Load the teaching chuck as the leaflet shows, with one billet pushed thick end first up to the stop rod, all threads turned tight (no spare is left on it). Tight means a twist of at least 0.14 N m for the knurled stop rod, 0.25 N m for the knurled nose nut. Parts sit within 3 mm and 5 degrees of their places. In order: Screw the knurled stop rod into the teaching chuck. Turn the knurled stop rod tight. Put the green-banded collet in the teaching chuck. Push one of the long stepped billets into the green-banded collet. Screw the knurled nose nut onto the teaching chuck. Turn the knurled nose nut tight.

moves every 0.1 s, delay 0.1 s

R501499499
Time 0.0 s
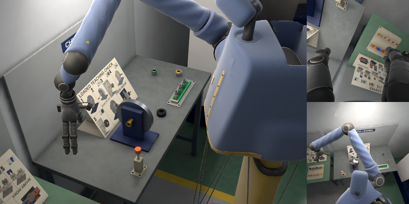C539 R415750504501600500497500400152t500408677i515590678m485590678e466616593

B500502499
B500508495
B501516489
B502524483
B502532478
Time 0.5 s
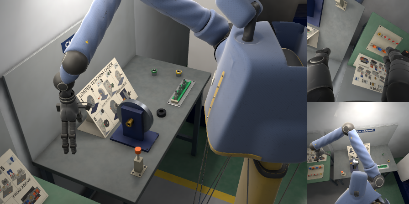C539 R414750504501600499494500400152t500408677i515590678m485590678e467616592

B503539473
B504546468
B504552463
B505558459
B506563457
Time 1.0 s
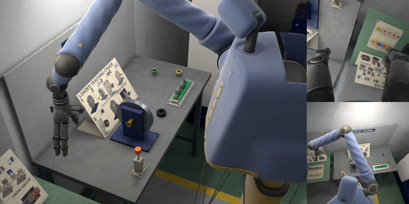C539 R408750502501600500483500401152t500408677i515590678m485590678e470616584

R501499498 B506567454
B506570452
B507572450
B507573449
B507573449
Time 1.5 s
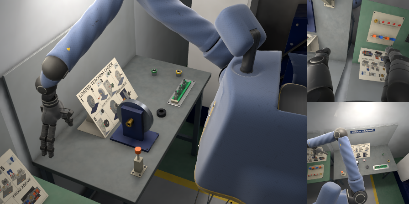C539 R398750500501600499467500406152t500408677i515590678m485590678e473616571

B507573450
B507571451
B506568453
B506564456
B505560459
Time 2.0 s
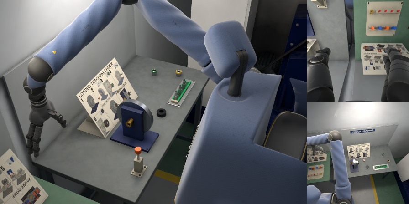C539 R387750499501600499451500413152t500408677i515590678m485590678e474616556

B505555462
B504549466
B503542471
B502535476
B502527482
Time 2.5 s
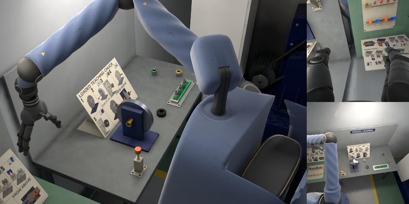C539 R380750500501600499440500420152t500408677i515590678m485590678e473616545

B502519487
B501511492
B499505496
B496505495
B492511490
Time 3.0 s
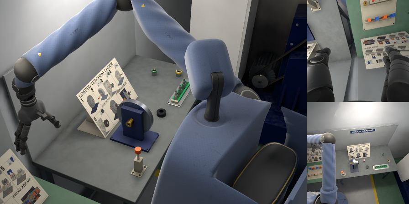C539 R378750501501600499437500422152t500408677i515590678m485590678e473616542

B487519483
B482527477
B478533471
B474539465
B471545461
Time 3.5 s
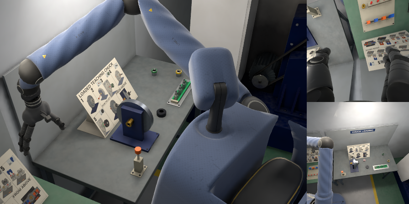C539 R384750498501600499431500427152t500408677i515590678m485590678e479615532

B468550457
B466554453
B464558450
B462561447
B461562446
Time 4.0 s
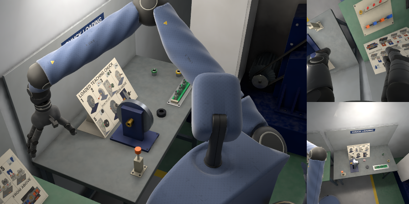C539 R394750492500600499420500440152t500408677i515590678m485590678e494616511

B460563446
B461563446
B462562447
B462560448
B464557451
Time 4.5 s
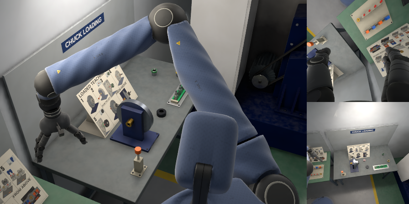C539 R404750483500600499410500456152t500408677i515590678m485590678e506616483

B467553454
B469549458
B472544462
B476537467
B479531473
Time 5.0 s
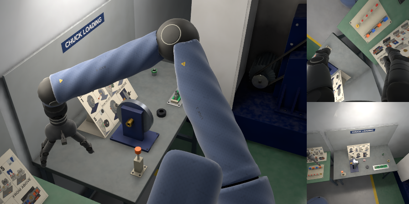C539 R411750474500600499404500471152t500408677i515590678m485590678e512616457

B483525479
B488518485
B494510491
hold
hold
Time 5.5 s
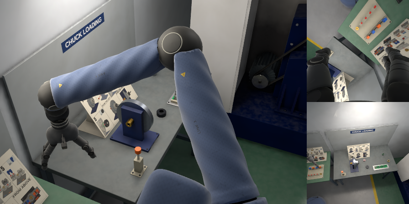C539 R413750470500600499403500476152t500408677i515590678m485590678e513616446

hold
hold
hold
hold
hold
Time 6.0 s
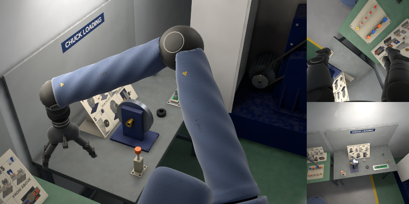C539 R414750471500600499403500476152t500408677i515590678m485590678e513615445

hold
R516505517500495500500t500502500i500498500m500498500
R532510535500490500500t500511500i500489500m500489500
R541511545500488500500t500512500i500488500m500488500e524504510
R542508545501488500500t500510499i500490499m500490499e526509513
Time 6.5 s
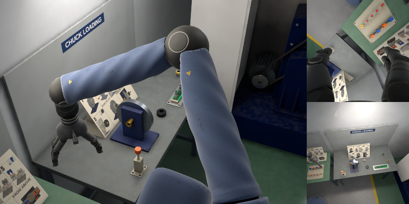C539 R422753480500600499405500468144t500416677i515582679m485582679e518616447

R540505543501488500500t500508499i500490499m500490499e532518519
R540504543501488500500t500506500i500489500m500489500e534525522
R540505544501488500500t500506500i500488500m500488500e532527521
R540505544501488499500t500506500i500488500m500488500e528525518
R540507544501488499500t500507500i500488500m500488500e526527517
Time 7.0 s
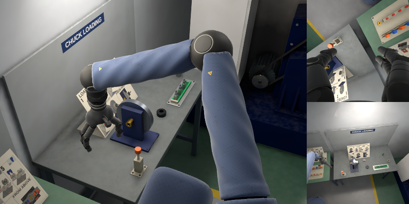C539 R444756504499600499415499447114t500428677i515565678m485565678e535624456

R539509543501488499500t500508500i500488500m500488500e525530517
R539513542501488499500t500509500i500488500m500488500e521529515
R538517542501488499500t500509500i500488500m500488500e517530514
R536522540501488499500t500509500i500488500m500488500e514533514
R534529537501489499500t500510500i500488500m500488500e512538515
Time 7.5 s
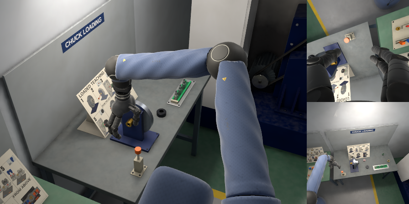C539 R465764527500600499429499430083t500441677i515546678m485546678e549638463

R531536534501489500500t500509500i500495500m500495500e508540515
R527541529501489500500t500511500i500496500m500496500e504538513
R517537519501490499500t500512500e502538511
R508530509501493499500t500501500i500499500m500499500e501535509
R502522502t500506499i500493499m500493499e498525506
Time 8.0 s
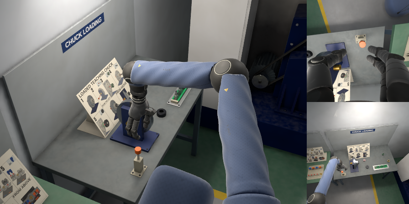C539 R479783542500600499444499417058t500457677i515537678m485537678e554656470

R499514499501499500500t500504500i500499500m500499500e497514503
R498507498t500507499i500496499m500496499
R499504498501500500500t500514497i500492498m500492498
R499501498t500501500i500502500m500502500
Ri500505501m500505501
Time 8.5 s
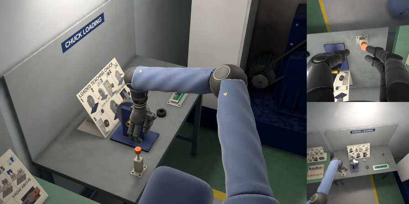C539 R479789543500600500445500416040t500468675i515530677m485530677e555662471

R499499499
hold
hold
R499498498
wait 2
R499498498
R498497497
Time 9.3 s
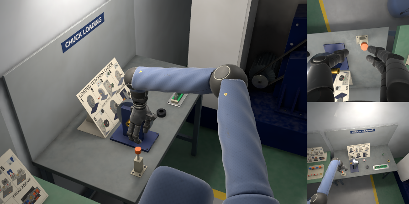C539 R479789543500600500445500416051t500462676i515536678m485536678e555662471

hold
hold
hold
R494509491
R489520485
R489526486
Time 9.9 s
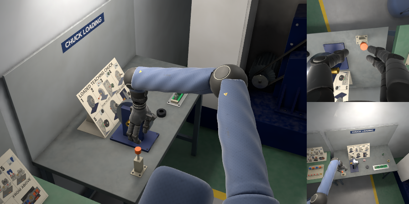C539 R478790541500600500445500416052t500462676i515536678m485536678e555662471

R492525491
R496525494
R498524496
R500519498
R500512499e493511502
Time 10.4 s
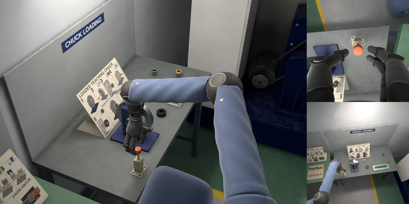C539 R475803537500600500445500416052t500462676i515536678m485536678e553671473

R500506499e495506501
hold
hold
hold
Rt500504500i500495500m500495500
hold
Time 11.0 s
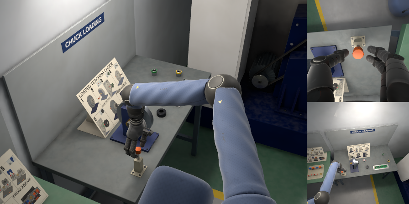C539 R475808537500600500445500416052t500462676i515536678m485536678e552673473

Rt500504500
R499498498t500504500i500496500m500496500
Rt500504500i500496500m500496500
Rt500504500i500496500m500496500
Rt500504500i500496500m500496500
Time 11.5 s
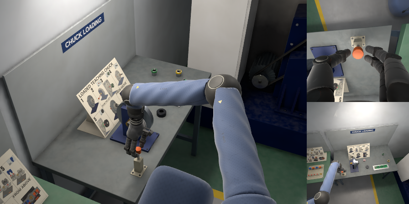C539 R475808537500600500445500416039t500469676i515530678m485530678e552673473

Rt500504500i500496500m500496500
Rt500504500i500496500m500496500
Rt500504500i500496500m500496500
Rt500504500i500496500m500496500
Rt500504500i500496500m500496500
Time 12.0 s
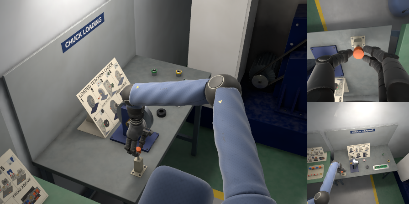C539 R475808537500600500445500416027t500475676i515524678m485524678e552673473

Rt500499500i500501500m500496500
Rt500505498i500496499m500497499
Rt500516494i500488496m500489496
Rt500521492i500484495m500486495
R499496499m500486495
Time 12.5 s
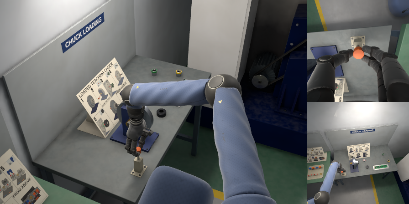C539 R475808537500600500445500416021t500477676i515521678m485521678e552673473

R499493498i500485495m500485495
R499482498t500520492i500484494
R500466498m500484494
R499453499t500522491i500483494m500483494
R499449498t500523490i500481493m500482493e500475495
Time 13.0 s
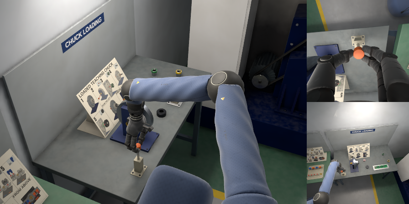C539 R475799537500600500445500417020t500478676i515521678m485520678e554669473

R499454498501498500500t500526488i500479492m500480492e501475494
R497460500504494501500i500478491m500479491e505477494
R497474501509486502500e515481494
R497488501515477504500t500526488e527487495
R497500500520471503500e532492495
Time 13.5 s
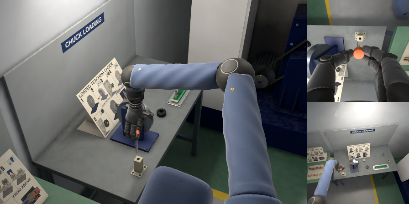C539 R474780538497600510457507410020t500478676i515521678m485520677e559655469

R496504500523470502500
R494507499524470501500e536514499
R494507500524471499500e541531502
R496508501525472496500e534530502
R496508502527473494500e525520500
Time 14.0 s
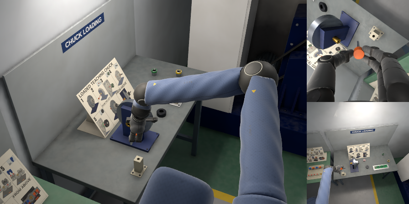C539 R472783540483589543507544411020t500478676i515521678m485520677e576656467

R494508501528474493500e523526501
R493508500529476491500e524535502
R494509501530478489500e522538502
R493510501530479488500e512528502
R494511501529482487500
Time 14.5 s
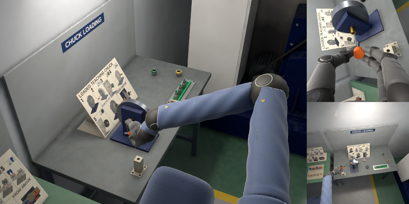C539 R468787542471564571549574454020t500478676i515521678m485520677e587669468

R493509500528485487500
R492509500526489487500
R490510501523497488500e467521510
R487512503520506489500e470543511
R486514502515513492500e477561509
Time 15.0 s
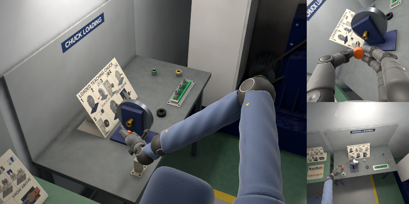C539 R464792544469537588572569496020t500478676i515521678m485520677e579674471

R485512502512516495500e477567506
R484511501510518497500e473567504
R482513501510519497500e462568499
R479514501510521496500e452568498
R477516502511523495500e442570492
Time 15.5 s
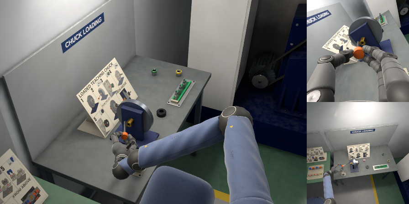C539 R457798547500521598576564486020t500478676i515521678m485520677e567707473

R475517503512524495500
R477517502511522496500
R481514501510519496500
R487509500507514497500
R491506499504510498500
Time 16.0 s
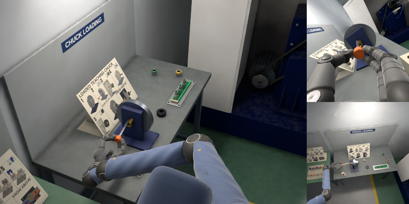C539 R448806549537503593573561469020t500479675i515521678m485520678e537736468

R495502500502505500500
R498501500501502500500
R500499501
R500499501
hold
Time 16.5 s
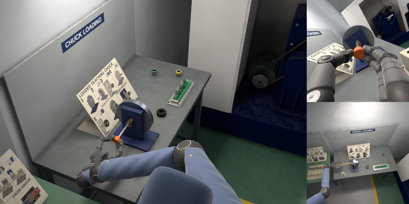C539 R447807550543500590571561466020t500479675i515521678m485520678e528741465

hold
R499498499
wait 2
R497502497
R495506495
R494508493
R494508494499499501500
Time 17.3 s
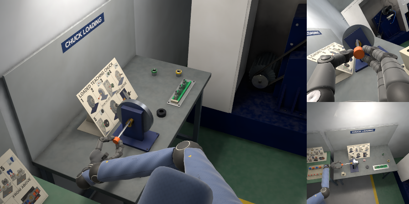C539 R446809549543500590571561466020t500479675i515521678m485521678e527742464

R496507497
R499505501
R502501506
R504498510
R507495516
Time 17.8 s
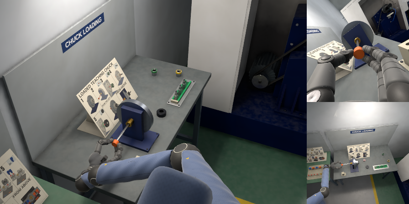C539 R445813549542501591571562466020t500479675i515521678m485520677e525744463

R508494521
R511494527
R513496530
R515497533
R514497532
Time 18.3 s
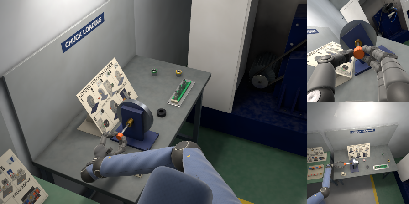C539 R450811562543501590571562466020t500479676i515521678m485520677e526741464

R513497529
R512498524
R508498517
R505498511
R502498505
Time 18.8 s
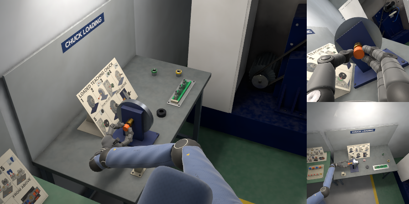C539 R457811577543501590571562466020t500479676i515521678m485520677e526739465

R501498503
R501498503
hold
hold
R501498502510500520500
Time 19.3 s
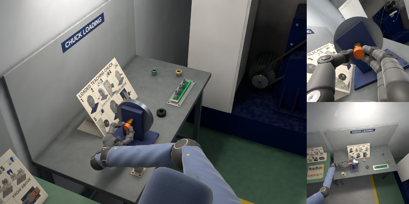C539 R457811578542501591571562466020t500479675i515521677m485520677e526739465

R501498502519500541500
R502498502524500551500
R502499502525500552500
R501499502525500552500
R501499502525500552500e496517492
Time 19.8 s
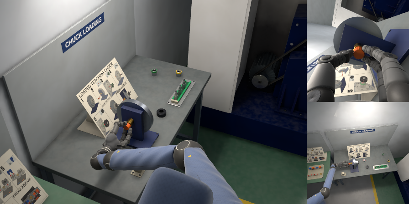C539 R458811578543502590516598490019t500479676i515521677m485520677e528741465

R501500502525500552500
R500500502525500552500
R500500502525500552500
R500500501525500551500
R500500502525500552500
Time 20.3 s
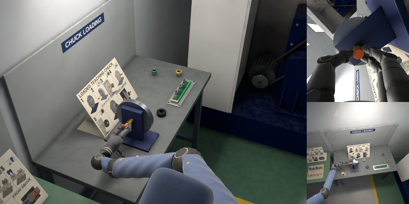C539 R458811578542502591432567530020t500478676i515520677m485519677e526749461

R499500502525500552500
R499500501525501552500
R499500501525501552500
R498500501525500552500
R498500501525500552500
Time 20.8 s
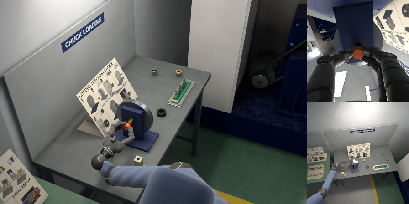C539 R459812578542502591414471541020t500477676i515519677m485518676e519761454

R498500501525500552500
R497500501525500552500
R497499501525500552500e483516483
R497499501524500552500
R497499501524500552500
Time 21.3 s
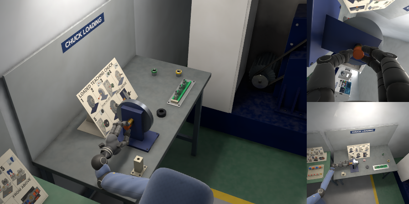C539 R459812578542502591470406516020t500477676i515519677m485519676e512773444

R497498501525500552500e483510486
R496498501525500552500
R496497501524500552500
R497497501524500552500e486505490
R497496501524500552500
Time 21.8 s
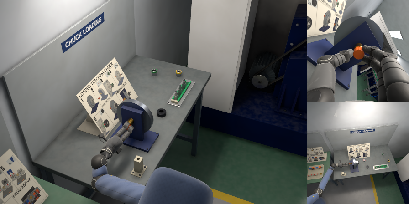C539 R458812578542502591565429471020t500478676i515521677m485520677e506779437

R497496500524500552500
R497496500524500552500e486503491
R497496500525500552500e487501492
R498497500523500549500e488501492
R498497499515500532500
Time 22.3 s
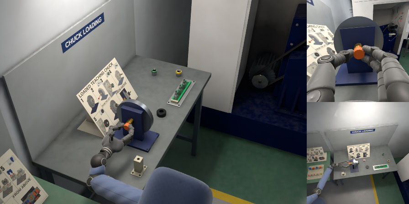C539 R458812578543501591588524458020t500479675i515521677m485520677e502782433

R498497499506500513500
hold
hold
R498498500500499499500t500520492i500483494m500483494
R498498500499499498500t500507498i500494499m500494499
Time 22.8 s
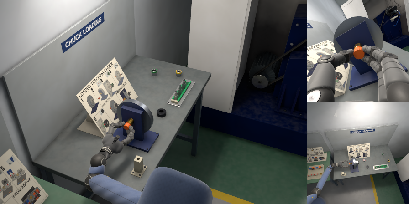C539 R458812578543501590577553463020t500479675i515521677m485520677e500782431

R498498499t500499500i500501500m500501500
R498498499498500496500t500498500i500502500m500502500
R499499500492500481500t500497500i500502500m500503500
R499499500484500463500t500496500i500503500m500503500
R500498499479499453500m500503500e506493510
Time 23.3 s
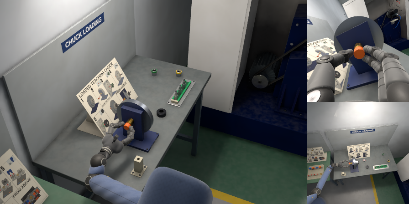C539 R458812578542501591583541461026t500476676i515525678m485523677e501782431

R501498498477499451500i500501499
R502499498477500450500
R500498498477500450500t500499500m500501500e504491510
R500498498477500450500t500498500i500501500
R502498499477500450500i500501501m500502501
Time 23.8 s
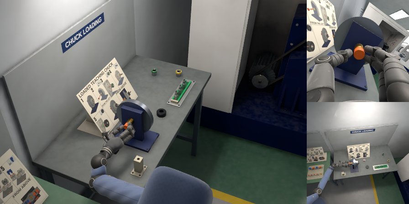C539 R458812578542501591578448464032t500473676i515527677m485526677e505779436

R501498499477500451500i500501501
R500497499477499451500t500499500e509490512
R500497498477499450500
R502496499477500450500e509487513
R500497499477500451500e507486513
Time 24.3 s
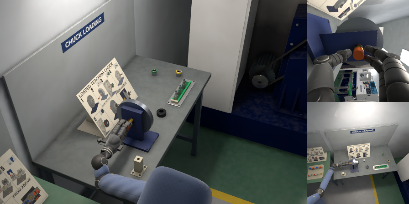C539 R458812578542501591512401495035t500471676i515528678m485528678e511775442

R500497500477500451500
R500498499477500450500
R500497499477500450500e511482516
R500497499477500450500
R500496500477500451500
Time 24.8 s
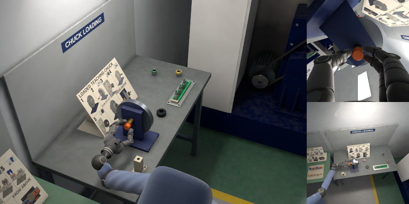C539 R458812579542501591425443535035t500470676i515528678m485528678e516766449

R499497498477500451500
R499496498477500451500
R499497499476500451500
R498497499476500451500
R499497499477500451500
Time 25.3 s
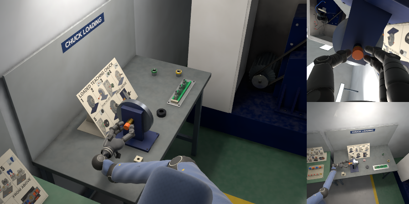C539 R459811579542500591413528540035t500470676i515528678m485528678e522754458

R499498499477500451500
R498498499476500452500
R498499498476500451500
R499498499477500451500
R499499499477500451500
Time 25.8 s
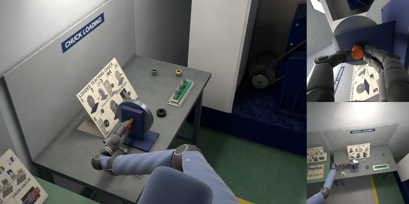C539 R458812579542500591483598508035t500470676i515528678m485528678e527744463

R499498499477501451500
R499498499477501451500
R499499499476500451500
R499499498476500451500
R500498498477501451500
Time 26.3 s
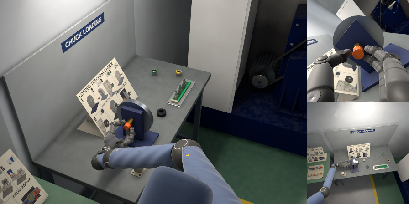C539 R458812579542500591566569470035t500470676i515528678m485528678e526739465

R500499498478501453500t500503501i500496500m500495500
R499498499483501465500t500504501i500495500m500494500
R499498499490500479500t500504500i500495500m500494500
R500498499495500491500t500506500i500495500m500494500
Rt500506500i500500499m500494500
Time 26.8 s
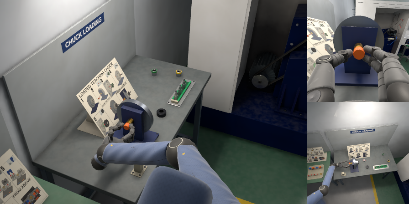C539 R458812579542501591591499458028t500474677i515525678m485523678e521737465

R499498499500501500500t500501500i500501500m500494500
Rt500510496i500491497m500492497
Rt500518492i500483495m500486494
R500498498502500504500t500520491i500482494m500484493
R499498498510500521500t500520492
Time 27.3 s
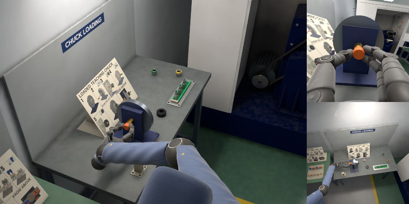C539 R458812579542501591590496458021t500478676i515523678m485519678e520738464

R499497498518500539500t500521491i500482494m500484493
R499497498522500548500t500523490i500480493m500482493
R499498498524500550500t500526488i500478492m500480492
R499498498524500551500t500527487i500477491m500479491
R499498497524499551500
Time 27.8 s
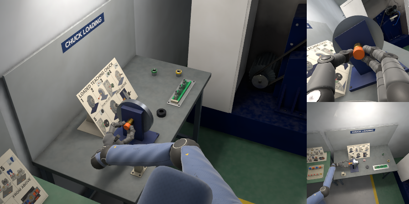C539 R458812579543501590571562465020t500478676i515522678m485518678e525739465

R500499497524499551500
R500499497524500551500e500515494
R500499497524500551500
R499500497525500551500
R499500497525500550500
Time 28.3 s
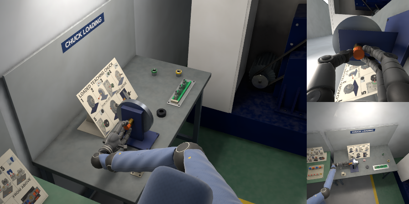C539 R458811579543502590489599503019t500478676i515522678m485518678e528743464

R499500497524500550500
R499500497524500550500e488526486
R499501498524500550500
R499501498525500551500
R499501497525500551500
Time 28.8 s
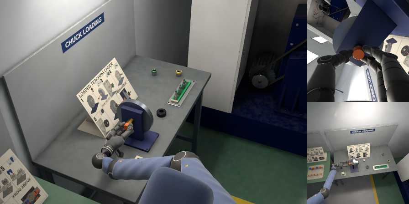C539 R459811579542502591418544537019t500478676i515521678m485517677e525752459

R498501498524500550500
R498501498524500550500
R498501498524501551500
R498501498524501551500
R497500498524500551500e482522481
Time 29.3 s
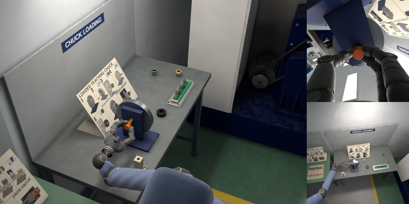C539 R460811579542502591424447537019t500477676i515521677m485517677e518766450

R497500498525500550500
R497500498524500551500e483516484
R497500498524500551500
R497499498524500551500e484511486
R496499498524500551500
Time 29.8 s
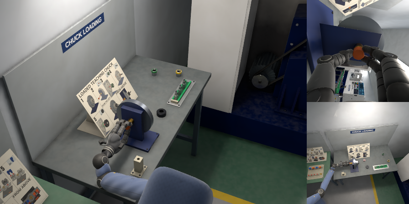C539 R460812579542502591492400506019t500477676i515521677m485517677e511775442

R496498498524500551500
R496498498523500551500e485506489
R497498498523500551500e486505491
R497498498524500551500
R497497498524500551500
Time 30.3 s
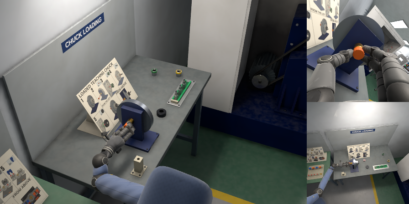C539 R459812580542502591577447465019t500478676i515521677m485517677e506779436

R497497498523500551500e485503492
R497497498523500551500
R498497498522500548500
R498497497515500531500
R499496497t500528487m500485494
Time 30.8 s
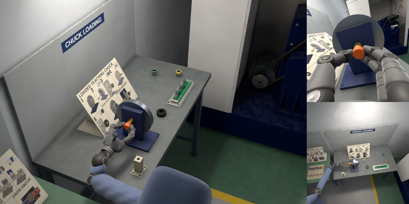C539 R459813580542502591582541461018t500478676i515522678m485514676e501783431

R499496497502500503500
hold
hold
R500496497500500500500t500521491i500482494m500490496
R500496497500500499500t500507498i500494499m500496499
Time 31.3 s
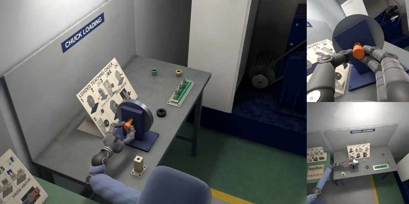C539 R459813580542501591577552463018t500478676i515522678m485514676e500783431

Rt500499500i500501500m500501500
R499496495t500498500i500502500m500502500
R493496485501500501500t500497500i500503500m500503500e499501498
R487495476501499500500t500497499i500504499m500504499
R484492478498493494500t500489500i500511500m500517500
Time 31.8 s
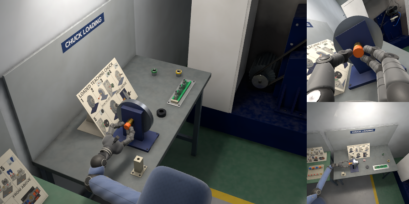C539 R457812576542501591577552463026t500474676i515525678m485519678e501784430

R486488487494487488500t500487500i500512500m500522500
R487485494492482482500m500516501
R484482495493478478500i500505500e572509513
R482479495494475476500e578501517
R481478495496473475500e578494519
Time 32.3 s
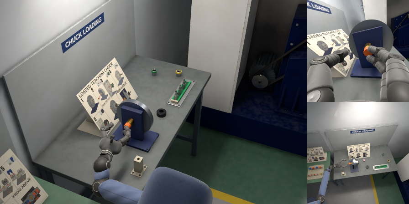C539 R448805571517504599595526483055t500461676i515538678m485538678e525792432

R480478495498473474500e574486519
R481478496500472474500e570479520
R481478496502472475500e565473521
R481479496504472476500e559468521
R482479496507471477500e552463522
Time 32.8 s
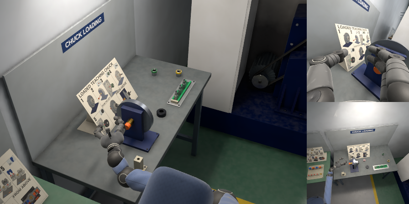C539 R437795569474508596595482527056t500460676i515539678m485538678e560784441

R484480497509471477500e547458522
R488482497510471478500e541455522
R490482496511471479500e535453522
R494483497513471480500e529453520
R498484497515471482500e523454519
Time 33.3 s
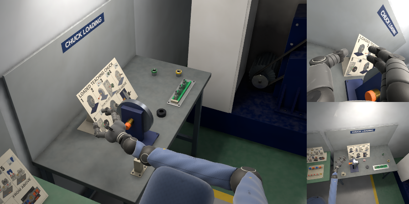C539 R429786567436509576559444557056t500460676i515539678m485538678e581764452

R504483496514474480500e521450518
R511480493512481475500e522441519
R522477491509487470500e526432518
R536480489507489466500e530427514
R550482489506489465500e530427509
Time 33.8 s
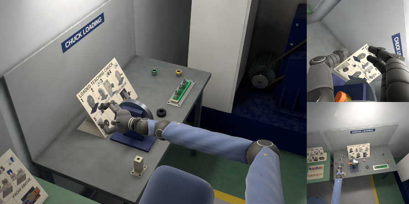C539 R434778564421527554509417555056t500460676i515539678m485538678e594737460

R557485489506488465500e528428504
R559487488505487465500e520430503
R558487488503485465500e512434502
R558486489502483466500e505438502
R558486489500481467500e497440502
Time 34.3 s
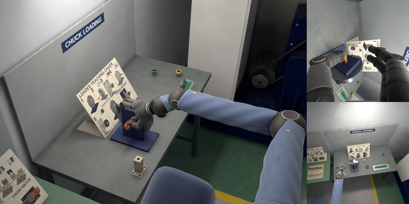C539 R464772557437565543450424541056t500460676i515539678m485538678e609703462

R559487489499480468500e492444502
R559486489498479469500e485447503
R559487489496477470500e481451503
R559487489494476471500e475454504
R558487489492476472500e469457505
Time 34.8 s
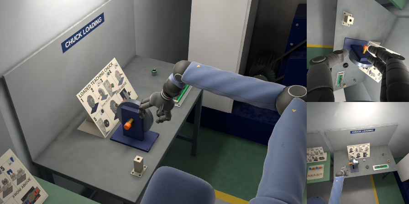C539 R495768551465591523409462513056t500460676i515539678m485538678e608676461

R557487489491475473500e464461506
R552488489491477476500e462462505
R541489491491482482500e463463503
R528491494493488487500e468474503
R514494497
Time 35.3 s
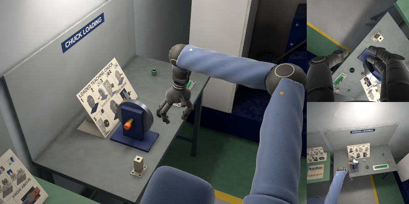C539 R521764545495600502402496479056t500460676i515539678m485538678e596655462

hold
hold
hold
B501499501
B504495502
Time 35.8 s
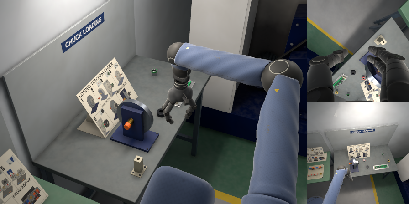C539 R523763545500600500403500476056t500460676i515539678m485538678e592652462

B509490505
B515484509
B520478512
B525472514
B530467516
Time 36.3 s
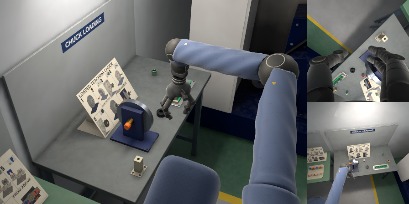C539 R522763555500600500404500473056t500460676i515539678m485538678e592652472

B534462519
B538459521
B541455523
B544453525
B546451526
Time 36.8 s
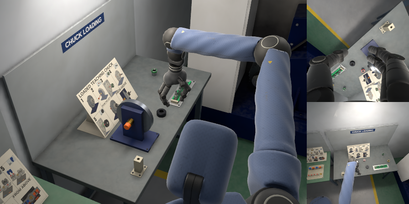C539 R519763580500600500406500466056t500460676i515539678m485538678e595652500

B547450526
B547449526
B547449526
B546450526
B544452525
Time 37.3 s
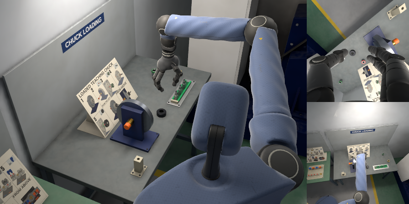C539 R512763611500600500410500457056t500460676i515539678m485538678e595652538

B542455523
B539458522
B535461520
B531466518
R500497497 B527471515
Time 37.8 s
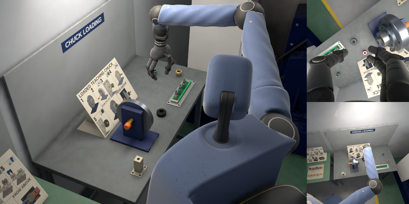C539 R503763636500600500413500450056t500460676i515539678m485538678e592652572

B522476512
B517481509
B511488506
B505494504
B502497502
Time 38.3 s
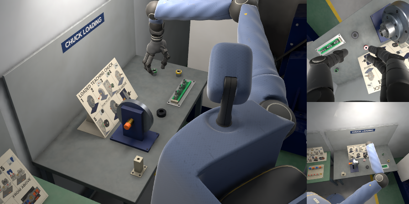C539 R499763647500600500415500447056t500460676i515539678m485538678e590651589

B502494502
B504490504
B507485507
B509480509
B511474511
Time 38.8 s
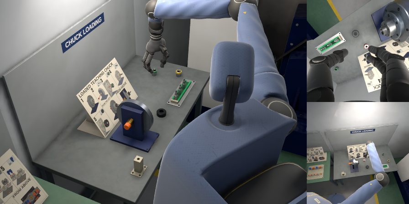C539 R498763651500600500416500446056t500460676i515539678m485538678e590652593

B513470512
B515466514
B517462516
B519458518
B520455519
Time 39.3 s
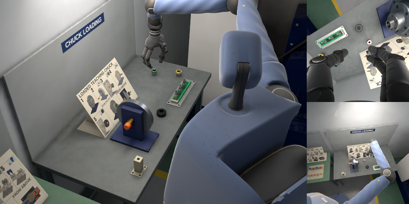C539 R497763664500600500419500442056t500460676i515539678m485538678e591652610

B521453520
B522451521
B523449521
B524448522
B524448522
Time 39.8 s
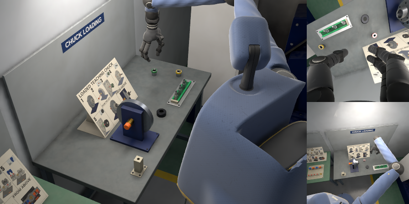C539 R493763682500600500423500436056t500460676i515539678m485538678e591652635

B524448522
B524448522
B523449522
B522451521
B521453520
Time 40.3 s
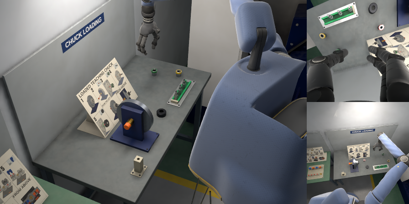C539 R487763702500600500429500430056t500460676i515539678m485538678e589652662

B520456518
B519459517
B517462516
B515465515
B514470513
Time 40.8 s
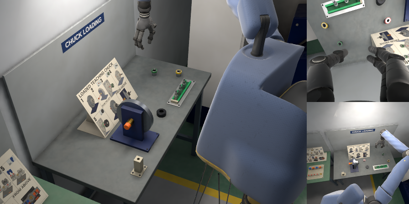C539 R482763717500600500433500426056t500460676i515539678m485538678e586652685

B512475511
B509479508
B507484507
B505490505
B502495502
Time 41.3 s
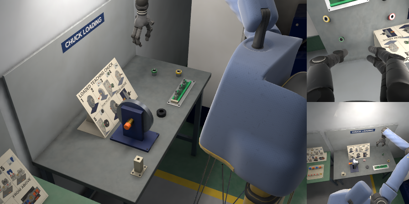C539 R478763725500600500436500423056t500460676i515539678m485538678e583652698

hold
hold
hold
hold
R508520511503510504500
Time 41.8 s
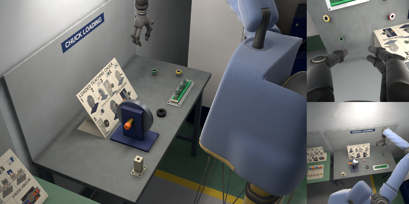C539 R478763725500600500436500423056t500460676i515539678m485538678e583652699

R516541521506520507500
R523553528507526509500
R521550528507526510500e535536517
R520549527506526510500e531535514
R518549526504525509500e526538512
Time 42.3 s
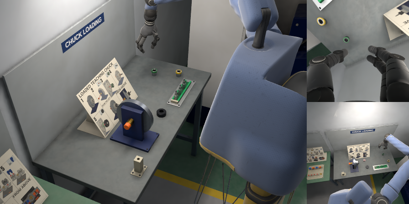C539 R485782736491599510415498447056t500460676i515539678m485538678e596665706

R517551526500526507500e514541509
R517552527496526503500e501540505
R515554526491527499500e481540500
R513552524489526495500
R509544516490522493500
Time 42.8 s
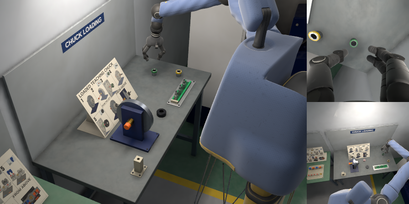C539 R495812752492599509400492497056t500460676i515539678m485538678e599683709

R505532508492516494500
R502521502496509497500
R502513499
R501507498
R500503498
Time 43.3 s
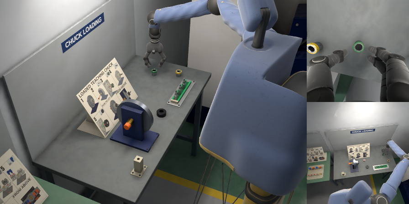C539 R497827755500600500402500517056t500460676i515539678m485538678e587696707

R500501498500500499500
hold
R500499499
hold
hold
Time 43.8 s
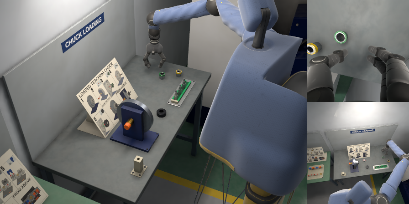C539 R497828755500600500402500517056t500460676i515539678m485538678e585697706

hold
hold
R511498489
R523498479e527496507
R530498475e534496509
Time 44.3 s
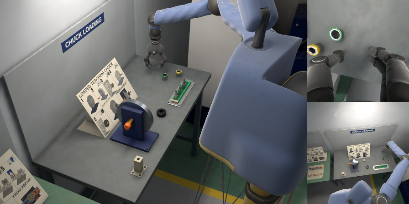C539 R500828753501600500402501518056t500460676i515539678m485538678e588697707

R529498475e531499507
R526500476
R524506478
R516515485
R507520493e500512499
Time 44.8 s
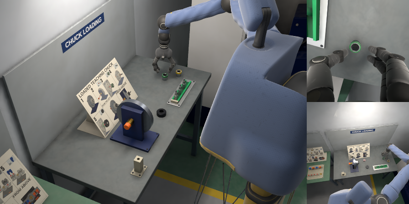C539 R514830741500600500402500517056t500460676i515539678m485538678e606695711

R501519497e493512498
R500514498e494511498
R500505499e496505498
hold
hold
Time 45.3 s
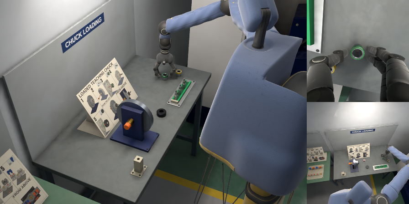C539 R514838741500600500402500517056t500460676i515539678m485538678e606699711

hold
hold
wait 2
R499498499
hold
R500498499
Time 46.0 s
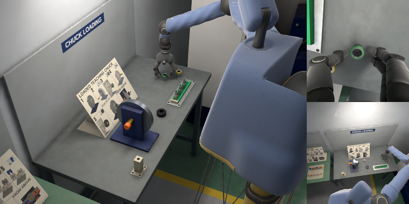C539 R514838741500600500402500517056t500460676i515539678m485538678e606698711

hold
hold
R502499497
R504499496t500504500i500496500m500496500
R504498496i500495500
Rt500504500i500495500m500496500
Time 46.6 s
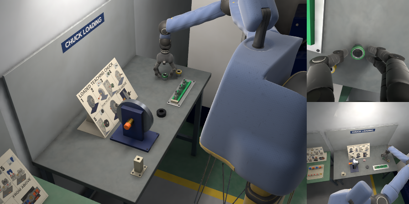C539 R515838741500600500402500517054t500461676i515538678m485538678e606699711

Rt500504500i500495500m500496500
Rt500504500i500495500m500496500
Rt500504500i500495500m500496500
Rt500504500i500495500m500496500
Rt500504500i500495500m500496500
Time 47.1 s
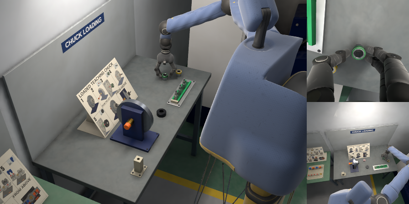C539 R515838740500600500402500517040t500468676i515530678m485531678e607698711

Rt500504500i500499500m500496500
Rt500499500m500496500
Rm500496500
Rt500505499i500495499
Rt500517495i500486496m500490497
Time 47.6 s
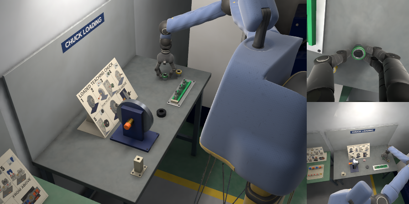C539 R515838740500600500402500517035t500469676i515528678m485526678e607698711

Rt500522493i500483495m500486495
R500497498m500485495
R500490498498500501500t500521492i500482494m500484494
R499481496495500501500t500521492
R497472487487500502500t500523491i500481493m500483494
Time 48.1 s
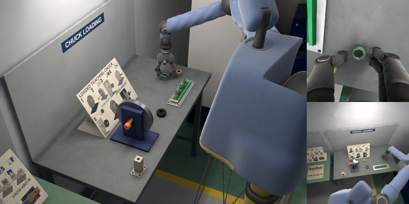C539 R515837740500600499402500517031t500473676i515526678m485525678e607698711

R495468476479501504500t500526490i500479493m500481494
R493469467474502505500t500528488i500477491m500479492
R492475461473502505500e494508499
R490480456473502506500e494511499
R489483452473503507500
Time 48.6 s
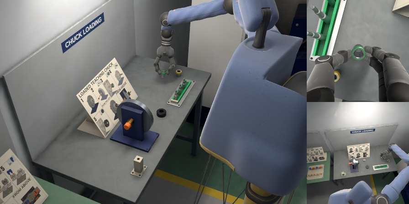C539 R512823727493593465402500519030t500473676i515526678m485525677e610697711

R490485449473503508500
R490488447473504509500
R488491444474504510500
R487493442475504511500
R487494441477504513500e522542496
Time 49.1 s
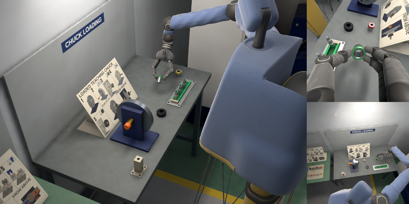C539 R506816701478567429404496526030t500473676i515526678m485525677e616709711

R487496441479504513500
R486497441481503513500
R486498442482503513500
R484498442484502514500
R484499442485502514500
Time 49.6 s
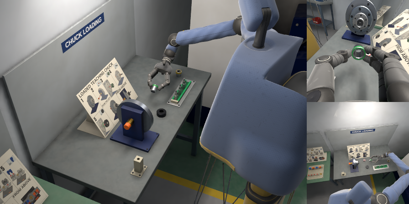C539 R498813671463533413407486534030t500473676i515526678m485525677e628731707

R482499441486502513500e507549482
R482499442487502512500e503547481
R484498451489501510500e498539483
R487499463492501507500
R490499474
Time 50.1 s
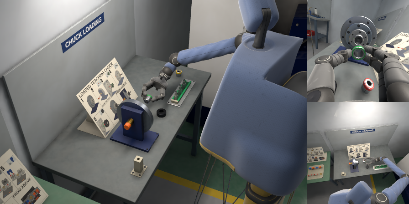C539 R489812643458505409412475540030t500473676i515526678m485525677e630753699

R493498482498501502500
R496498489
R498499493
hold
hold
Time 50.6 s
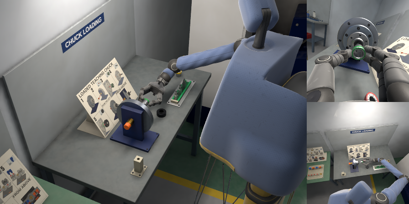C539 R485812635457500410413473541030t500473676i515526678m485525677e629759696

hold
R499498494
R497497489499500500500
R496496486498500501500
R497497487
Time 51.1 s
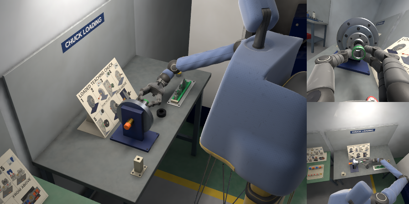C539 R484812632457499410413473542030t500473676i515526678m485525677e629761695

R497498488
R497497489499500500500
R497497490
R497498491
R496499491
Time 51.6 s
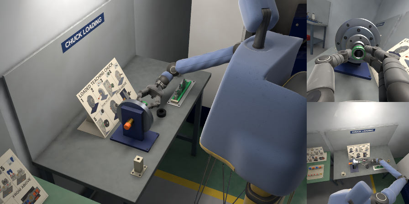C539 R482811627457497410413474542030t500473676i515526678m485525677e628764693

R496499490
R497499491
R498499493
hold
R499498497
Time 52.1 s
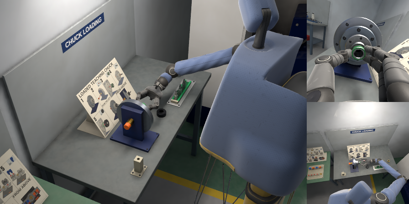C539 R481811624457497410413474542030t500473676i515526678m485525677e627765692

hold
hold
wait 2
R500499499501500501500t500514495i500488497m500489497
R500499499501500502500t500499500i500499500m500499500
Rt500499500i500501500m500501500
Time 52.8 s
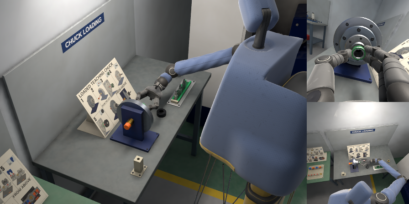C539 R481811624457497410413472542031t500472676i515526678m485525677e626765692

Rt500498500i500503500m500503500
R501499499500500499500t500498500i500503500m500503500
R502499501
R504498506501500498500
R506498510t500504500i500495500m500496500
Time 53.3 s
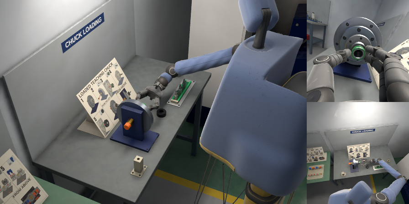C539 R481811624457497410413473542038t500469676i515530678m485528678e627765693

R506498511501500499500
R504499508t500504500i500494500m500496500
Rt500504500i500494500m500496500
Rt500504500m500496500
R499499496t500504500
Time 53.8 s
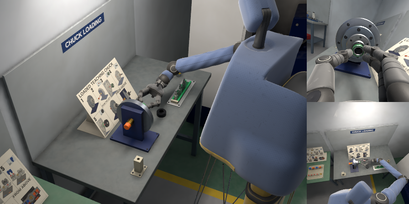C539 R483811629457499410413474542026t500475676i515522678m485523678e628763694

R498498494t500505498i500495498m500496499
R498498493t500502500i500499499m500499500e496498501
R498499493t500503499i500496498m500498499
R498499493
R498499492t500503499i500497499m500498499
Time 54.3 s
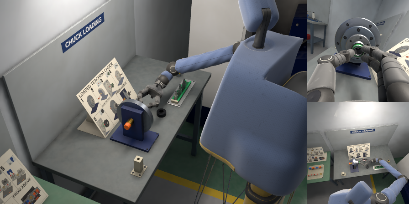C539 R482811627457499410413473542017t500480675i515519677m485519677e627762694

R498499493i500497500m500498500
R499499493
R499499493501499501500t500498500i500502501m500502501
R499498494501499502500t500492502i500509502m500508502
Rt500488502i500513502m500511502
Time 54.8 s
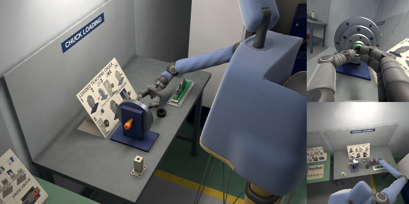C539 R481811626457499410413472542014t500480675i515516676m485518676e627763694

R499498494i500514502m500512502
Ri500514503m500513503
Ri500513503m500512503
R499498497501500500500i500514504m500502501
R505497509505501498500i500515505m500498500
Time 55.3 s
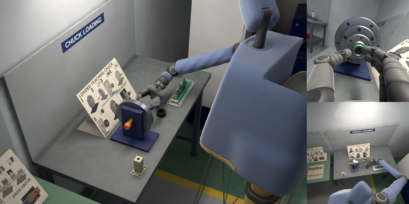C539 R482811626457499410414472542035t500470677i515522675m485532679e627763694

R513496523510502496500i500510503
R522494535517504494500t500501500i500497500m500498499
R528492537522506491500i500494499
R530490536525507489500
R530489533525506488500i500497499e530449516
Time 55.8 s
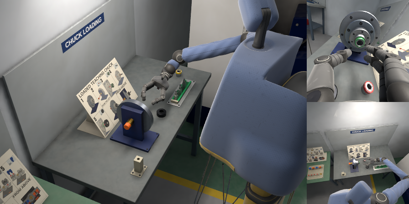C539 R491810640452526416414470541037t500470677i515531679m485529678e638750700

R530489530525504487500
R529489529525503486500
R529490527525502485500
R529491526525501485500
R529492525524499484500
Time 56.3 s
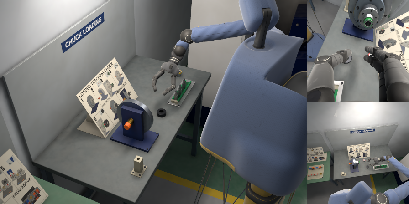C539 R507807657458569441410475535036t500470677i515529678m485529678e651727706

R529494524524498483500e484473508
R527496523524497483500e477476508
R527498522524495483500e471478508
R526501522524494483500
R525504520524494484500e464481506
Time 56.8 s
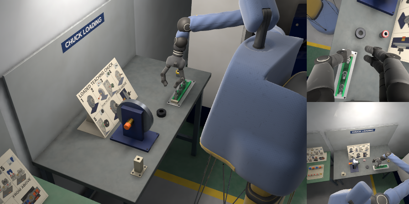C539 R522806671482595474403488523036t500470677i515529678m485529678e645714709

R519507515520495487500e466479505
R513508509515496490500e468481503
R507511503509498493500e477489502
R502511500e487494501
R500510498e495496501
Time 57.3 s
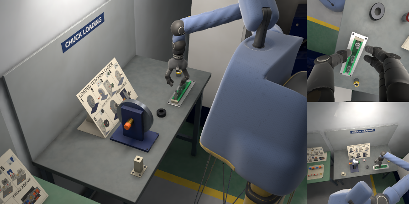C539 R531811678500600499401500515036t500470677i515529678m485529678e631704712

R500504498e498492501
Re499491501
R500500497
hold
hold
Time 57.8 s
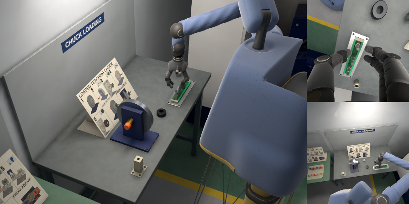C539 R531813678500600500401500515036t500470677i515529678m485529678e628701712

R500499499
hold
R500500499
R501506499e501498500
R502513499e500493501
R503518500e498491500
R502520500e496495500
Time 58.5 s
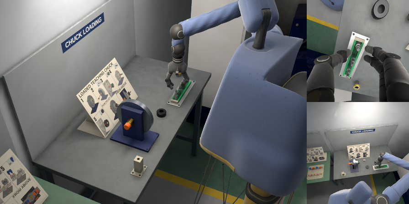C539 R531817678500600500401500515036t500470677i515529678m485529678e627699712

R500519500e496499500
R501523498e497507500
R500520498
R500518499
R500517499
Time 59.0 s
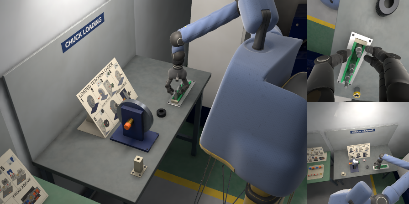C539 R531828678501600500401501515036t500470677i515529678m485529678e624700712

R501512499
R500505498
hold
R500499498
hold
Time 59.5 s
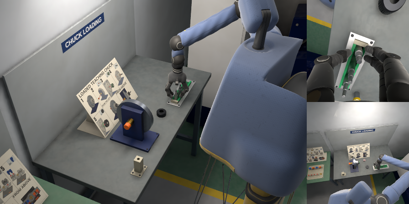C539 R531834678500600500401500515036t500470677i515529678m485529678e623703712

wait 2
Rt500505500i500495500m500495500
hold
Rt500505500i500495500
Rt500505500i500495500m500495500
Rt500505500i500495500
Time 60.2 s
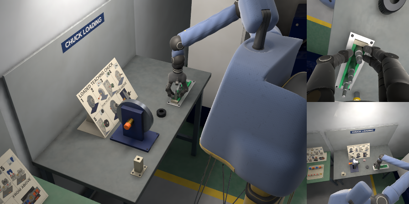C539 R531834678500600500401500515026t500476677i515524678m485524678e624703712

Rt500505500i500495500m500495500
Rt500505500i500495500m500495500
Rt500501500i500495500m500495500
Ri500499500m500495500
Rt500502499i500498499m500499500
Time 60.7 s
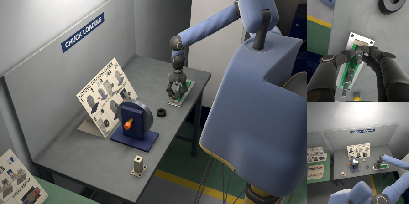C539 R531834678500600500401500515015t500480677i515518679m485517678e624703712

Rt500513495i500491496m500494497
Rt500521491i500484494m500487495
R500494499t500521491i500484494m500486494
R500487499i500483493
R499478498497500501500t500520491i500482493m500486494
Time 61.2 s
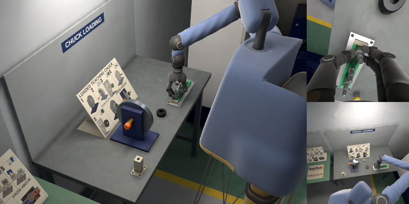C539 R531833679500600500401500515011t500484676i515518678m485515677e624703712

R497469496491501503500t500518492m500487495
R492466494484502504500t500520491m500486494e525491500
R485469489478503506500t500523489i500480491m500484493e522496500
R477475485475503507500t500525487i500477490m500482492e517504499
R474481483474503508500t500526487i500476490m500481492e512510499
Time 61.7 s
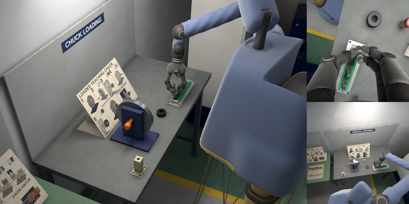C539 R527819675493597476402497518010t500484676i515518678m485515677e633699712

R472484481473503509500
R472488479474503511500
R472491478474503512500
R472493477475504512500
R472496476475503513500
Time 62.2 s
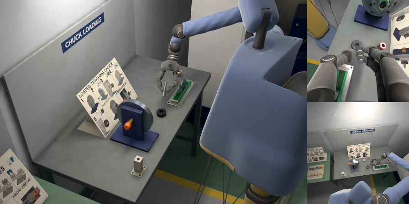C539 R512812664476574437404491526010t500484676i515517678m485515677e637707711

R472498474475503515500
R472499473476502516500e500540493
R472500472477502516500e495543492
R473501470477501517500
R475502469476500517500
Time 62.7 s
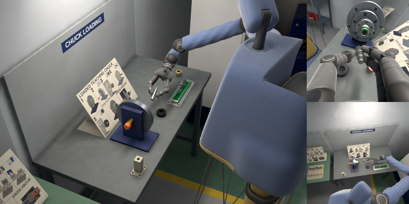C539 R496811651460535415408480535010t500484676i515517678m485515677e635725708

R479502471479500516500
R484502475483500513500
R490500480489501508500
R493499483495501504500
R495498487
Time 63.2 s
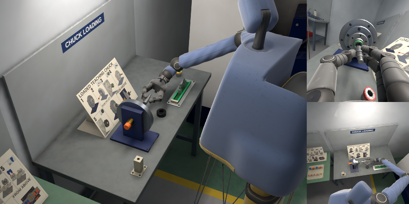C539 R488811639457501410413472541010t500484676i515517678m485515677e630748701

R496498491
R498499495
hold
R500499498
hold
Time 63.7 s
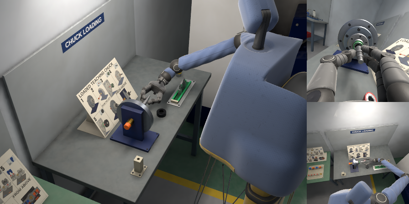C539 R486811636457500410414471541010t500484676i515517678m485515677e629751700

hold
hold
hold
R501499498
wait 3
R499499494498501501500
R499500489497502501500
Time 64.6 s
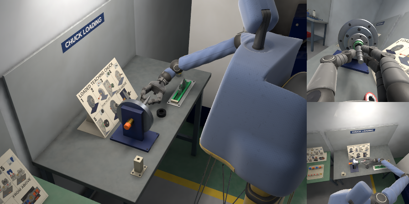C539 R486811635457500410414471542010t500484676i515517678m485515677e629751700

R499501488497502501500
R498499491
R497499492
R496498491e495500500
R496499490
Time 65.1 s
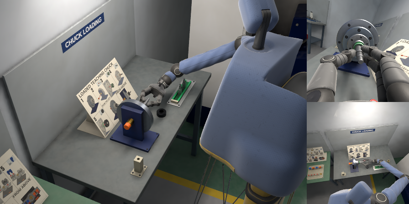C539 R485812631455496411415471544010t500484676i515517678m485515677e630756698

R496499488
R497499489
R497498492
R499498495
hold
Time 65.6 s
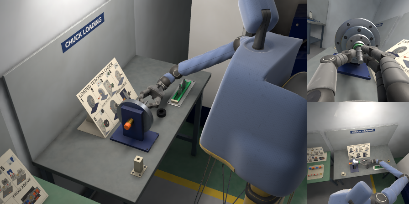C539 R483812627455496411415471545010t500484676i515517678m485515677e629756698

hold
R500499498501500501500t500519491i500481492m500486494
R500499498501500502500t500507498i500493498m500495499
Rt500499500i500501500m500501500
R501499499t500498500i500502500m500502500
R501499499500500499500t500497500i500503500m500503500
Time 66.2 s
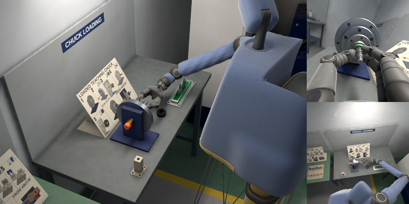C539 R483812627455496411416470544012t500483677i515518678m485516678e628757698

R501499502500500498500t500497500i500504500m500504500
R505499510500499498500t500488500i500511500m500512500
R509499520501498499500i500509500m500514500
R511500526t500493500i500505500m500509500
R511500527502498499500t500498500m500502501
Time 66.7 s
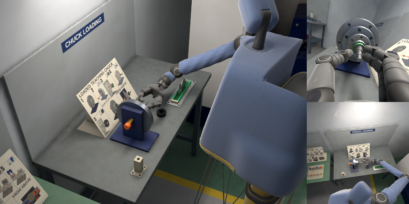C539 R485812631456497410415471543034t500471677i515528679m485527678e629755699

R506499524m500499500
R499497520m500499500
R490496512
R484494507
R485494500
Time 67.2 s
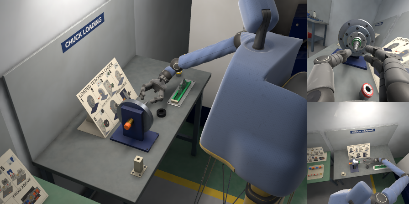C539 R486812643457499410414471542038t500469677i515529679m485530678e628750701

R489495495
R494497491e492499501
R496497490e495499500
R497498492e497501499
R498498493e497503499
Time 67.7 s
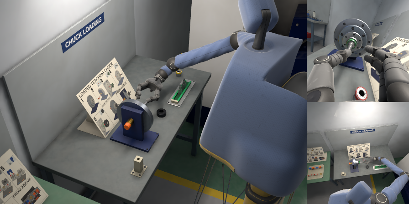C539 R481810642457499410413471541038t500469677i515529679m485530678e624750701

R499499496e498502500
Rt500499500e499502499
hold
hold
R504499506506499503500t500494501i500504500m500504500
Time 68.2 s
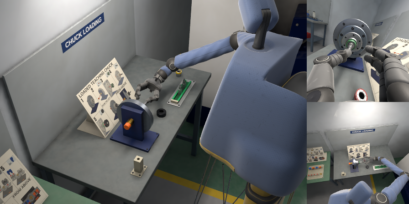C539 R481810641457499409413471541037t500470676i515529679m485530678e623750701

R509498515512499506500t500484500i500513499m500512500
R512497520521497510500t500480500i500518499m500518500e502466513
R515499516527494514500t500487500i500514500m500514500e500465513
R516499512531490516500t500495500e496464512
R516500508531488515500e495460511
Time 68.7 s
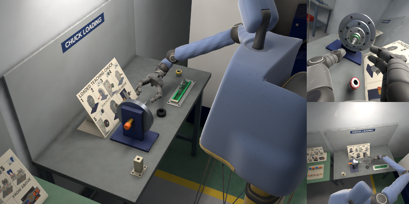C539 R485811647460517410417451527072t500451677i515545678m485545678e624738705

R516500505531486515500
R516501505530484514500
R515501503529482514500
R515503501529481513500
R515504498529480512500
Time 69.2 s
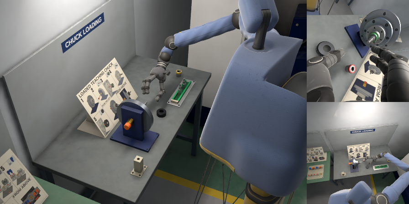C539 R494813651471553420435428476075t500450677i515548678m485548678e623718710

R514504497528479511500e486466503
R513504495527477510500e483467501
R513505494527476509500e479469501
R512507492527476508500
R510508491526475506500
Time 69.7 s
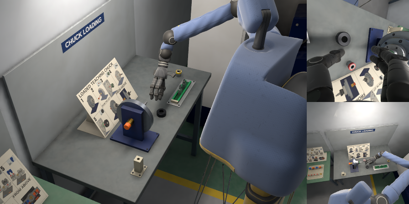C539 R501817651483582445470443424075t500450677i515548678m485548678e617701712

R509508491525475504500
R507509490525474502500
R507511489524474500500e449482490
R505511490523474498500
R502510492519479497500
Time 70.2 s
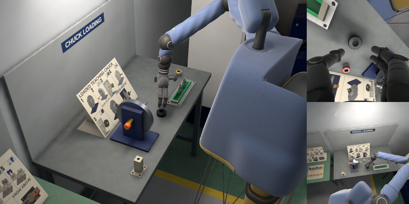C539 R506823648493598480514481403075t500450677i515548678m485548678e599690710

R501508494514484496500
R501510496508492497500
R501511498
R501509499
R500504498500500500500
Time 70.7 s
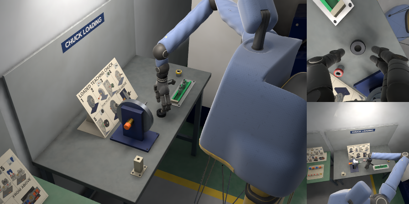C539 R507829647500600500537500407075t500450677i515548678m485548678e581688705

R499501498
R499500498
hold
hold
hold
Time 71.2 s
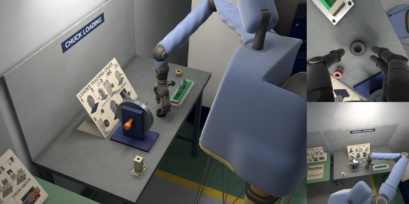C539 R507831647500600500537500407075t500450677i515548678m485548678e580690705

R500507499
R498515499e496510499
R498521499e494514499
R498521499e497515500
R500518499e499513500
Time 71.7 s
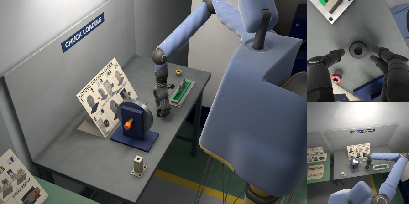C539 R506837647500600500537500407075t500450677i515548678m485548678e578693704

R501512499
R501505498
hold
hold
hold
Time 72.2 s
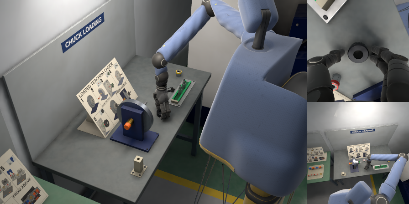C539 R507842647500600500537500407075t500450677i515548678m485548678e577697704

R500499499
hold
R500499500
hold
Rt500505500i500495500m500495500
R500498499
Rt500505500i500495500m500495500
Rt500505500i500495500m500495500
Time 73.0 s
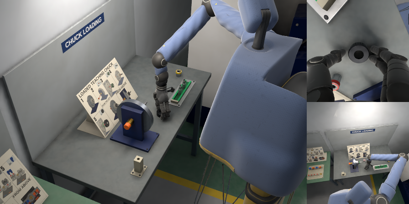C539 R507842647500600500537500407068t500454677i515545678m485545678e578697704

Rt500505500i500495500m500495500
Rt500505500i500495500m500495500
Rt500505500i500494500m500495500
Rt500505500i500499500m500495500
Rt500501500m500499500
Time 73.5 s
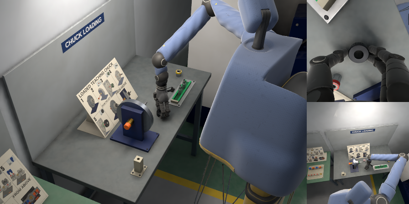C539 R507842647500600500537500407055t500461677i515538679m485538678e578697704

Rt500510498i500491498m500492499
Rt500521494i500481496m500484496
Rt500530490i500475493m500477493
R500495499499499500500
R500489499498498501500t500530490i500475493m500476494
R499482500494492505500m500477494
R499477500488483510500
R500475502485477514500
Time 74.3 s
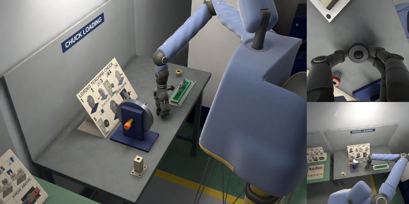C539 R506839647497600496542497409050t500464676i515536678m485536678e583695706

R498476503484475517500
R495478503484475519500e561504511
R494480503485476521500
R493482503487477523500
R494483502488477524500
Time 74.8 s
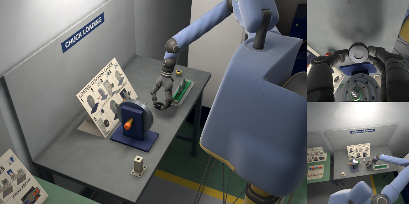C539 R504829648479592468574494433050t500464676i515536678m485536678e613695712

R493484502488477525500e533514501
R492484502489478526500e524512500
R492486502490480528500
R492486501490481529500
R492487500490482529500
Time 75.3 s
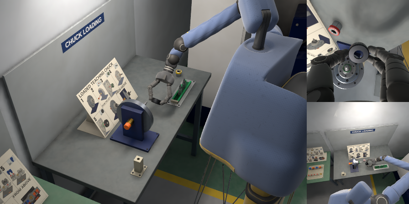C539 R499820649461567437592525469050t500464676i515536678m485536678e628701712

R491488499490483530500
R490489498491485531500
R490490496491487532500
R490491494491489532500
R491493492490491533500
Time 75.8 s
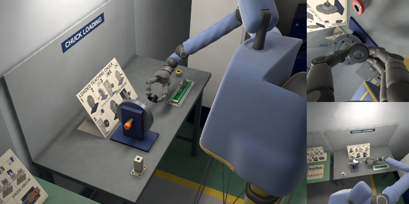C539 R494813649456533417573567488050t500464676i515536678m485536678e628713711

R492495491491494529500
R494498491492497523500
R495498490494499515500
R495499488497500507500
R495497488
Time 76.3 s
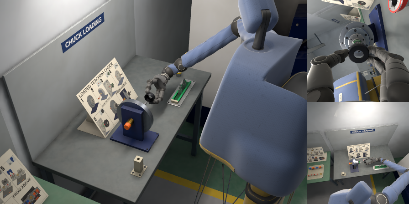C539 R490811645457501410538591483050t500464676i515536678m485536678e624732707

R497498491
R499499495
R499499497
hold
R500498498
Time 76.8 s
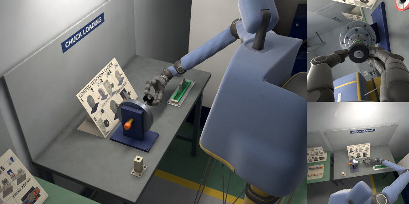C539 R489811642457500410536591482050t500464676i515536678m485536678e623733707

hold
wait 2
R497499490e494502499
R493499482499500500500e491505498
R490499476
R491498477
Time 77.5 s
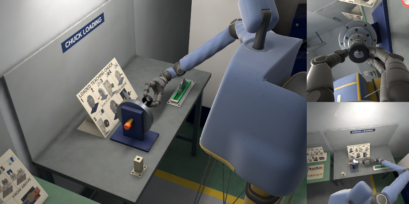C539 R487811638457499410537591482050t500464676i515536678m485536678e621734706

R490497476
R491497477
R492498481
R494498486
R496498489
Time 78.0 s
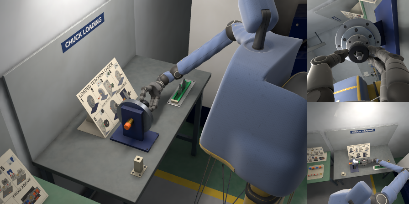C539 R482811627457499410537591481050t500464676i515536678m485536678e616736706

R497498491
R498498492
R498497493
R498497495
R499498496
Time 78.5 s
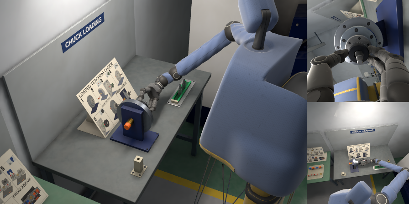C539 R480810624457499410537591482050t500464676i515536678m485536678e614737705

R500498496500501501500
hold
hold
R499498496491500481500
R499499496481500461500
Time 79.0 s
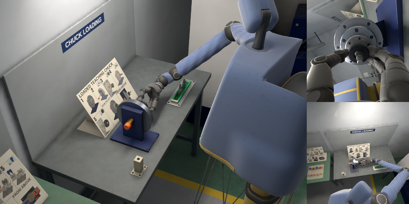C539 R480810624457499410538591481050t500464676i515536678m485536678e614737705

R499499496477500452500
R499499496476500451500
R500500496476500451500
R500500496476500451500e508519493
R500500496477500451500
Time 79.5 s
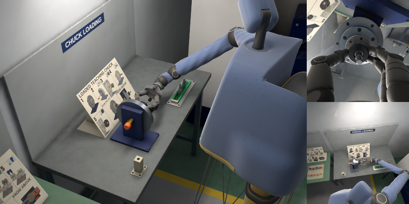C539 R480810624457499410589519457050t500464676i515536678m485535678e620745703

R500500496477500450500
R501500496477500450500
R501500496477500451500
R501500496477500451500
R502500496477500451500e505517492
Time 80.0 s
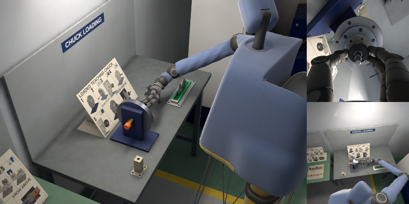C539 R480811624457499410570436467050t500464676i515536678m485535678e624753699

R502499495477499451500e504516492
R502499495476499451500e504517491
R502499496476499451500
R502498496477499451500
R502498496477499451500
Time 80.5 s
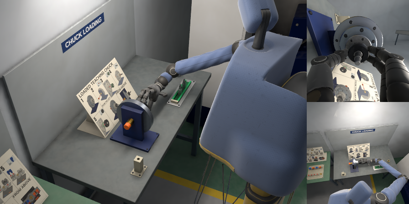C539 R480811624457499410484402509050t500464676i515536678m485536678e626762695

R502498496476500451500
R502498496476500451500
R502497496476500451500e501517490
R502497496476499451500
R501497496476499451500
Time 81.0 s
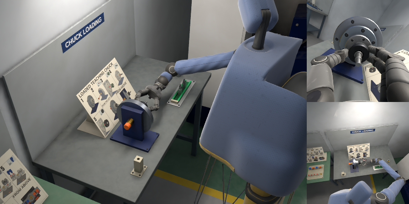C539 R481811623456500410418460540050t500464676i515536678m485536678e628771689

R501497497476500451500
R501497497477500451500t500522493i500481495m500482495
R501497497477500451500t500508498i500493499m500494499e497516488
R500497497478500455500t500499500i500501500m500501500
R500498497485500471500t500497500i500501500m500501500
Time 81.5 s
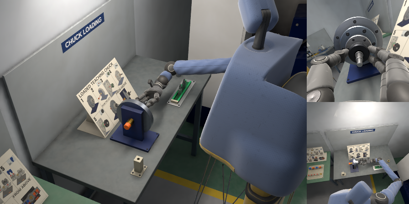C539 R481810623456500410424553537051t500464676i515538678m485538678e628780683

Rt500497500i500502500m500502500
Rt500496500i500503500m500503500
Rt500494500i500505499m500504500
Rm500504500
R500499499502500503500i500501500m500502500
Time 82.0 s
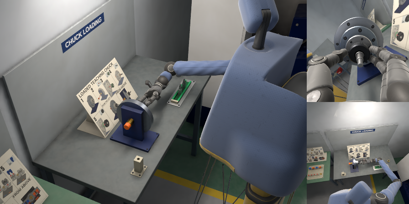C539 R481810623456499410434568531063t500458676i515543678m485542678e628783680

R500499499509500519500
R501499499517500537500e500484513
R501500499522500547500
R500500499524501550500
R500500499524501550500
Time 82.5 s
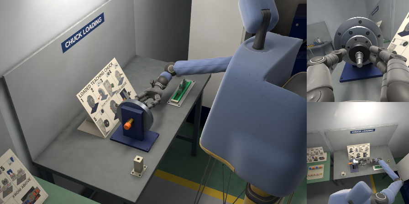C539 R481811623457498410411516542065t500456676i515543678m485543678e628778684

R501500499524501550500
R500499498524500551500e498480513
R500499498524500551500
R499499500524501550500
R499500499524501550500
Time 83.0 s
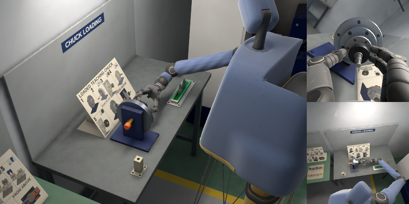C539 R481811623457498410441425529065t500456676i515543678m485543678e628769691

R500499499524501550500e496480512
R500499499524501551500
R499498500524501551500
R499498499524501550500
R499498499524501550500
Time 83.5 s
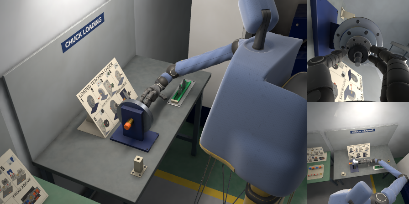C539 R480811623457498410527404489065t500456676i515543678m485543678e626760696

R500499498524500550500e492481509
R500498499524500550500
R499497499524501550500
R500498499524501551500
R500498499524501550500
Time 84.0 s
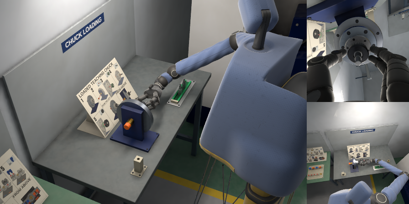C539 R480811623457499410587474459065t500456676i515543678m485543678e622751700

R501498499524501550500e490481507
R501497498524501550500
R500497498524500551500
R500498498524500550500
R500498498524500550500
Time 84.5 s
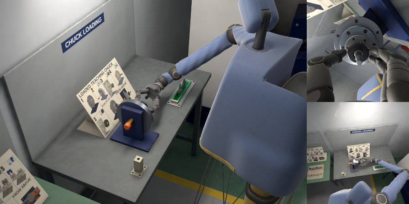C539 R480810623457499410565569468065t500456676i515543678m485543678e617741704

R502499498523501549500t500503501i500497500m500497500
R501499498518500538500t500504501i500495500m500495500
R501499499511500523500t500505500i500495500m500495500
R500498499505500511500t500505500i500495500m500495500
Rt500505500i500499500m500495500
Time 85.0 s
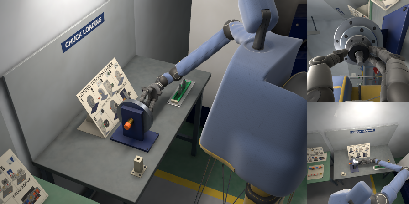C539 R481810623457499410508600495056t500460677i515539678m485539678e612735706

Rt500505500m500495500
Rt500509498i500492498m500493499
R500499498499500497500t500519494i500482496m500485496
R500499498491500481500t500529489i500475493m500476493
R500499499482500462500t500528490i500476494m500477494
R500500499477500451500t500529490i500475494m500476494e511518495
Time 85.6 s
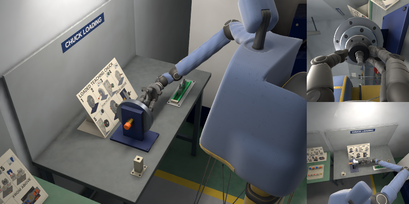C539 R480810623457499410516598491050t500464676i515537678m485536678e613735705

R500500499476500448500m500477494
R500500499475500448500
R500500499475500448500
R500501498475499448500e508517494
R501501498476499448500
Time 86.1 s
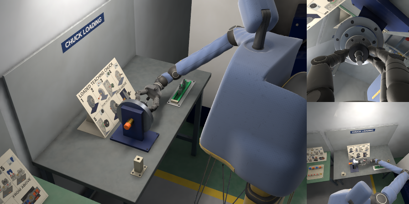C539 R480810623457499410584536459050t500464676i515537678m485535678e619744703

R501501498476500448500
R502501498476500448500
R502501498475500448500
R502500497475500448500
R503500497476500448500
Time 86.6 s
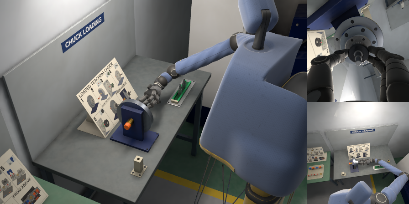C539 R480811623457499410571438466050t500464676i515536678m485535678e623753699

R503500497476499449500e505516492
R503499497475499449500
R503499497475499448500
R503498497475499448500
R503498497475500449500e504518489
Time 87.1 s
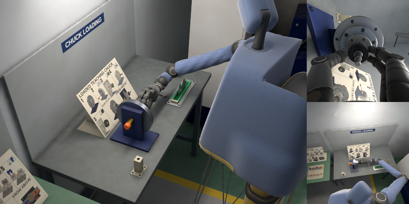C539 R480811623457499410488401506050t500464676i515537678m485536678e626763695

R503498497476500450500
R503497497476499451500
R502497497476499451500
R502496497476500451500
R502496497477500451500e501516489
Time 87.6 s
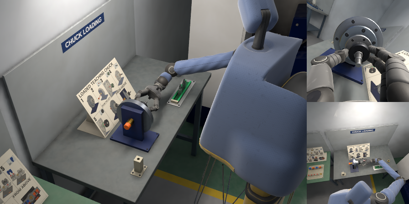C539 R480811623457499410418459540050t500465676i515537678m485536678e628772689

R501496498477500451500t500527491i500476494e499515490
R500496498477499451500t500513497i500488498m500488498e497516488
R500496498476500451500t500499500i500499500m500499500e495527480
R500497498481500462500t500498500i500501500m500501500e494529477
R500498498490500481500t500497500i500502500m500502500
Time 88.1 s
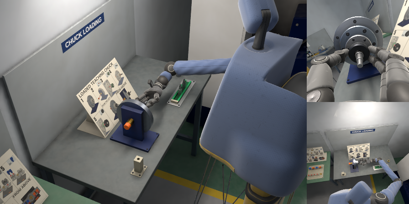C539 R481811623456499410424554537052t500464676i515538679m485537679e628783681

Rt500497500i500503500m500503500
Rt500494500i500505499m500504499
Rm500504499
Ri500501500m500502500
R500499498505500510500t500498500i500499500
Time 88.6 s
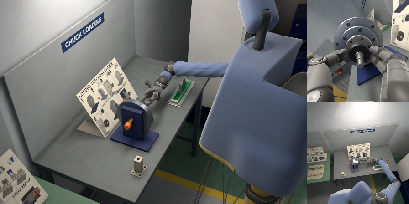C539 R481810623456498410434569531063t500458676i515544678m485543678e627787677

R500499498514500529500
R501499498521500543500
R501500499523500548500
R500500499523500548500
R500500499523501549500
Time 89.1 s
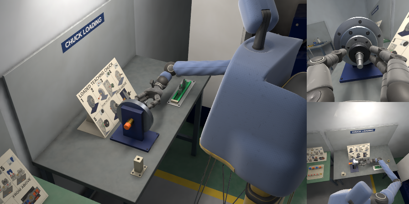C539 R481811622457499410411517542065t500456676i515543678m485543678e628782681

R500499499524501550500e501481514
R500499498524501551500
R500499499524500551500
R500500498524500550500
R499499500524501550500e498480513
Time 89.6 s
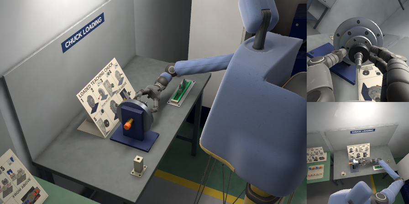C539 R481811622457499410440426530065t500456676i515543678m485543678e628773688

R499499500524501550500
R499499500524501550500
R500499499524501551500
R500498499524500550500
R499498499524500550500
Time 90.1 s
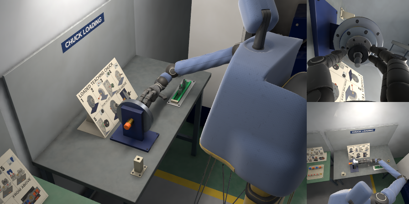C539 R480811623457499410525404489065t500456676i515543678m485543678e627764694

R499498499524501551500e494480510
R500498499524501551500
R500497499524501550500
R500498498524501550500
R500498498524501550500
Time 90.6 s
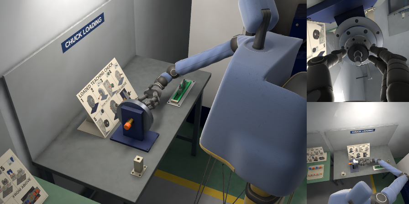C539 R480811623457499410587472459065t500456676i515543678m485543678e623754699

R501498498524500550500
R501498498524500550500
R500497499524501551500
R501498499524501550500e490484506
R501498498524500550500
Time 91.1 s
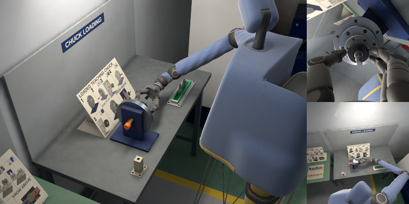C539 R480810623457499410567567467065t500456676i515543678m485543678e620746702

R501498498521500545500t500505501i500495500m500495500
R501499498515500532500
R501499499508500518500t500505500i500495500m500495500
R500499498503500508500t500505500i500495500m500494500
R500499498501500502500t500505500i500499500m500494500
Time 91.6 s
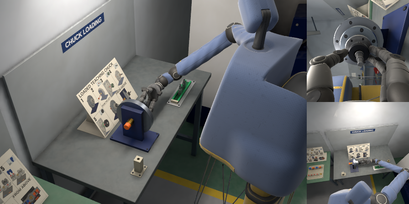C539 R480810623457499410508600495056t500461677i515539678m485539678e616739705

Rt500502499i500498499m500498499
Rt500514497i500489498m500490498
R499498498496500492500t500524492i500481495m500482495
R499499499488500473500t500530490i500477494m500477494
R499499499480500456500i500477494
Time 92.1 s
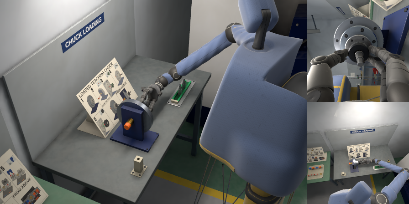C539 R480810623457499410510599494051t500464676i515538678m485536678e616739704

R499500499476500449500t500529490i500476494m500477494e509516495
R499500499475500448500
R500501499476500448500
R500501499476500448500
R500501499475500448500
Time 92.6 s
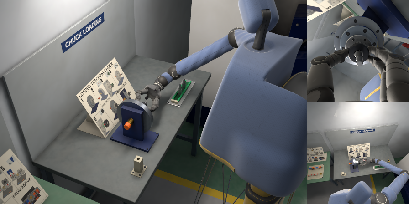C539 R480810623457499410579548461050t500464676i515537678m485535678e620747702

R501501498475500448500
R501501498476499448500
R502501498476499448500
R502501497475500448500
R503501497475500448500e506518491
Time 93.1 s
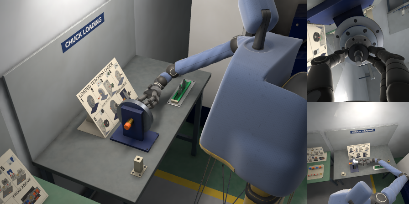C539 R479811623457499410578449463050t500464676i515537678m485535678e624757698

R503501497476499448500
R503500497476499449500
R504499497475499448500
R504499496475500449500
R504498496476499450500
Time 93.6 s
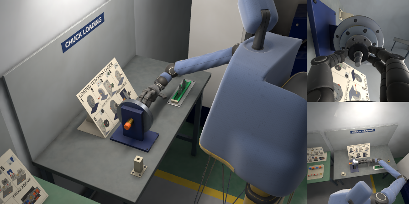C539 R479811623456499410499400501050t500464676i515537678m485535678e627766692

R504498497476499451500
R503497497476499451500e500515489
R503496497476500451500
R502496497476500451500
R502496497476499451500
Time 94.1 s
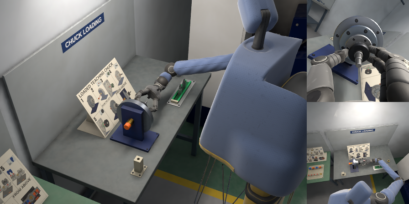C539 R480811623456500410424447537050t500465676i515537678m485536678e628776686

R502496497476499452500
R501496498477500452500t500523493i500480495m500480495e497515489
R500495498477500452500t500509498i500492499m500492499e495522482
R500496498478500453500t500499500i500501500m500501500e491529475
R500497498484500467500t500498500i500502500m500502500e491523480
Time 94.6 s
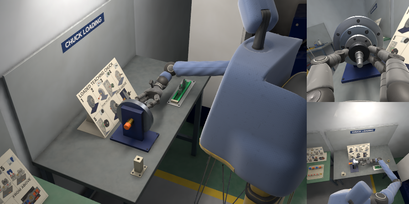C539 R481811622456499410418541540050t500464676i515538678m485536679e627786678

R499497498492499485500t500497500i500502500m500502500
Rt500496500i500503500m500503500
R500499498500500500500t500494500i500505499m500505499
Ri500503499
Ri500501500m500502500
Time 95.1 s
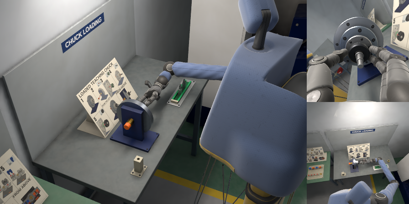C539 R480810623457499410434569531059t500460676i515542678m485541679e626792673

R502500509i500499500
R506502523t500499501m500499500
R509504533
R510505534
R505506530
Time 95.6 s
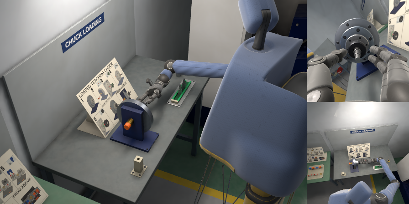C539 R483812631456499410434569531065t500456677i515544678m485543678e626789676

R500509523
R494512514
R489513507
R489509500
R493504494
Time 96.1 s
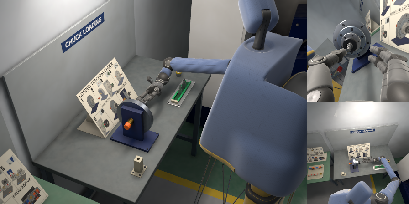C539 R482817642456498410434569531065t500456677i515544678m485543678e620784680

R497500493
R499498494
R499498496
hold
Rt500499500
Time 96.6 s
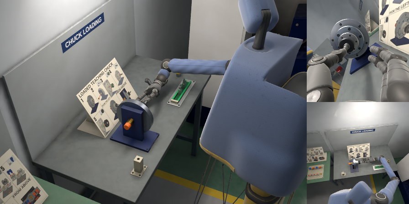C539 R480819641457499410434569531065t500456677i515544678m485543678e618784680

hold
hold
R503495497504500508500
R508492498509500518500
R512487496515501530500
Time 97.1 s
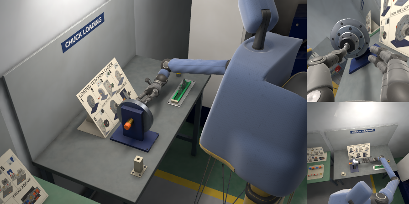C539 R481818640457498410429562533065t500456677i515544678m485543678e618784680

R515483493519501540500e525486512
R514483490521500546500e523483513
R510486489522500547500
R504490489522501547500
R500494489522501547500
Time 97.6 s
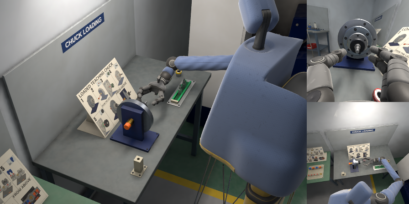C539 R486811637457499410411484543066t500455677i515544678m485543678e629778685

R497497489522500547500
R495499489522500547500
R494499489522501546500e497486509
R494499488522501546500e497486509
R495499488522501547500e496486509
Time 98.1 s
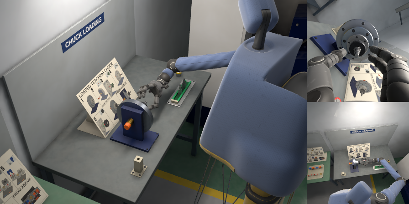C539 R484810632457499410459411521066t500455677i515544678m485543678e630771689

R495499489522500547500e495487508
R496498490522501547500e495487508
R497499491522501546500e496487508
R498499492522501546500
R497499493523501547500
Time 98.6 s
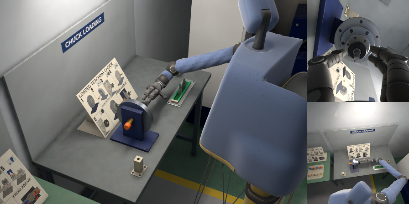C539 R482810627457498410541411482066t500455677i515544678m485543678e628764694

R497499492523501547500
R497499492522501547500
R497499492522500546500
R497498492522501546500t500502500i500499500m500498500
R498498494523501548500t500505500i500495500m500495500
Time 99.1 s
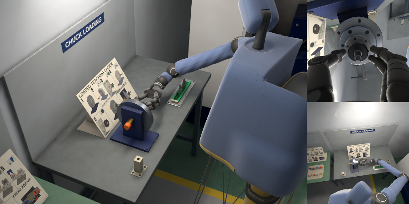C539 R480810624457499410589484458066t500455677i515544678m485543678e625757697

R500499496523501548500t500505500m500495500
R500498499517500535500t500505500i500495500m500495500e494486506
R501499499507500516500t500505500i500495500m500495500
Rt500501500i500495500m500495500
Rt500502499i500499500m500499499
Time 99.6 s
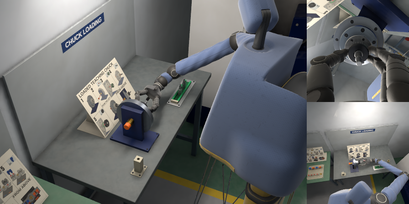C539 R480810623457498410580546461054t500461677i515538678m485537678e622751700

R500499499500500499500t500515496i500492498m500491498
R500499498494500485500t500526492i500483496m500483495
R500500498485500466500t500531490i500478494m500478494
R501500499478500454500
R501501499476500450500i500478494m500478494
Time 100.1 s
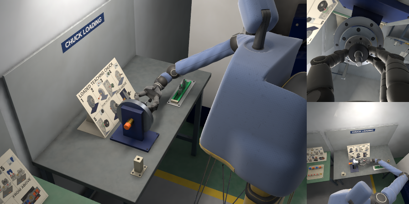C539 R479810623457499410589514457050t500463676i515536677m485535677e623753699

R501501498477499450500t500530490
R501501498477499450500e503515492
R502501498477500450500
R502500498476500450500
R503500498476499450500
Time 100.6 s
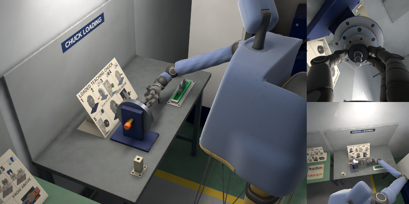C539 R479811623456499410559424472050t500463676i515536677m485535677e626762695

R503500497476499451500
R503500497476499451500
R503499497476499450500e501515490
R503499497476499450500
R503498497476499451500
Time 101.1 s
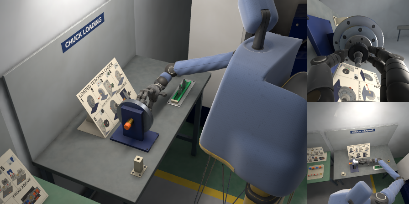C539 R480811622456499410475404513050t500464676i515536677m485535678e628772689

R503498497476499451500
R503497497476499450500
R503497497476500450500
R502496497476500451500e498516488
R502496498476500451500
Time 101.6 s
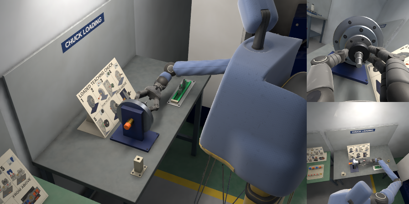C539 R480811622456500410414471542050t500465676i515537678m485536678e628781682

R501496498476499451500t500527491i500475493m500475493
R500496498477500451500
R500497498477500452500
R500497498483500464500
R501499498491499482500
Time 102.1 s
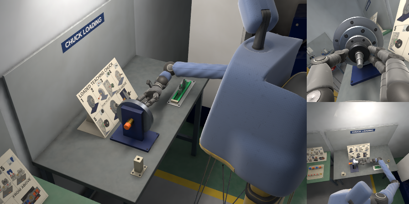C539 R480810622456499410428561534050t500465676i515537678m485537678e626790675

R502500498i500478494m500473493
hold
Rt500526492i500479495m500474494
R502501498499500498500t500513497i500490498m500487498
R502501497499500499500t500499500i500499500m500499500
R502500497500500499500t500499500i500501500m500501500
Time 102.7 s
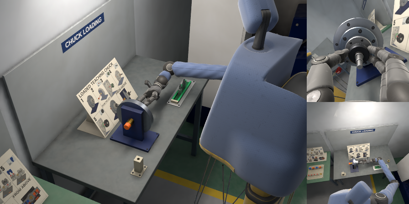C539 R480810622456499410433567532050t500464676i515536678m485538678e625791674

R502500498t500498500i500502500m500503500
R506499509t500497500i500503500m500504500
R513499525499500498500t500490500i500508500m500508500
R518498537t500484500i500516500m500513500e508479519
R520499540i500512500m500510500
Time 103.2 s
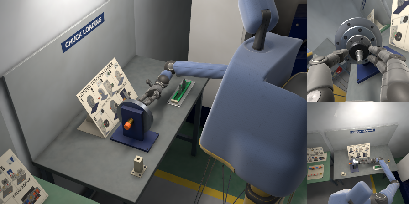C539 R483810627456499410434568532061t500459676i515542678m485543678e628789675

R519495541500499500500i500506500
R518491540
R515488534
R511488525e502478515
R506490515e500481513
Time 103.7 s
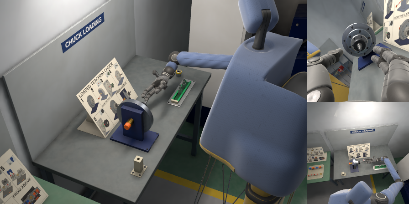C539 R493808648456499410434569531085t500446676i515553678m485553678e632778684

R503495505e499488508
hold
hold
R500498498
hold
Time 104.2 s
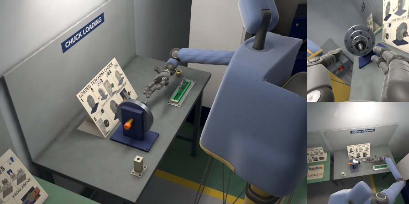C539 R494806652457499410434568531085t500446676i515553678m485553678e633774688

hold
hold
hold
hold
hold
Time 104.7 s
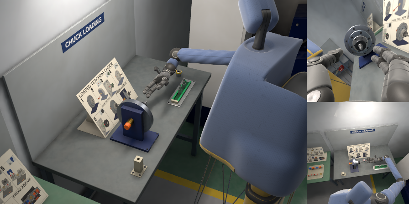C539 R494806652457499410434568531085t500446676i515553678m485553678e633774688

done
